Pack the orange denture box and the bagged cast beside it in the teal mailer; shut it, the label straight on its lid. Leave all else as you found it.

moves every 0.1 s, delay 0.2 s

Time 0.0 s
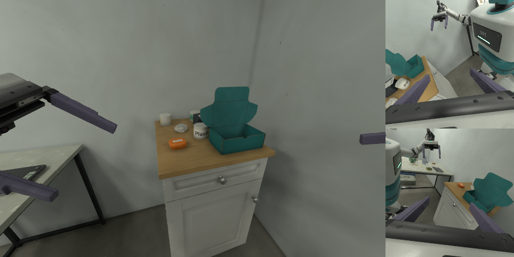C522 R591538300416535541536480591128e635569223 L457532298582556507488530405128e373553255 E496522

hold
R500498500 L500498500
R500494500e500494500 L500494500e500494500
R500489500e500488500 L500489500e500488499
R500484500e500483499 L500483500e500483499
R500479500e500480501 L500479500e501480501
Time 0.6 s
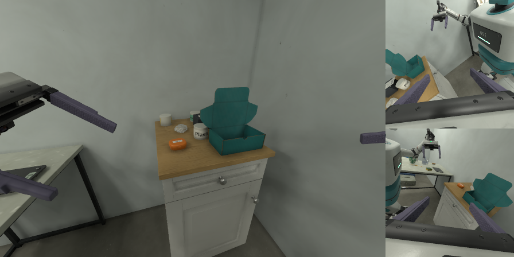C522 R591537300416535541536480591128e636570223 L457532298582556507488530405128e373553255 E496522

R500474500e501476502 L500474500e501477503
R500475500e501476502 L500475500e501477502
R500478500e500479500 L500479500e500479500
R500480500e500480500 L500480500e500480499
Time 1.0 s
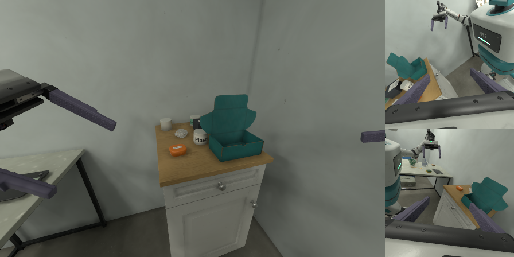C522 R591536300416535541536480591128e636568223 L457531298582556507488530405128e373552256 E496522

R500480500e500480500 L500480500e500480500
R500479500e500479500 L500479500e500479500
R500479500e500478500 L500478500e500479500
R500479500e500479500 L500479500e500479500
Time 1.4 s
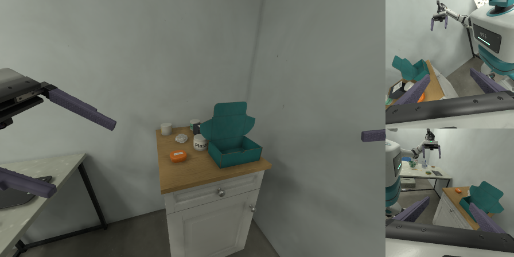C522 R591536300416535541536480591128e636569224 L457531298582556507488530405128e373553256 E496522

R500480500e500480500 L500481500e500480499
R500481500e500480500 L500481500e499480499
R500481500e500481500 L500480500e500480500
R500480500e500481500 L500480500e500481500
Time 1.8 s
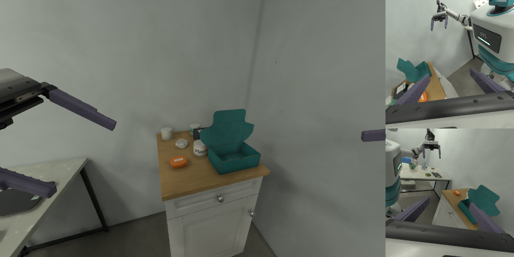C522 R591536300416535541536480591128e636569224 L457531298582556507488529405128e373553256 E496522

R500481500e500481500 L500481500e500481500
R500481500e500481500 L500482500e500482500
R500482500e500482500 L500482500e500482499
R500482500e500482500 L500482500e500482499
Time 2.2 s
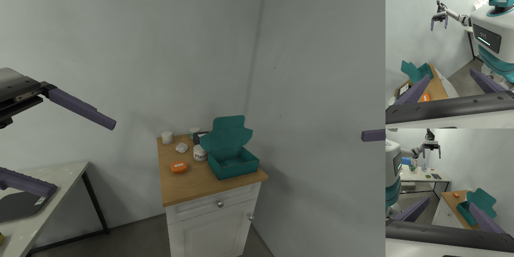C522 R591536300416535541536480591128e636569224 L457531298582556507488530405128e373553256 E496522

R500483500e500482499 L500483500e500482499
R500486500e499484498 L500486500e499484497
R500491500e498489498 L500491500e498488496
R500497500
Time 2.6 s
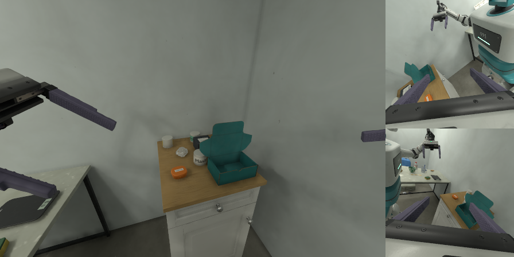C522 R591536300416535541536480591128e636569224 L457531298582556507488529405128e373553256 E496522

hold
hold
hold
hold
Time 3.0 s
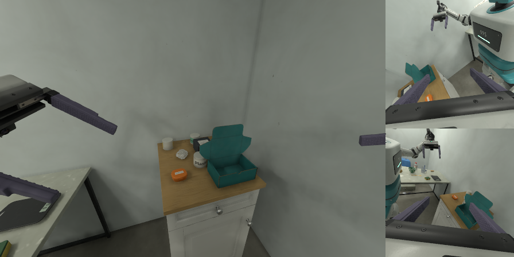C522 R591539300416535541536480591128e635570223 L457533298582556507488530405128e373553255 E496522

B502500499
B509500491
B522500479
B536499467
R501501503 L501501504 B548498457
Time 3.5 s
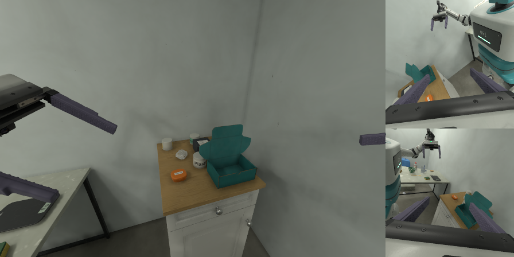C522 R591538300416535541536479591128e635570224 L457533298582556507488530405128e373553255 E496522

B556497450
B560497445
B560497444
B558497446
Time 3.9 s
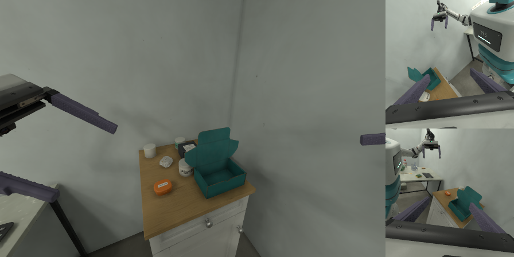C522 R591538300416535541536480591128e636570224 L457533298582556507488530405128e374553261 E496522

B552498452
B543498460
B531499470
B518499483
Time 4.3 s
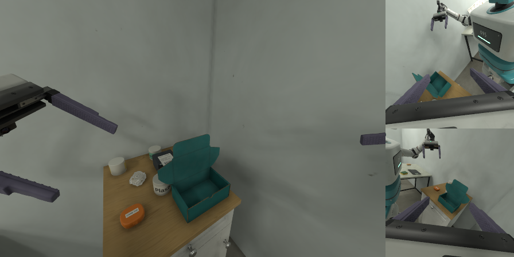C522 R591538300416535541536480591128e635570223 L457533298582556507488529405128e374553260 E496522

R499499498 L499499497
hold
hold
hold
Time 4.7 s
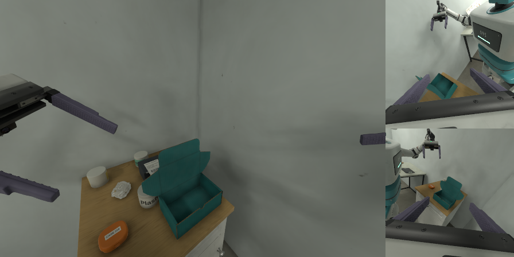C522 R591538300416535541536480591128e635569222 L457533298582556507488529405128e373553255 E496522

hold
hold
R500500500
hold
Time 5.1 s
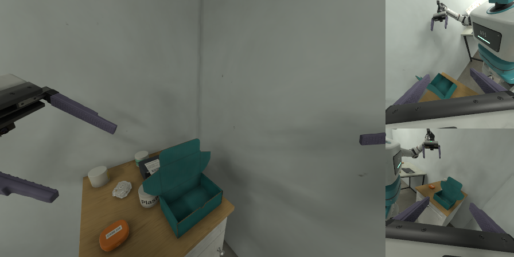C522 R591538300416535541536480591128e635569223 L457533298582556507488530405128e373553255 E496522

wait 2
E500506
E499527
E498557
E497582
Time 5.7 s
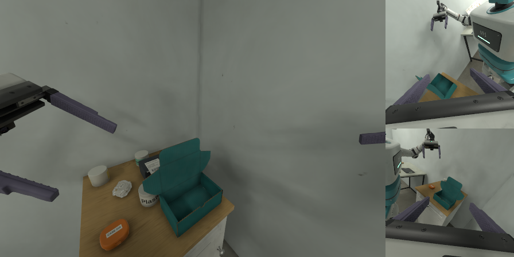C523 R591538301416535541536480591128e635569223 L457533298582556507488530405128e373553255 E496523

E496589
E497572
hold
hold
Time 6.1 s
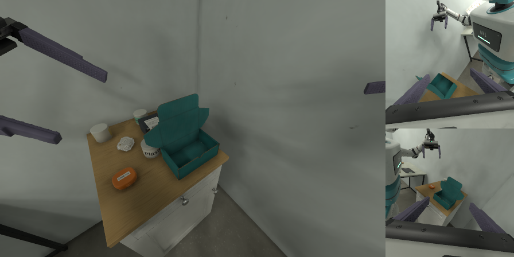C539 R590532303415535540535480591128e635563226 L456526299582556508489530405128e373547255 E496539

hold
hold
hold
hold
hold
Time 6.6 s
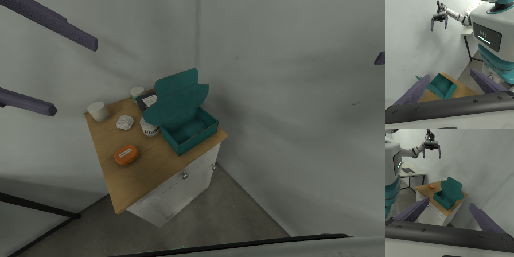C547 R590529305415535540534480592128e635560229 L456523301582556509490530405128e372544256 E495548

L494510502498496502492
L487520504496492504479
L481528506494489506500
L478533507493487508476
L477536507493487508500
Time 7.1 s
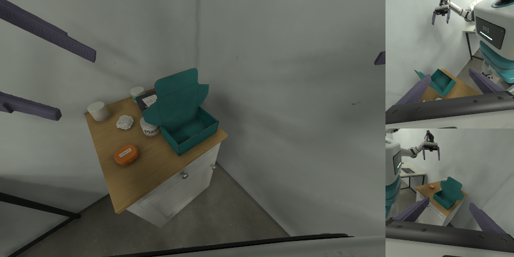C547 R590529305415535540534480592128e635560229 L452529302579560513496525403111e371544252 E495548

L477537507493487508497
L478538508492486508500
L480539507492486508500
L481539507493486508500
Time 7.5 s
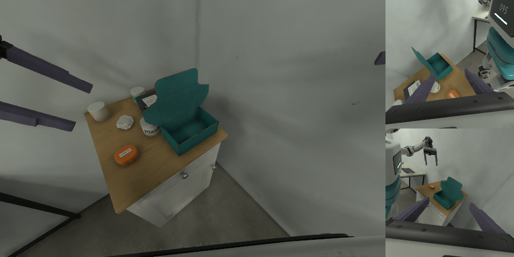C547 R590529305415535540534480592128e635560229 L442545305568570520514515402095e367544241 E495548

L481540507493486508500
L482541508493486508500
L485542508492486508500
L489543508492486508500
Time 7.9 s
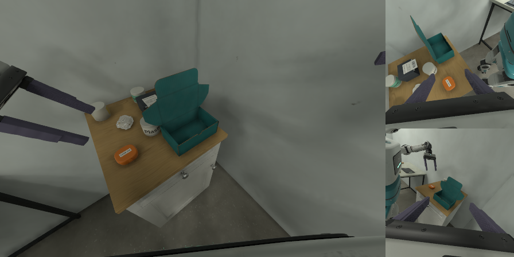C547 R590529305415535540534480592128e635560229 L435560308556579525530508405095e365543233 E495548

L492545508493486508500
L496546509493486509500
L499546509493487508500
L501544509494488507500
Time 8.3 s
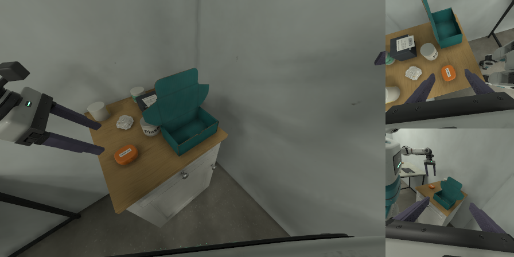C547 R590529305415535540534480592128e635560229 L429579311541587525549502413095e365545233 E495548

L502540508495490506500
L504533507
L505526506499498501500
L504515502
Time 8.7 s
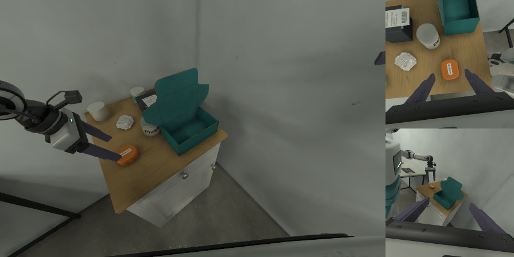C547 R590529305415535540534480592128e635560229 L430598315527594522564500423095e368553241 E495548

L501504501
hold
hold
L502506501500500500497
L504513503500500500497
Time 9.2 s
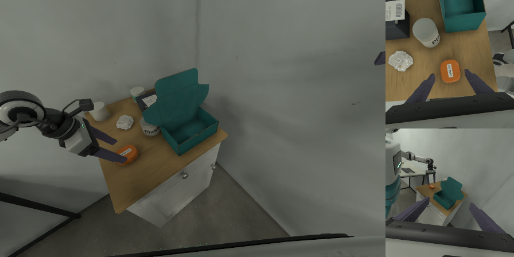C547 R590529305415535540534480592128e635560229 L431606317526594522565500424095e369556243 E495548

L505517504
L505516504e502503503
L505515503
L504514503501500500497
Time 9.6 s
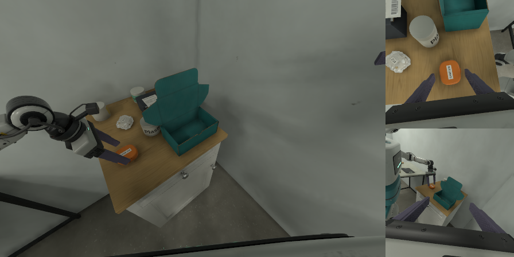C547 R590529305415535540534480592128e635560229 L432610318526594522565499424095e370558243 E495548

L503509502
L501503500500500500497
L500500500
L500500500500500500497
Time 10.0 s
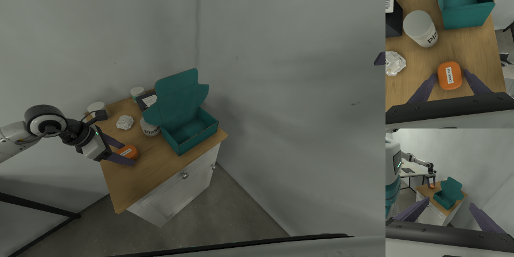C547 R590529305415535540534480592128e635560228 L434616319526594522565500424089e371559244 E495548

hold
L500499500500500500497
hold
L499500500500500500497
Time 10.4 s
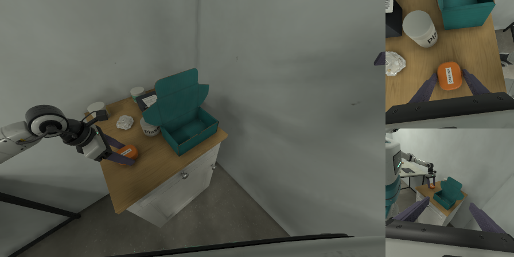C547 R590529305415535540534480592128e635560228 L434616319526594522565500424083e371560244 E495548

hold
L500500500500500500497
hold
L500500500500500500497
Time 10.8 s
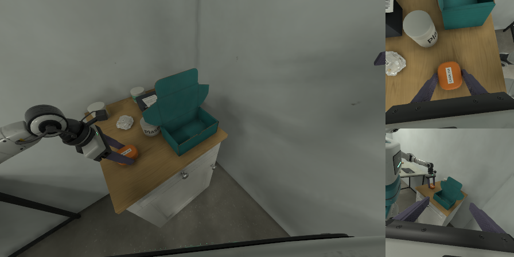C547 R590529305415535540534480592128e635560229 L434616319526594522565500424077e371559244 E495548

L500500500
L500500500500500500497
hold
L500500500500500500497
L500500500500500500497
L500500500500500500497
L500500500500500500497
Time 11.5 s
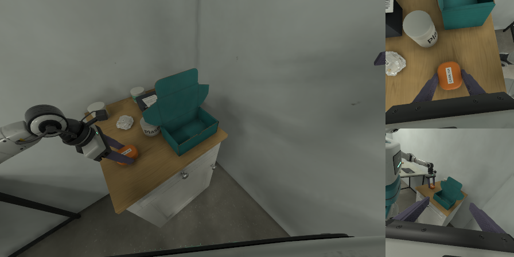C547 R590529305415535540534480592128e635560229 L434616319526594522565500424071e371559244 E495548

L500500500500500500497
L500498500500500500497
L500486500500500500497
L501472500500499500497
L506464500499496499497
L511460500498492498497
L517456501498487497497
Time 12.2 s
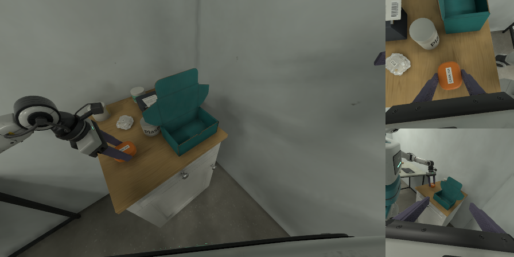C547 R590529305415535540534480592128e635560229 L434608319526594523566500425071e371558245 E495548

L522453501497484497497
L524453502497482496500
L525455503497482496500
L527459505497482497500
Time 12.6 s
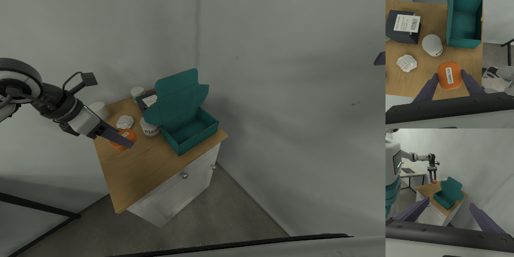C547 R590529305415535540534480592128e635560229 L441591319525594524578495438071e374555254 E495548

L529464507497482497500e523479537
L532471510498482497500e520469531
L533476513499481498500e521467528
L536481516500481498500e528468529
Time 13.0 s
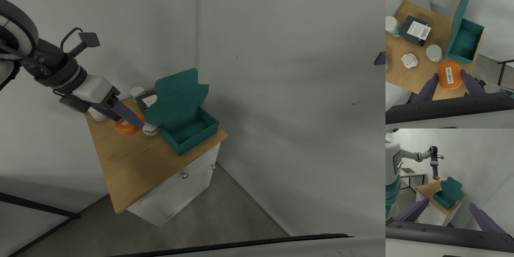C548 R590529305415535540534480592128e635560228 L454571322522594527593488465071e383549270 E495548

L538486518500481499500e531472527
L537491519500482499500e535475525
L535495519500482500500e535475521
L531501517500481500500e535481518
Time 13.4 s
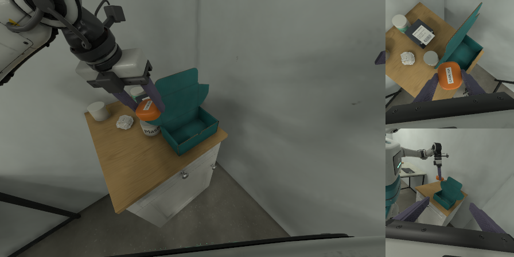C547 R590528305415535540534480592128e635560229 L470564329515594531599487493071e395535283 E495548

L527505516500481501500
L521512515500482502500
L516518513500482503500e529494510
L510524510499482504500e525493507
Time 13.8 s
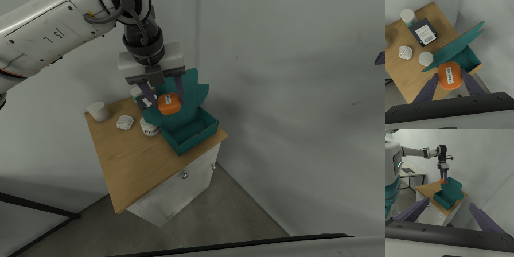C547 R590529305415535540534480592128e635560229 L483565336504594533597488521071e411526291 E495548

L506528509499483504497e525500507
L504530508499483504497e525507507
L503530507499484504497
L502527505500488504500
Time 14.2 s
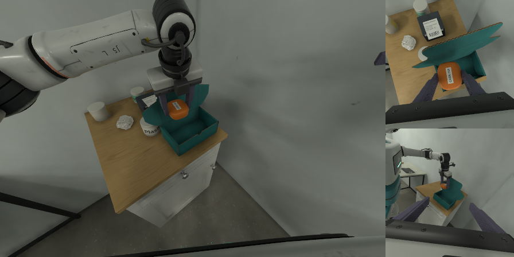C547 R590529305415535540534480592128e635560229 L487574341491595531590494543071e423525295 E495548

L501524504500492503497
L501524502500495501497
L500524501500498500497
L500516500500500500497
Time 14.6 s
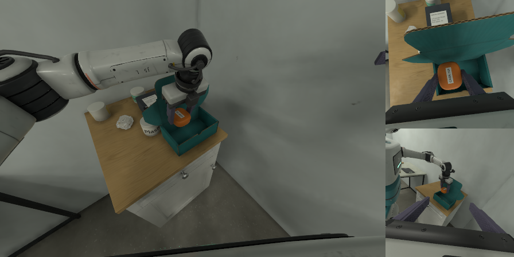C547 R590529305415535540534480592128e635560229 L488588343479594527579500561071e432529297 E495548

L500505500500500500497
hold
hold
L500500499500500500497
L500502499500500500497
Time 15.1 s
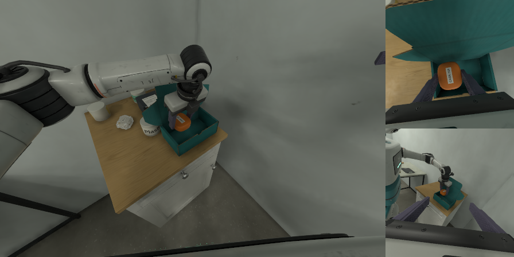C547 R590529305415535540534480592128e635560229 L488593343479594527579500562071e432533298 E495548

L500510499500500500497
L499520499500500500497
L499526499500500500497
L500527500500500500497
L500527500
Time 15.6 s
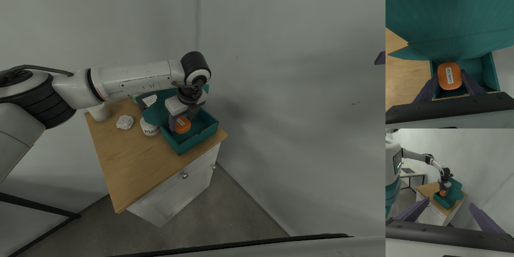C547 R590529305415535540534480592128e635560229 L488596343479594527579500562071e432535298 E495548

L501526500
L500521500
L500514500
L500510500
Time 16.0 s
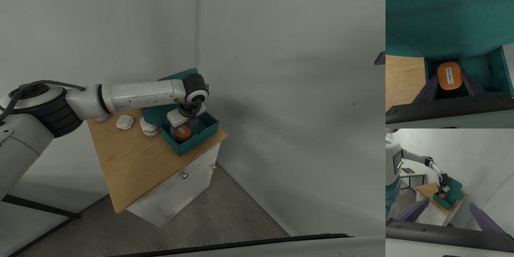C547 R590529305415535540534480592128e635560229 L488609343479594527579500562071e432541298 E495548

L500510500500500500510
L500506500500500500507
hold
hold
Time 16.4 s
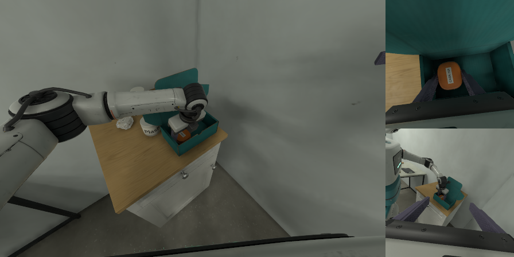C547 R590529305415535540534480592128e635560229 L488615343479594527579500562071e432544297 E495548

hold
hold
hold
L500500500
hold
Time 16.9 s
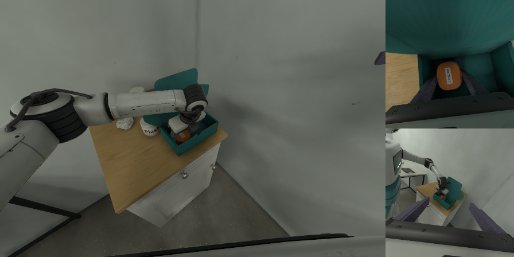C547 R590529305415535540534480592128e635560229 L488615343479594527579500562078e432544297 E495548

hold
L500487500
L500473500
L500463500
L499459500
L497459499500501500500
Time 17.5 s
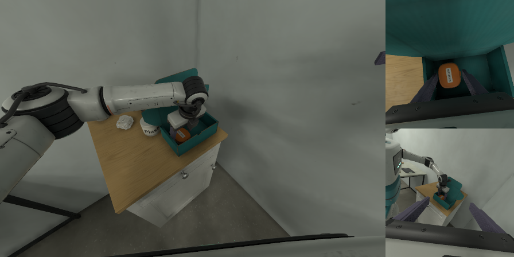C548 R590529305415535540534480592128e635560229 L488610343479594527579500562078e432541298 E495548

L494462497500502500505
L487465494500505499500
L481467490501507498510
L474466488501509498500
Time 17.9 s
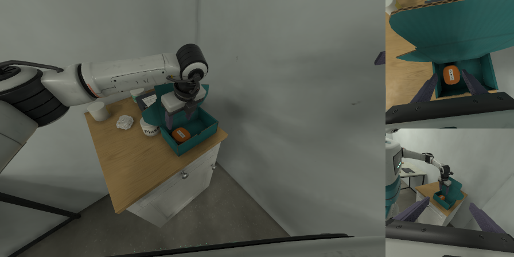C547 R590529305415535540534480592128e635560229 L486592342480594528580499560078e430533297 E495548

L470465487501511498504
L465467488501512498500
L461471491500512498500
L457479496500512498500
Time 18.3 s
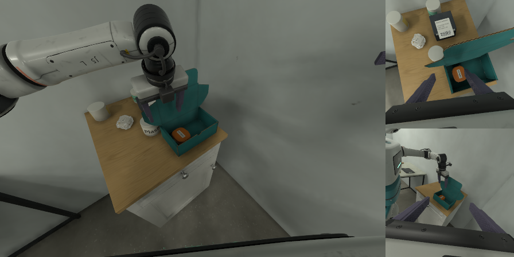C547 R590529305415535540534480592128e635560229 L474575337488594533588495547092e414526293 E495548

L455486500500513499500
L455494504500512500500
L457500508500511500503
L456508512500512501500
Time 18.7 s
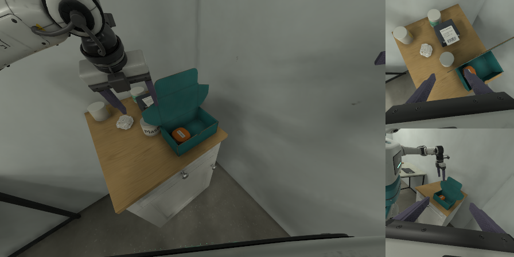C547 R590529305415535540534480592128e635560229 L458567335496594535595492531092e395525282 E495548

L456513515501512501500
L458520518501511502500
L462526521500511502500
L468532524500510503500
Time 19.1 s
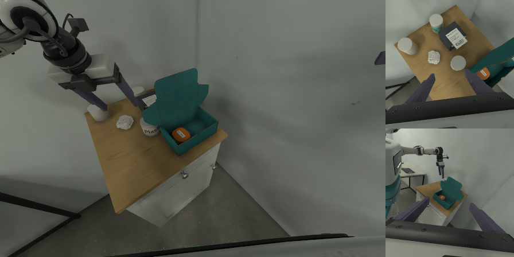C547 R590529305415535540534480592128e635560229 L439570340502594535599493514095e382530271 E495548

L472536526500509503500e497511497
L476538526500508503500e500510500
L478538526501507503500
L482536523500506503500
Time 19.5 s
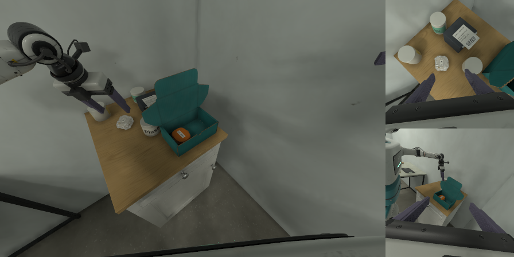C547 R590529305415535540534480592128e635560228 L422586351505594534600496497095e379536267 E495548

L487532519500505502500
L493529515
L498525511501501501500
L500515506
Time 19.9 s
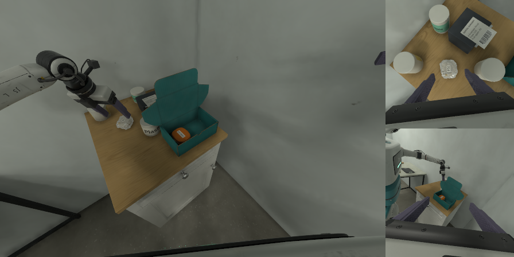C548 R590529305415535540534480592128e635560229 L415601360505594533599499488095e381541269 E495548

hold
hold
hold
L500507502500500500497
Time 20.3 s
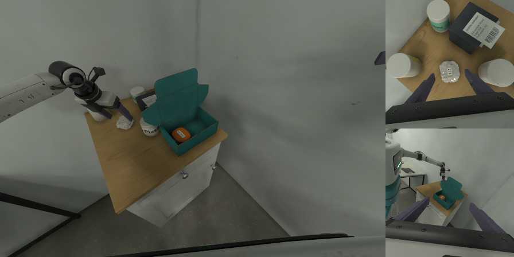C547 R590529305415535540534480592128e635560229 L415606363504594534599500488095e383544271 E495548

L500514504500500500497
L501517505
L501516505500500500497
L501516505
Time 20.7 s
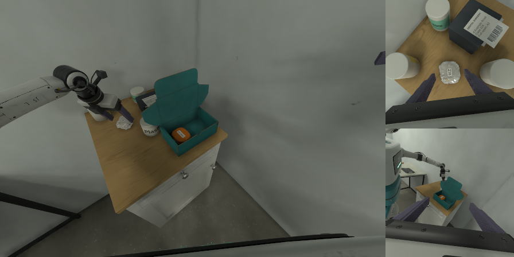C547 R590529305415535540534480592128e635560229 L415610364504594534599500488092e383545271 E495548

L500514504500500500497
L500508503
L500503501501500500497
hold
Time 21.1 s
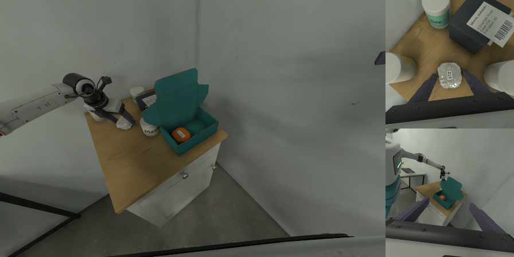C547 R590529305415535540534480592128e635560229 L415616366504594534599500488086e385548273 E495548

L500500499500500500497
hold
L500500500500500500497
hold
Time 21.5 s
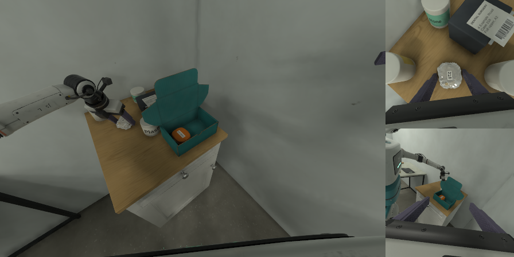C547 R590529305415535540534480592128e635560229 L415617366504594534599500488080e385548273 E495548

L500499500500500500497
hold
L500500500500500500497
hold
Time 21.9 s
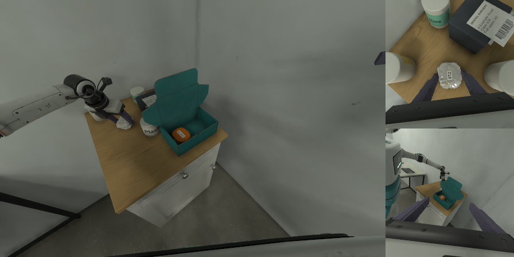C547 R590529305415535540534480592128e635560229 L415616366504594534599500488074e385548273 E495548

L500501500500500500497
hold
L500500500500500500497
L500500500500500500497
L500500500500500500497
L500500500500500500497
L500500500500500500497
L500498500500500500497
L500487500500500500497
L501473500500500500497
L505466495500499500497
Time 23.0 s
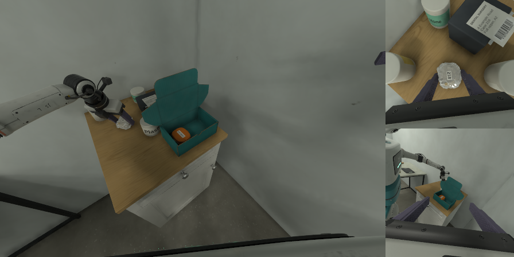C547 R590529305415535540534480592128e635560229 L415616366504594534599500488071e385548273 E495548

L509466490500497499500
L515465484499496499500
L520462479498495498500
L523459476499495498500
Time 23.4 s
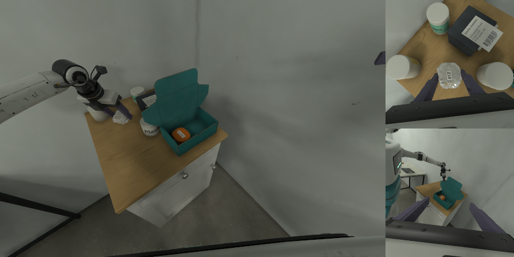C547 R590529305415535540534480592128e635560229 L417603364504594535600500490071e383543272 E495548

L524459475499495499500
L525460475499494499500e502480502
L528461476498493498500
L532464476498493498500
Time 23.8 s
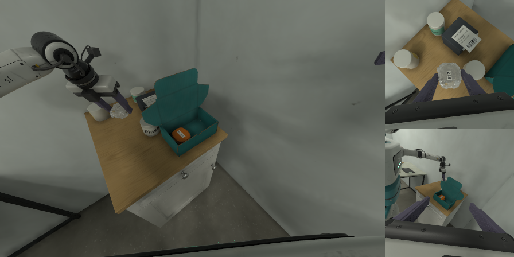C547 R590529305415535540534480592128e635560229 L427586354503594534600498498071e382537271 E495548

L535468476499492498500
L539474477500490499500
L541479479500490499500
L537486484500491499500
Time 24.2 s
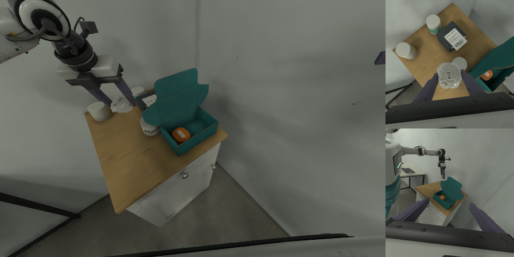C547 R590529305415535540534480592128e636560229 L440570343502594533599495509071e385529274 E495548

L531492488500492499500
L526496490500493499500
L524497492500494499497
L532499494500493500497e525484513
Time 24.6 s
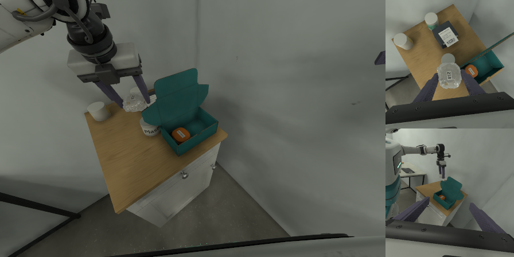C547 R590529305415535540534480592128e635560229 L454564336498594533597494522071e394524281 E495548

L541502497500490500497e535479516
L544506502501489501497e542485518
L543512509500489501497e546495519
L540519517500490501497
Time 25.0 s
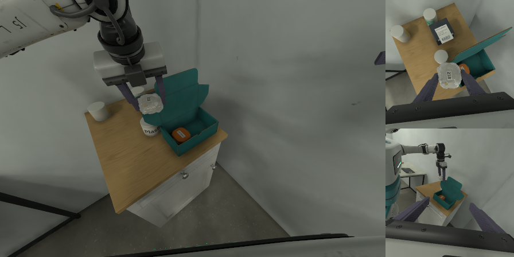C547 R590529305415535540534480592128e636560229 L470564333494594533594494535071e405518287 E495548

L537523524500491501497
L534526528500492501497
L532527531500492501497
L530527530499493502497
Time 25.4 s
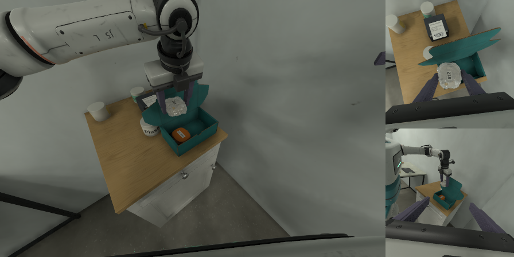C547 R590529305415535540534480592128e635560228 L488571340487594531587496549071e426518295 E495548

L529526528500494502497
L522523522501495501497
L514521515501497500497
L506522508
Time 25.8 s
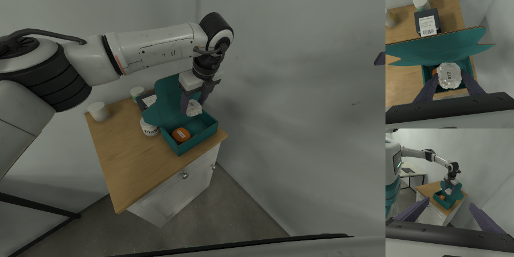C548 R590529305415535540534480592128e635560228 L501583352480594527581500559071e449524297 E495548

L501523503500500500500
L500514501
hold
L500500500
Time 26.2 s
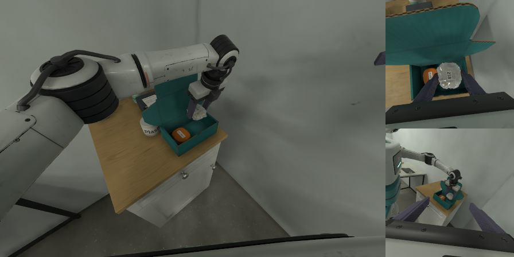C547 R590529305415535540534480592128e635560228 L505592356479594527579500561071e456529296 E495548

hold
L499501500
L499509499
L498519498
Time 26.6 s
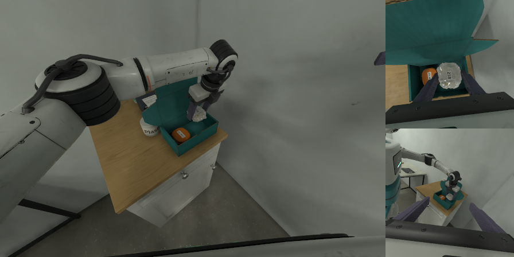C547 R590529305415535540534480592128e635560228 L505594356479594527579500561071e456530297 E495548

L498526498
L500527499
L500527500
L500525500
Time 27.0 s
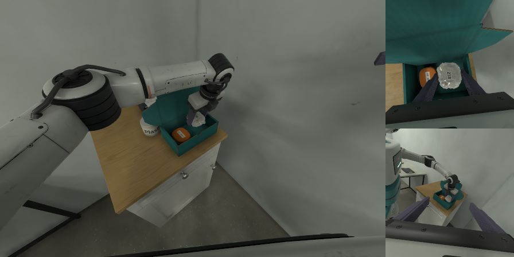C547 R590529305415535540534480592128e635560228 L504603356479594527579500561071e455534297 E495548

L500520500500501500497
L500514500
L500511500
L500509500500499500510
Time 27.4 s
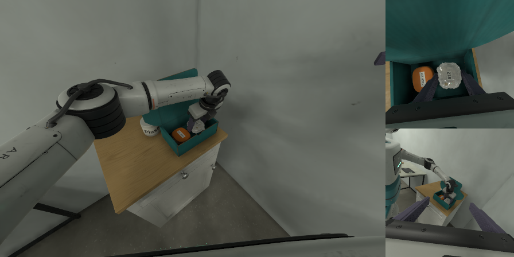C548 R590529305415535540534480592128e635560228 L504612356479594527580500561071e456539297 E495548

L501506500500500500507
hold
L500500499500500500500
hold
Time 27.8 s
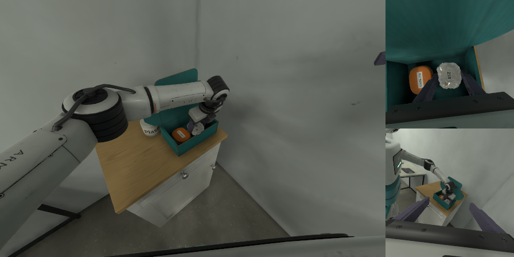C547 R590529305415535540534480592128e635560228 L504616356479594527579500561071e457542297 E495548

hold
hold
hold
hold
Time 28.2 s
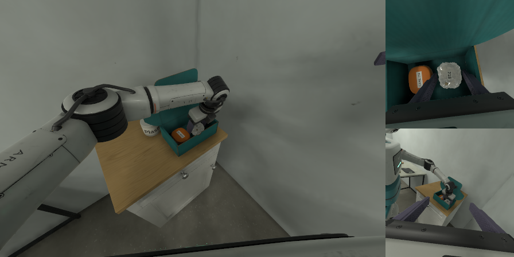C547 R590529305415535540534480592128e635560229 L504616356479594527579500561078e456542297 E495548

hold
R492511507503499500487 L500487500
R483522515506498500467 L500473500
R476530521508497501500 L500463501
R473535524509497501460 L499458500500500500497
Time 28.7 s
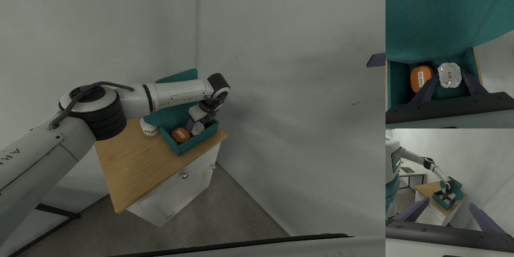C547 R587532307415534540533477591127e635561228 L504612356479594527579500561078e456540297 E495548

R472538525510497501479 L498453499500502501500
R471538526511497501479 L495449498501505502500
R470537527510496500500e498505506 L491448497502509503500
R468533529510496498484 L487450496502512505500
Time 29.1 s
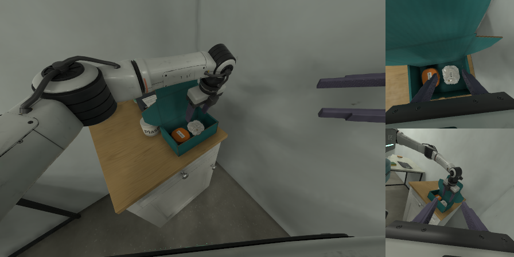C547 R575547318412527540529465589065e632568227 L504593355479594528581500559078e454531297 E495548

R466528532509496496500 L485451495502513505497
R465522532508496494490 L486452496502513505500
R470513529506496492500 L487460496501511505497
R476506526505497491500 L489468496500510504500
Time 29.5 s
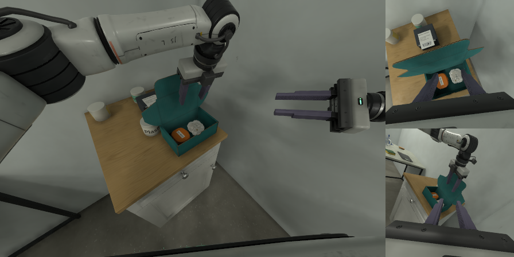C547 R561561331410525537521452585031e632568233 L498570354479591536590504544072e447518296 E495548

R480503524504498491500e494498534 L489471497501509504497
R479499524503498491496e485514539 L488472497501510504500
R477494525502497489500e478516547 L487473497500511504497
R476491526502497487500e472511552 L485474497499512504500
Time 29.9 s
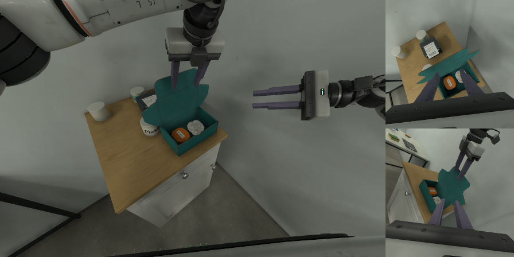C547 R550564341412533534510444582027e633562248 L493556352479589541595509529066e441510294 E495548

R474487529502497486500e466502558 L482475496499513505497
R471483532502496483500e462487562 L480476495499515505500e478482489
R470480533502496482500 L478482495498516506497e476483488
R470478533502497481500 L476486496497517506500
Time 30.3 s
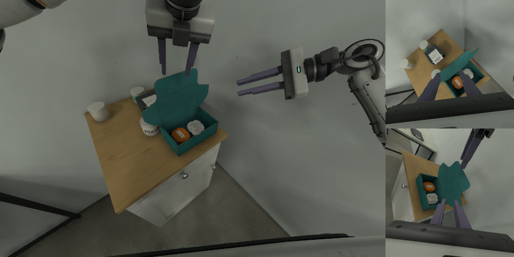C547 R539559353418549530494441581027e620566271 L486544350481588544598516510060e434504291 E495548

R472478533501497481500 L476491495496517506497
R473479532501496482500 L476494496495516506500
R476485529502496483500 L476497496495516506497
R480492525502497483500 L477499495495516506500
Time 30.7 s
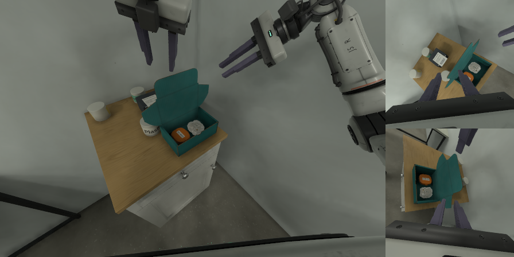C547 R526550368434570525472445579027e601551295 L476539348485588544596524484054e423500287 E495548

R484502521501498484500 L480505494495516506497
R488511517500498484500 L482512493494516505500
R493522513499498483500 L485520493493516505497
R495529510499498483500 L488526492492515506500
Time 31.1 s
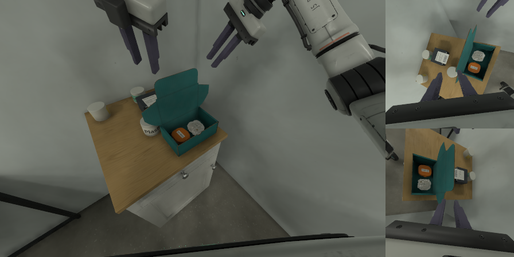C547 R518548377450583523457452577027e581533306 L468539346487590541588530462048e414501284 E495548

R497530507499499485500 L491533491491514506497
R499528506499499487500 L492538490491514505500
R499526504499499491500 L493536491492513505497
R498526501 L495531492493511504500
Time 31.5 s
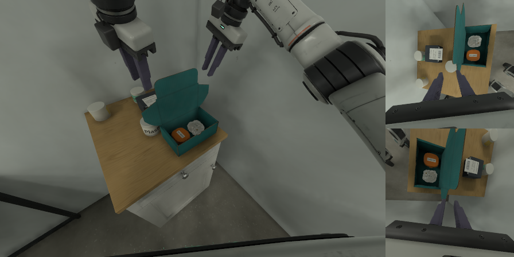C547 R515559381471594520444467576027e567527307 L462550343488594533574531440042e407507284 E495548

R499519500500500499500 L498528495495507502497
L500527498497504501500
L499519499499501501497
L499507500500500500500
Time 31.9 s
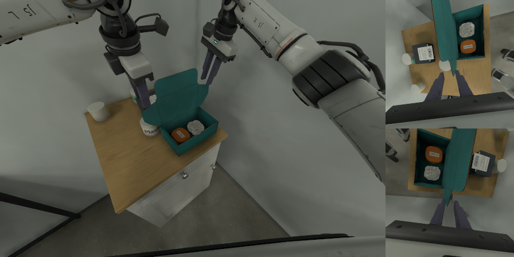C548 R515569382479596519441472576027e564530308 L460566339488596525561527425036e404514285 E495548

L500500500500500500497
R501500500
R501500500500500500497 L501500500500500500497
R501506498 L502506499
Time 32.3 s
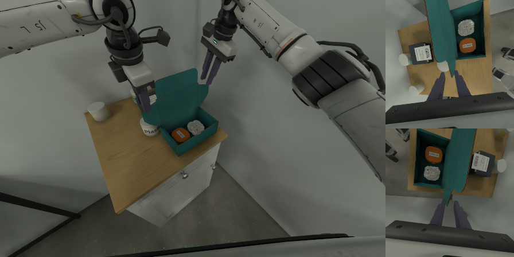C547 R515569382479596519441472576027e564530308 L460569339487596525560527425030e404516285 E495548

R503514495500501500500 L504514497500500500497
R505519494 L505519495
R505520493499502501497 L506519494500500500497
R505519493 L505519494
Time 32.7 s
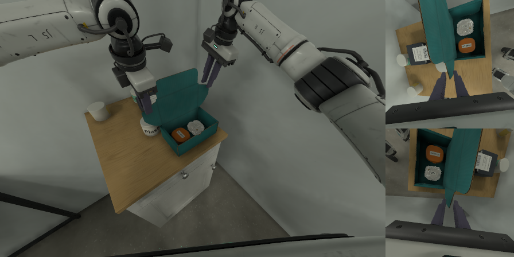C547 R516573381479596519442472576024e567533308 L461573338487596525560527425024e404517286 E495548

R505519493499501500497 L505518495500500500497
R503513496 L504513497e499502500
R501506498500500500497 L502506499500500500497
L500500499
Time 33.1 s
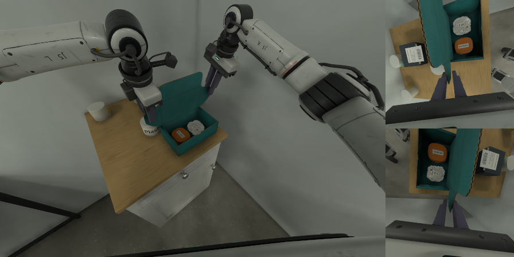C547 R518581378479596519443472578018e573540307 L463581336487596525560528425018e404521287 E495548

R500500499500500500497 L500499499500500500497
R500500500
R500500500500500500497 L500500500500500500497
hold
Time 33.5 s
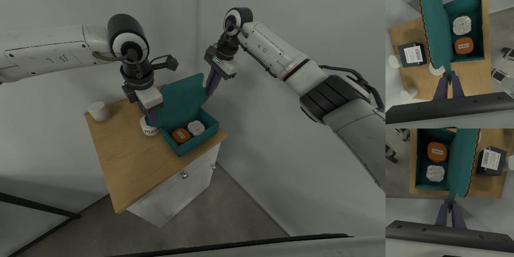C547 R518582378479596519443472578012e574541307 L463582336487596525560528425012e404520287 E495548

R500500500500500500497 L500500500500500500497
hold
hold
hold
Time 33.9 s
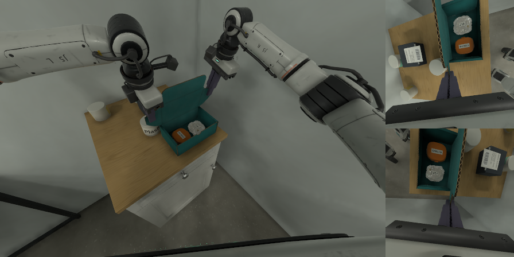C547 R518582378479596519443472578002e574541307 L463582336487596525560528425002e404520287 E495548

R501500499499504501500 L501501499500496499500
R502501498498508502500 L502501498501492498500
R503501497498512503500 L503502497502488497500
R503502496497515504500e505508499 L504502497502485496500
R502501495496517504500 L504502496503483496500
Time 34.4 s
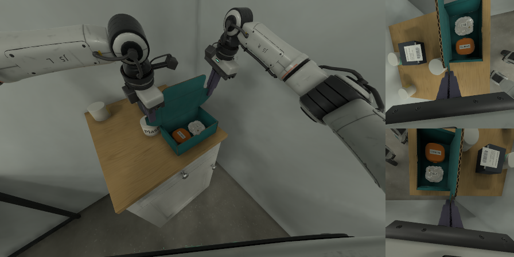C547 R518582377479596519448473581002e574541307 L464582335487596525565527429002e404520287 E495548

R502501495496518504500 L504502496503482496500
R502502494497518504500 L505501497502483496500
R502501494497517503500 L505501498502483495500
R501501494497517503500 L505502498503482495500
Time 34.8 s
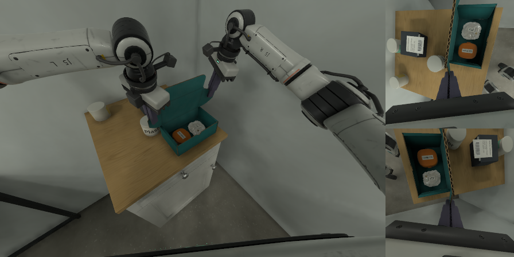C547 R519583375479596519471475592002e577544306 L465582334486596526581525448002e405521288 E495548

R500502495497517504500 L505501498503482496500
R500502495497517504500 L506501499502482496500
R500501494496518503500 L506501499502483496500
R499501494496518503500 L506501499503483496500
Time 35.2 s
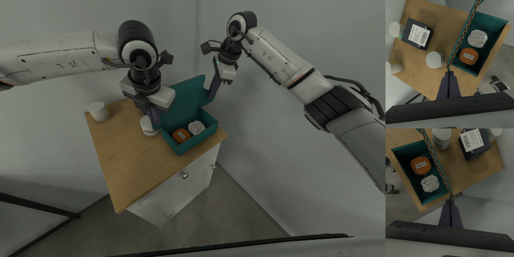C547 R520583373479596521497478598002e579546305 L468583333486596525594521472002e407521289 E495548

R498501494497517504500 L506501500503482496500
R498501494497517504500 L506501500503482496500
R497500494497518503500 L506500500502482496500
R497500495497518503500 L506500501502483496500
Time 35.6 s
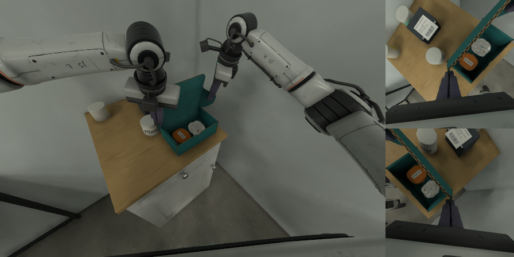C547 R519584370480596521521483596002e580548305 L470583333485596525598517495002e410522290 E495548

R497501495497517503500e496507500 L506501502502483496500
R497501495497517504500 L506501502503482496500
R496501495497518504500 L506501502503482497500
R497500495498518504500 L506501502503483497500
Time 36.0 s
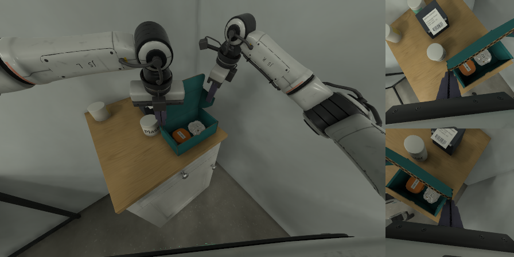C547 R518584368481596522549490587002e580550305 L473584333484596524596510524002e413522292 E495548

R496501495498517504500 L506501502504483497500
R496501495498517504500 L506501503504483497500
R496501495498517505500 L506501503504483497500
R498503495502515507500 L506503501508485500500e510495502
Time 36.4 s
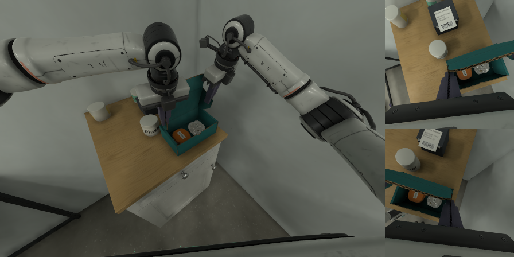C547 R516584365481595524570496571002e579552304 L475584334482595524587504549002e416522293 E495548

R500506494506512509500 L507506498511488503500
R503508493509508511500 L507508495513493507500
R505510493512504511500 L506510494514497509500
R506511494514501511500 L505511494514499510500e525492503
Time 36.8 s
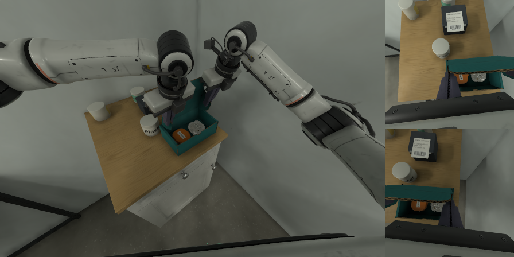C548 R516585363477592531584503554002e584558302 L478585334477592530574497567002e422521294 E495548

R505512495514499510500 L504511494514500511500e530489502
R505512496514497509500 L503512494513502512500e532493502
R505512497514497508500 L502512494512503512500e533495501
R504510498512497506500 L501510495509503510500e530495499
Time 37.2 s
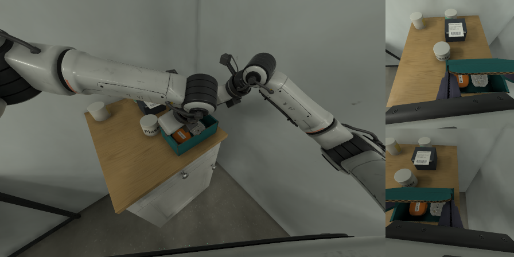C547 R517590360464579549585506553002e598570290 L480590332462579548573494568002e433518296 E495548

R503507498508498503500 L501507497506502507500e523496498
R501503500504499501500 L500504499503501504500e512498499
R500501500
hold
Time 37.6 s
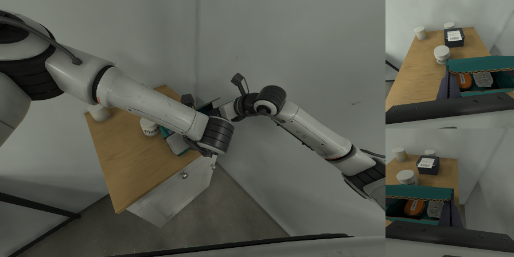C547 R519594359454565561582504558002e608576278 L481594330454565560577496564002e445516296 E495548

hold
L500500500501500500516
hold
hold
hold
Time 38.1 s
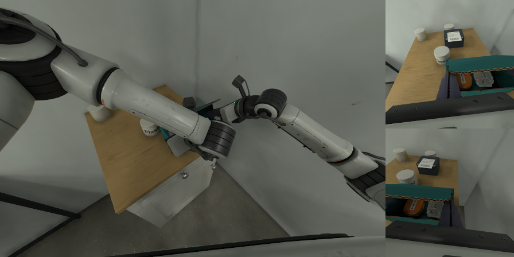C547 R519594359454564561581503558002e609577277 L481594330453564561577497563002e446516295 E495548

L503496496
L508489489e507491497
L511485485e512481493
L510485486e512480492
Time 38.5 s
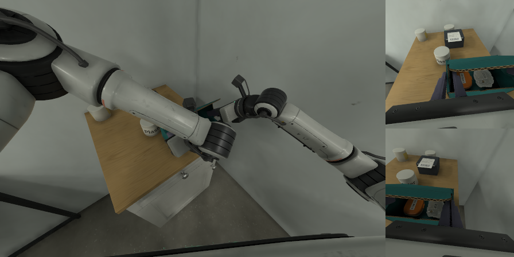C547 R519594359454565561581503558002e608576278 L481594329453564561577496563018e447516295 E495548

L505486487
L497486486e498486495
L488485485499500498514e490476491
L483483485498500495500e480468487
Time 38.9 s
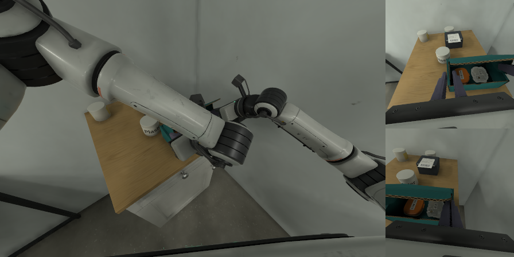C547 R519594359454565561581503558002e608576278 L485587323453564561577496563018e451509293 E495548

L480481486496500492540e464472487
L479478488494500489533
L480478491493501487536
L482479495493501485500
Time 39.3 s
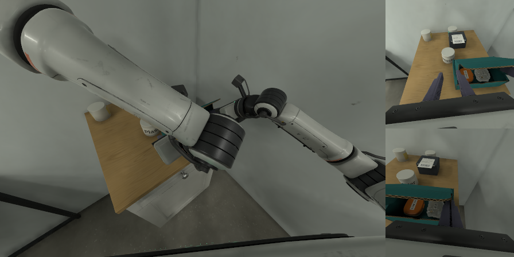C547 R519594359454564561581503558002e608576278 L479580317458569560577492563052e442498288 E495548

L486482502493501485514
L491485510493501486500
L496490519492501485500
L501495527493500484500
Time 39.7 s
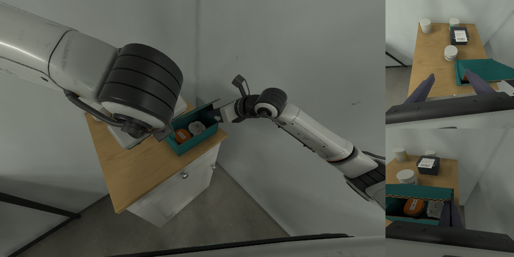C547 R519594359454565561581503558002e608576278 L471571315476582552576482563099e415495281 E495548

L505502531493500484500
L509509533493501484500
L513518534494502483500
L516527534494502483500e493529508
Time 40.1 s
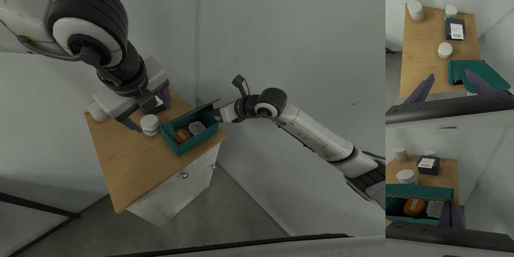C547 R519594359454565561581503558002e609576278 L471568323494590544571473565099e401503278 E495548

L517531530495501485500
L515531524496501488500
L511530517498501491500
L507530509499500495500
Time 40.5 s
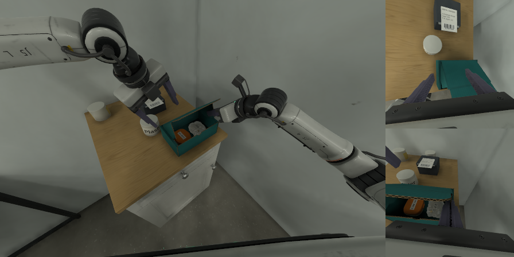C547 R519594359454565561581503558002e608576278 L477579339520592533564462567099e398516281 E495548

L504527504
L503520501
L501516500
L500514500
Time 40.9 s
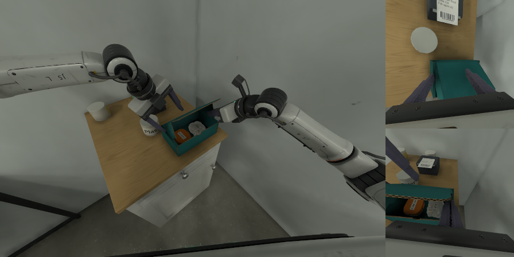C547 R519594359454565561581503558002e608576278 L481590344528591530561459567099e398525284 E495548

L500513500
R499501501500500501500
hold
hold
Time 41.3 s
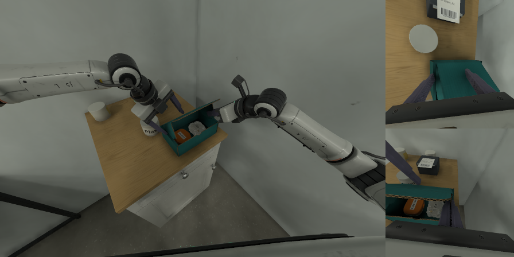C547 R519594359454565561581503558002e608577278 L481594345528591531561458567099e398526285 E495548

R500501501500500500516
hold
hold
hold
hold
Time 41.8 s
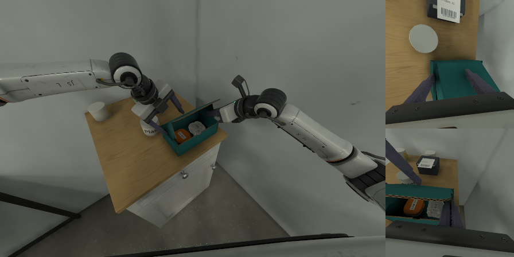C547 R519594359454564561581503558002e608577278 L481594345528591530561459568098e399526285 E495548

hold
R501499500
R505493494
R510487488
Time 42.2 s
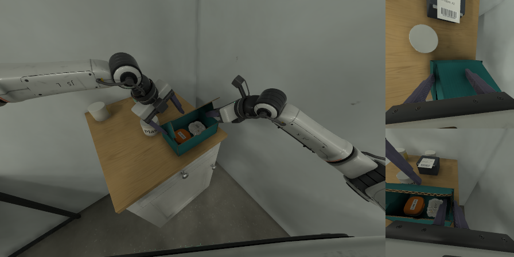C547 R519594359454564561581503558018e608577278 L481594345528591530561459568099e399526285 E495548

R512485487
R511486490
R512487498
R516486505499500500514
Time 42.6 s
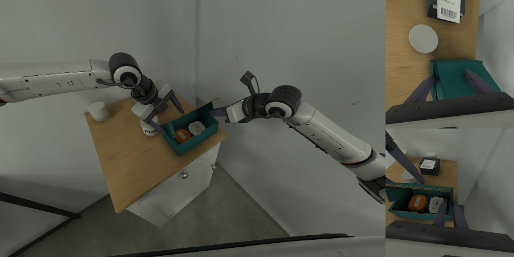C547 R523590355454564561582503558018e612574276 L481594345528591530561459568099e399526285 E495548

R519482508498499501500
R522475509498497501540
R524468508496495501532
R523461505494494501534
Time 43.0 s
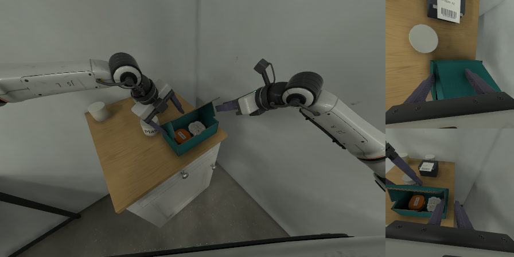C547 R531581355453565560581505559043e617569274 L481594345528591530561459568099e399526285 E495548

R517459502494494500500
R510462499493495499513
R501466495492496497500
R492469491492496495500
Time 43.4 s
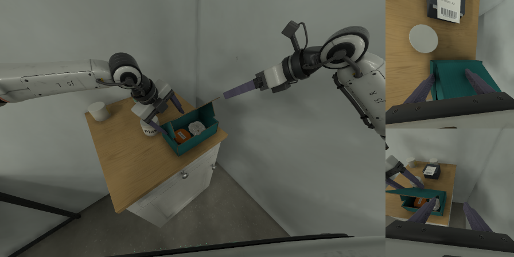C547 R539566357448568552576510564087e619560277 L481594345528591530561459568099e399526285 E495548

R481471487491497492500
R473474484491498490500
R470482482491499489500
R470492482491500489500e471466522 Le499505500
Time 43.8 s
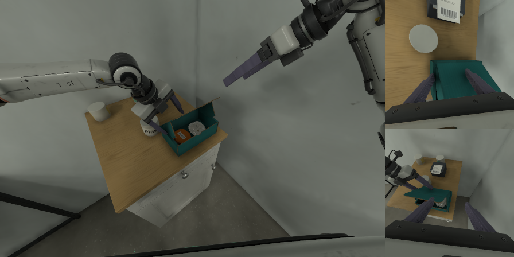C547 R536552352450577539573513567098e611550289 L481594345528591530561459568099e399526285 E495548

R471503482491501488500e477465514
R472513481492502488500e478467511
R471523480492503487500e478472509
R471529481492503487500e475472508
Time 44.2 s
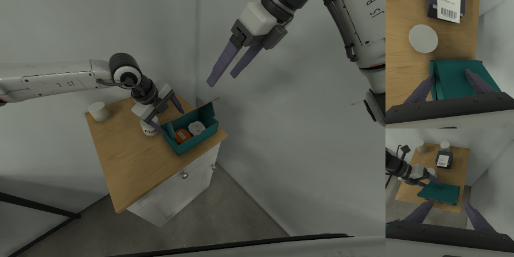C547 R521548342467591527575508565098e598535299 L481594345528591530561459568099e399526285 E495548

R476529485493503489500e478479506
R484526489495502493500e481494506
R492525495497501497500e491505504
R497526498499500499500
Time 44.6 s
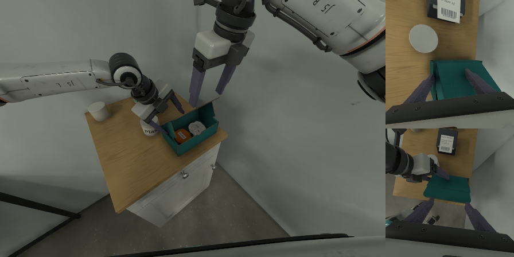C547 R511559334486597518579500561098e588523303 L481594345528591530561459568099e399526285 E495548

R504525495
R508527491
R509530490
R508530491
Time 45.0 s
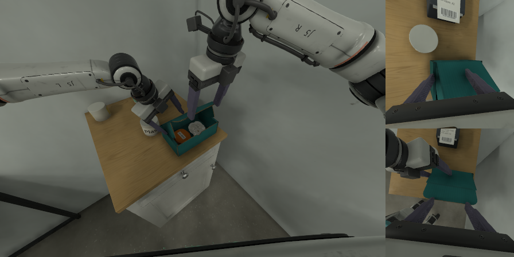C547 R511569331487598517579500561098e587527304 L481594345527591531561459568098e399526286 E495548

R506527494
R504523496
R503523498
R503525498
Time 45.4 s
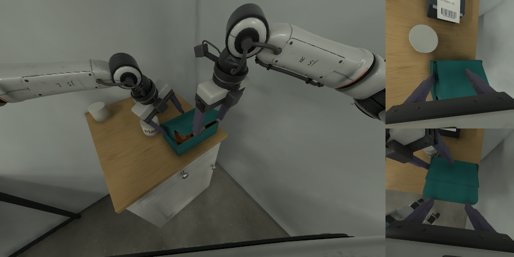C547 R514580326487598517579500561098e593533302 L481594345527591531561459567098e399526286 E495548

R503525498500500500500
R502523499
R502527499
R502531499
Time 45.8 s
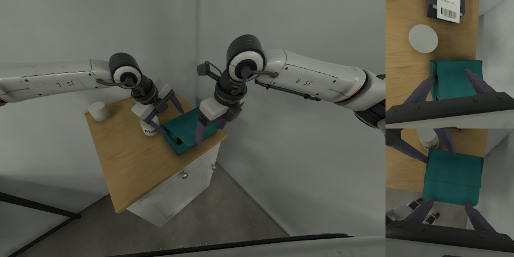C547 R516590324488598516579500561098e597538300 L481594345528591530561459567098e399526285 E495548

R502530499
R501526500
R501523501
R501522501
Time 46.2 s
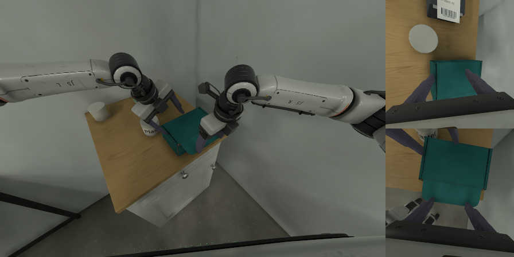C547 R517600323487598517579500561098e599544299 L481594345528591530561459567098e399526285 E495548

R501523500
R501521500
R501514500
R500506501
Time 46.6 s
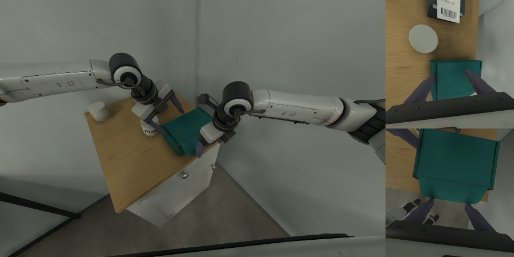C547 R517610323487598518579499561098e599548298 L481594345528591530561459567098e399526285 E495548

R496495505
R494488508
R492484510
R492483511
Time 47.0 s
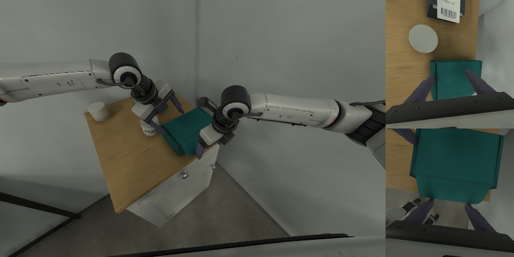C547 R517611323488598517579499561099e599549298 L481594345527591530561459568098e399526285 E495548

R491484511
R490484511
R490485512
R489487512
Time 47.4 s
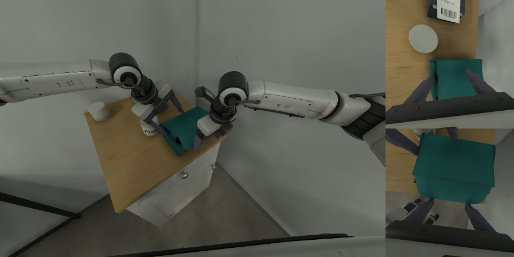C547 R514604326488598516579500561098e596546300 L481594345527591530561459568098e399526285 E495548

R488490514
R487494515
R487497516
R488499515
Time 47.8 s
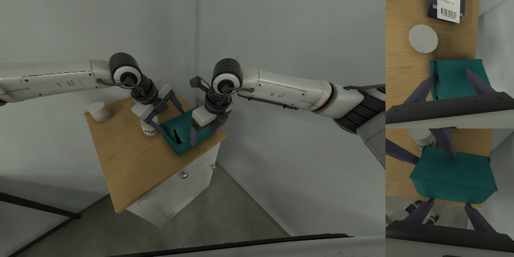C547 R511600331488598516579500561098e592544302 L481594345527591530561459568098e399526285 E495548

R492499510
R496499505
hold
hold
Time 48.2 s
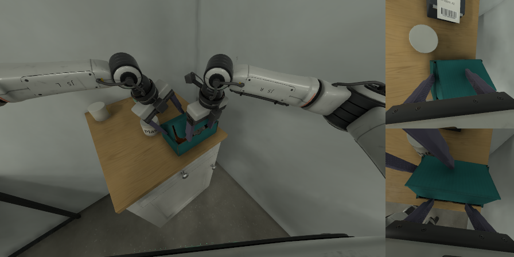C547 R508600335488598516579500561098e587543304 L481594345528591530561459568098e399526285 E495548

L500514500498500502500
L500516501495500504500
L501516501494500505500
L500516501495500505500
R498499503 L500517501495500505500
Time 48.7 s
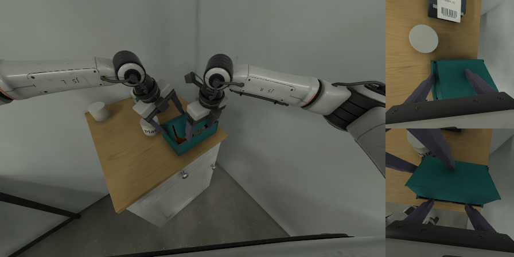C547 R507599335488598517579500561098e587543304 L481595345524593526563464569098e402526287 E495548

L500517500495500505500
L500517500495500506500
L500517500495501506500
L500517500495501505500
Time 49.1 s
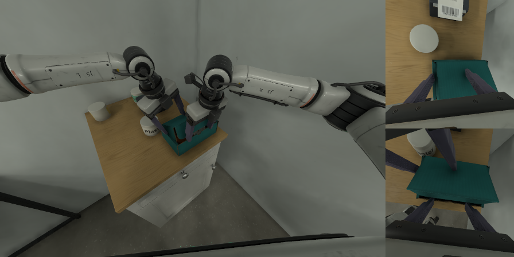C547 R507600335488598516579499561098e587544304 L482596346520596521564471571099e407525290 E495548

R501499500 L500516500496500504500
R508496491 L500516500497500504500
R516493484 L500516500497500504500
R520491487 L499516500497500504500
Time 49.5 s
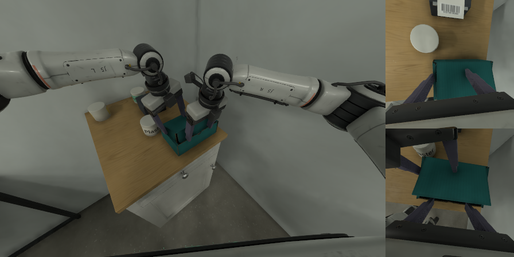C547 R507599335488598517579500561098e587543304 L482597346512598513566482573099e413525293 E495548

R520490496e519491492 L499514500497500503500
R522487508 L500502500498499502500
R527484519 L500489500500500501488
R534480526 L505481499502501499500
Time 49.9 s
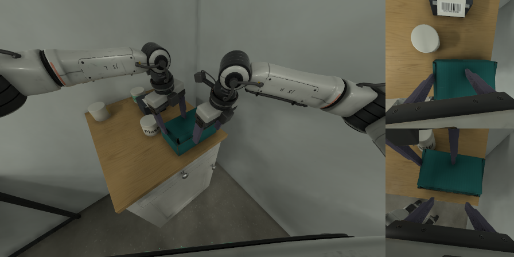C547 R515595330487598517579500561098e596541300 L482598346507600507567490573099e418525295 E495548

R537477528499501500497 L512480498503502497460
R534476528499503502500 L521486496505505495463
R528477528499505503500 L529490495506507494460
R518480523498507505500 L534491494507508493461e503495500
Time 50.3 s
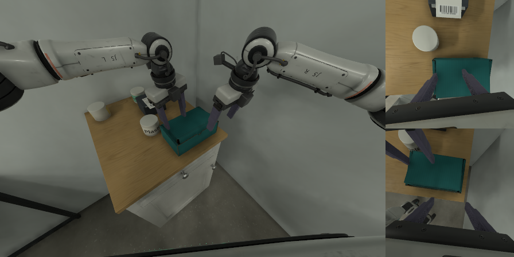C547 R527588338487598516579500561098e603537296 L483593345507599507568490573078e419522294 E495548

R509482519497509507484 L535492494507509493470
R504483519496512509500 L526498495505507494500
R501482520496514510493 L516505497502504496500
R496482519495514511500 L508514498501501498500
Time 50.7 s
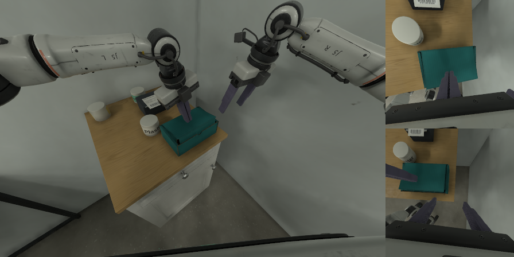C547 R537577350481597514585509552079e606535294 L498588342519597516575475562000e420520294 E495548

R492484517495514512495 L504520498
R486488515496514512500 L501521499
R480491514496514511500 L500518500
R473494512495514511500 L499517501
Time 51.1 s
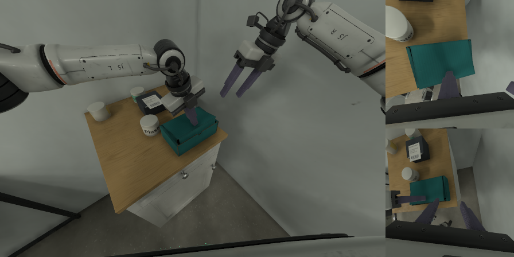C547 R536570358467594512591528532067e603534296 L503593341523596518575471559000e421523294 E495548

R466497510495514512500 L498516501
R463499508495515512500 L499510501
R462500507495515512500 L499503500
R460502508495514512500 L498493501
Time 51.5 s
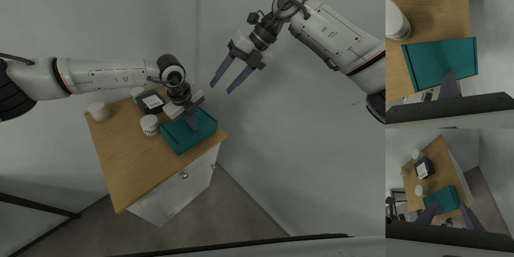C547 R525567363454588514589545510067e599535299 L503600341523596518575470559000e421527295 E495548

R459505509495514512500 L496481503
R458508509495514512500 L493476502
R457511508495514511500 L490480498
R456516510496514511500 L484487493
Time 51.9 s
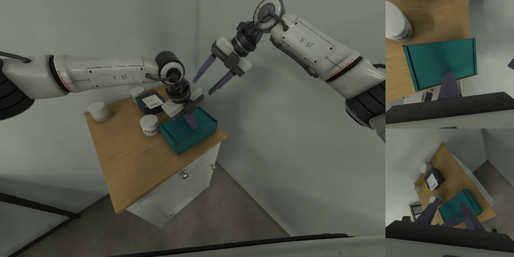C548 R508568366443580518579560487067e593539301 L502597342523596518575471559000e420525294 E495548

R455520511496514512500 L477492489
R454524512495514512500 L468494483
R454525512495514512500 L461495478
R455526512496514511500 L458495476
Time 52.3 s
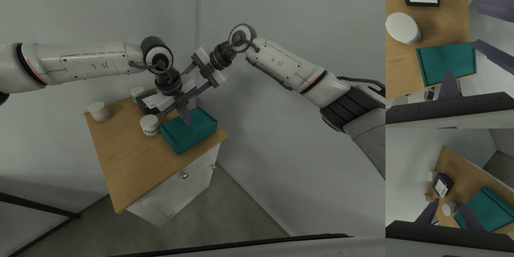C547 R488574371434571526563570467067e586546304 L495590339523596518575471559000e413522292 E495548

R458525512496512510500 L459495477e462496474
R467522512498508506500 L466496480
R477518510499504502500 L475497485
R489511506 L486499492
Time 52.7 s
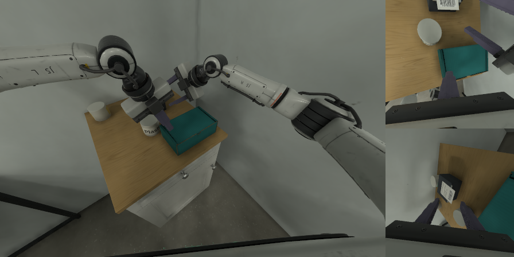C547 R469585376429562534543576451067e574554305 L478588329523595519575470559000e396521282 E495548

R497504502
R501501501
L501500500
R499501501
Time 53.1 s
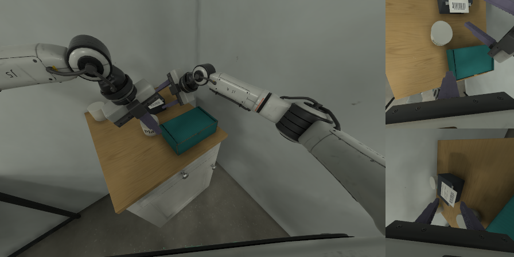C547 R462590379429561536540576449067e567556305 L471587325523595518575470559000e390521276 E495548

R494505503
R488509505
R485512505
R485512506
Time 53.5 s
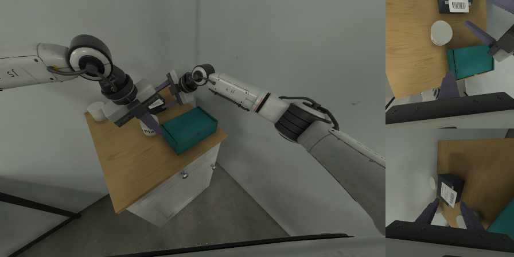C547 R461591379429561536539576449067e565556306 L471587325523596518575471559000e390521277 E495548

R486511506
R487510505
R492506503
hold
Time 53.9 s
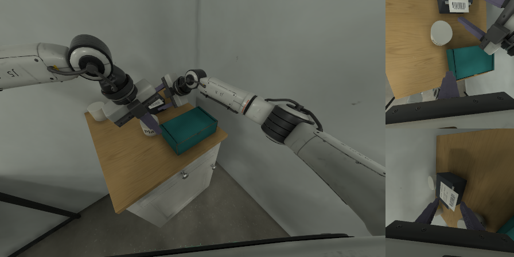C547 R455596382429561536540576449067e556557305 L471587325523596518575471559000e390521277 E495548

hold
R500500500501499500460
R500500500500499500460
R500500500500500500460
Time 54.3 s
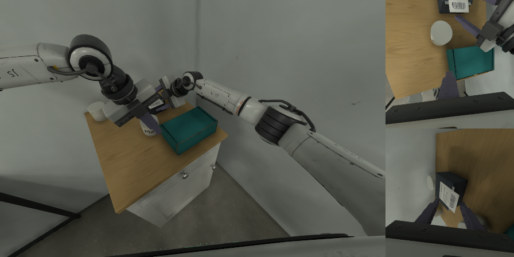C547 R453597382429561536540576449067e553557305 L471587325523596518575471559000e390521277 E495548

hold
hold
hold
R500500500500500500460
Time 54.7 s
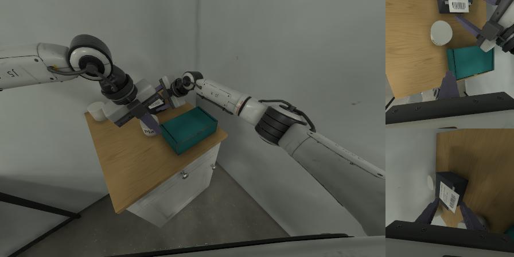C547 R453597382429561536540576449067e554557305 L471587325523596518575471559000e390521277 E495548

R500499501500500501460
hold
hold
hold
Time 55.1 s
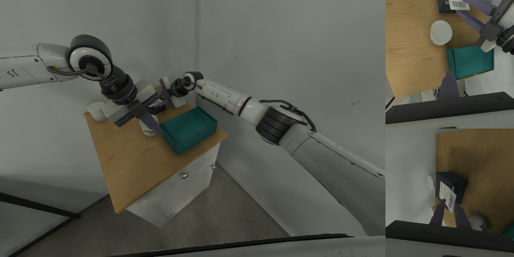C547 R453597382429560536540577449027e554557305 L471587325523596518575471559000e389521277 E495548

hold
hold
hold
R499492501
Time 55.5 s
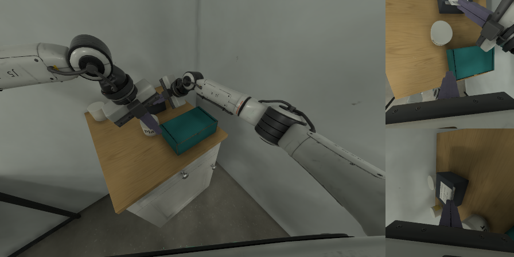C548 R453597383428560536539577449000e553558305 L471587325523596518575471559000e390521276 E495548

R497483503
R495475506
R495474506
R496466505
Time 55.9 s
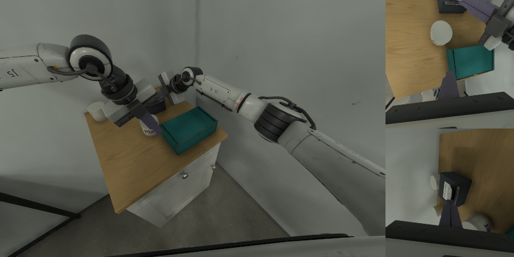C547 R452593384429560535540577449000e552555305 L471587325523596518575471559000e390521277 E495548

R497461504
R501455502
R504451499
R507449497
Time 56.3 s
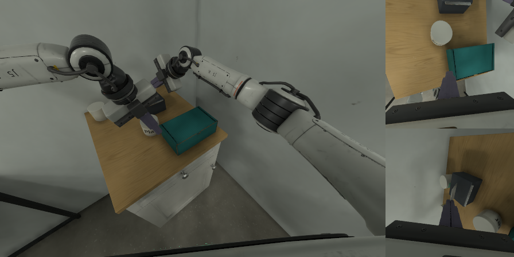C547 R450577386429560535540577449000e549547306 L471587325523596518575471559000e390521277 E495548

R509448495500499499500
R512449493
R514451490500499500500
R519459486
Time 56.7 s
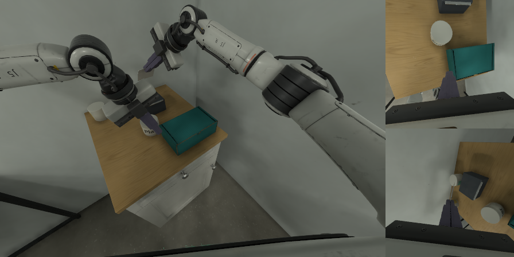C547 R454555384429561535541576450000e550535307 L471587325523596518575471559000e390521276 E495548

R524468483
R530477478
R535484474500499501500
R539494471
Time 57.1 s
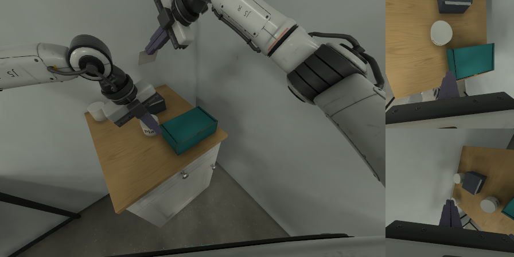C547 R463538378429561535541576450000e560528308 L471587325523596518575471559000e390521276 E495548

R541503469500500501500
R540512469
R537520470
R532528473
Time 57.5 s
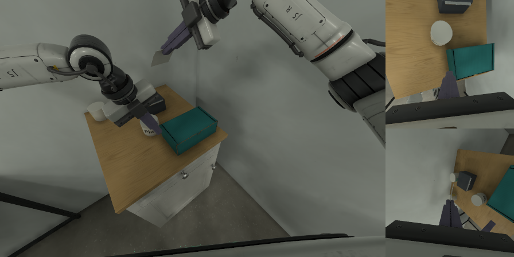C547 R480536365428559536539578451000e581530305 L471587325523596518575471559000e390521276 E495548

R526536477499500500500
R519544481
R514550484
R510552487499500499500
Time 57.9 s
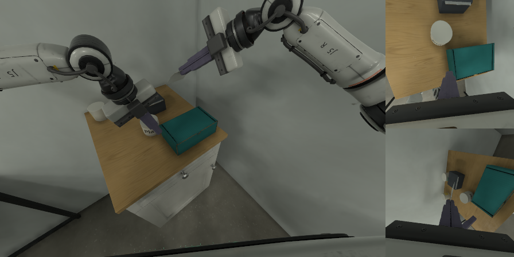C547 R492546355428559536539578450000e600539298 L471587325523596518575471559000e390521277 E495548

R508552488e515520485 L501501502
R507551490499501499500e513517486 L508503513
R506547491 L515505525500501500500
R504539494 L521506533
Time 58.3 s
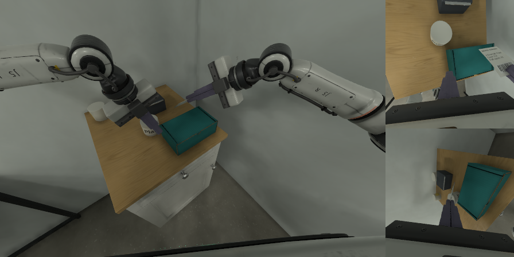C547 R498571348429560536539577450000e609549290 L471587326523596518575471559000e390521277 E495548

R503531496499500499500 L524506537
R503524496498500498500 L525507538
R505520495497500497500 L524507537
R505520495496500497500 L521506533
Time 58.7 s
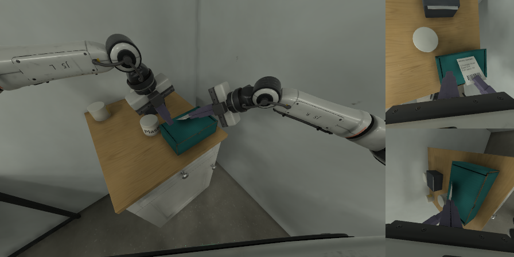C547 R499587345430561536540576448000e612556286 L480590341523596517576471558000e401523286 E495548

R503519496495500497500 L517505527
R501511497 L510503516
hold
R500500499
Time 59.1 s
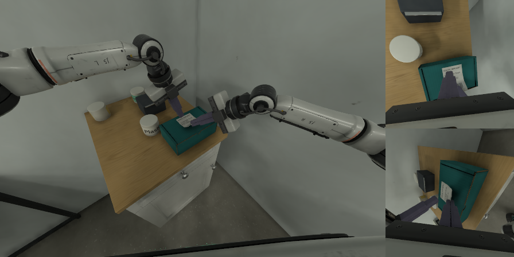C547 R501595344432566533542571444000e612558285 L488592353523596517576471558000e415526293 E495548

L499499500
hold
hold
L506507503
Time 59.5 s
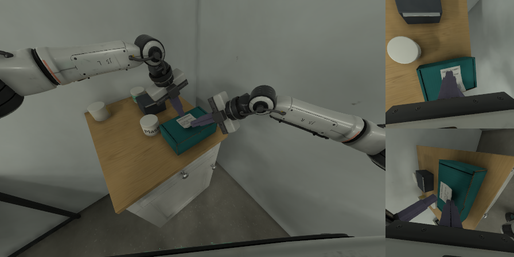C547 R501596343432566532543571444000e612558285 L489592354523596518576471558000e416526293 E495548

L510514505
L508517504
L502515501
L500513500
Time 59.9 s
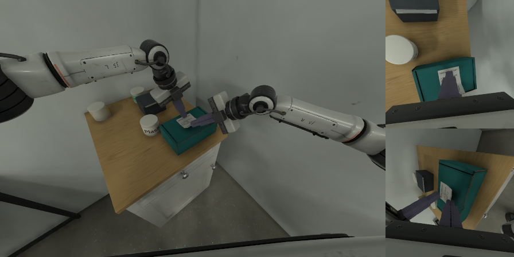C547 R501596343432566532543571444000e612558285 L492596356523596518576471558000e419527294 E495548

R500500500500500500514 L500511500
L500510500
hold
hold
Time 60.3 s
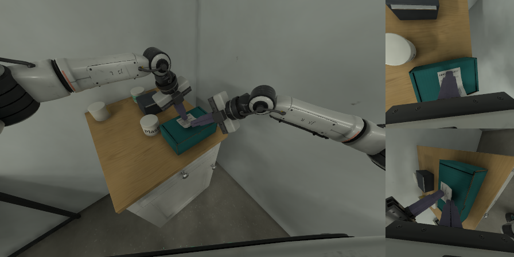C547 R501595344432566532543571444000e612558286 L492599356524595519576470558000e419530295 E495548

hold
hold
R501500501 L500508500
R507494497 L500497499
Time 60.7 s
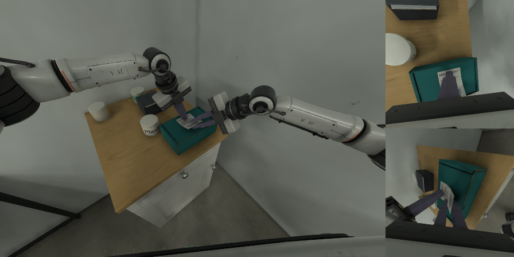C547 R501596343432566532543571444014e612558286 L492599356523595519576470558000e419530295 E495548

R514486493 L503488496
R518482490 L511490486
R519480488 L517500477
R521478491 L512512484
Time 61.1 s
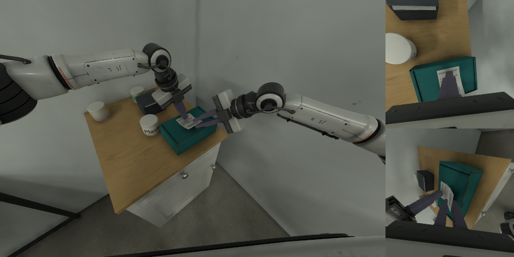C548 R505592341432566532543571444014e615556283 L493596354523596518576471558000e419528294 E495548

R523476496e516483486 L503517497e501503501
R526473501 L499513501
R529470505500499500530 L499507501
R530470510 L499497501
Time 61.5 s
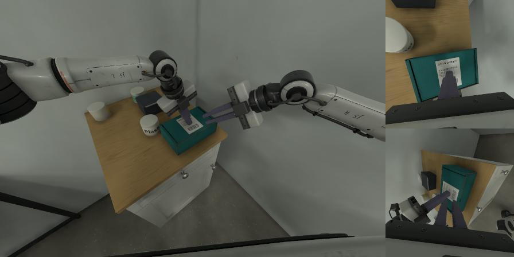C547 R515582338432566532543571444014e622551277 L497600349524595518576470558000e420528295 E495548

R528470513499500500540 L502487498
R521474512499500500540 L511489486
R515480510500500500540 L518501476
R508490506500500500540 L513513484
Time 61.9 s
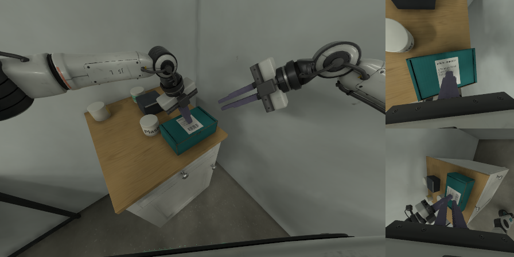C548 R526570341432566532543571444014e626545272 L497597349523596518576471558000e420526294 E495548

R502498503500500500523 L504517496
L499512501
L499507501
R501501501 L499498501
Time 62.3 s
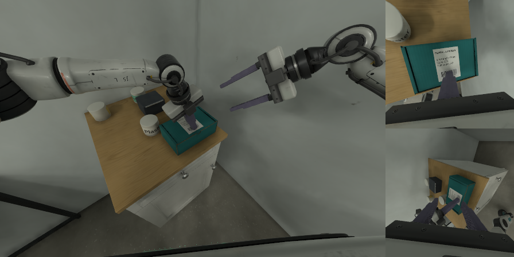C547 R530564344432566532543571444077e626544273 L502600343523595519576470558000e421527295 E495548

L498487500499500500516
L494476497
L489472491500500500533
L485474485
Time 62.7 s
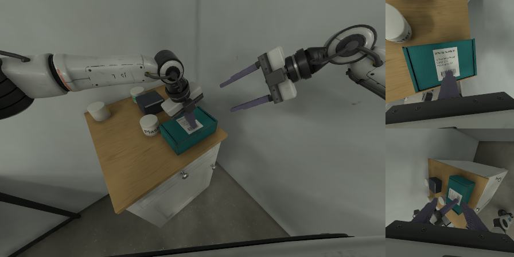C548 R530565344432566532543571444077e626544272 L502596342523596518576471558000e420526294 E495548

L483476481500500500539
L479479473
L477480467500500500518
L475481464
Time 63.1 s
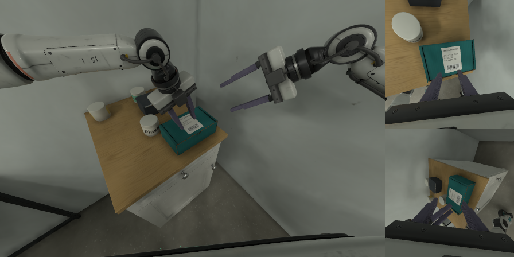C548 R530564344432566532543571444077e626544272 L495585335523595518576470558049e413520291 E495548

L475482464499500501509
L480485469
L485489477
L492494487
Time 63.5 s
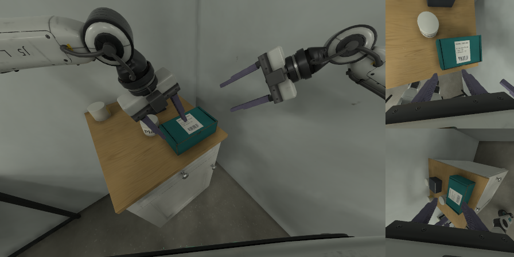C547 R530564344432566532543571444077e627544272 L484577320523595519576470558076e399515283 E495548

L497498496
hold
hold
hold
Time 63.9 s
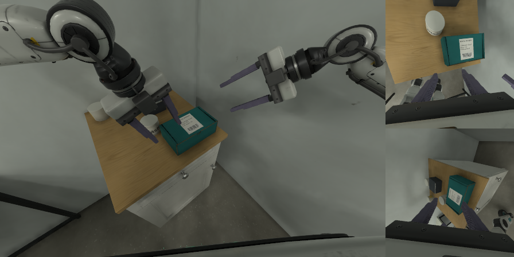C547 R530565344432566532543571444077e626544272 L481575315523596518576471558076e395514279 E495548

hold
hold
hold
hold
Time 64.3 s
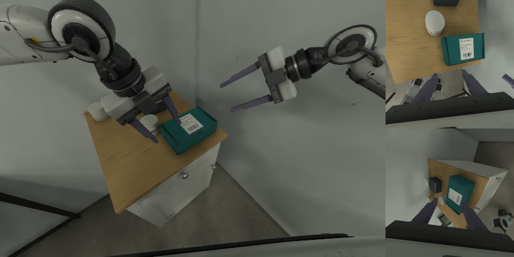C547 R530565344432566532543571444077e626544272 L481575315523596518576471558076e395514279 E495548

hold
hold
hold
hold
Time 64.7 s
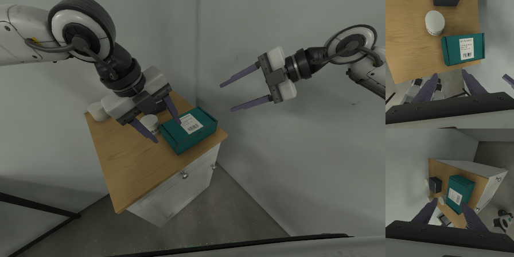C547 R530564344432566532543571444077e626544272 L481575315523596518576471558076e395514279 E495548

done
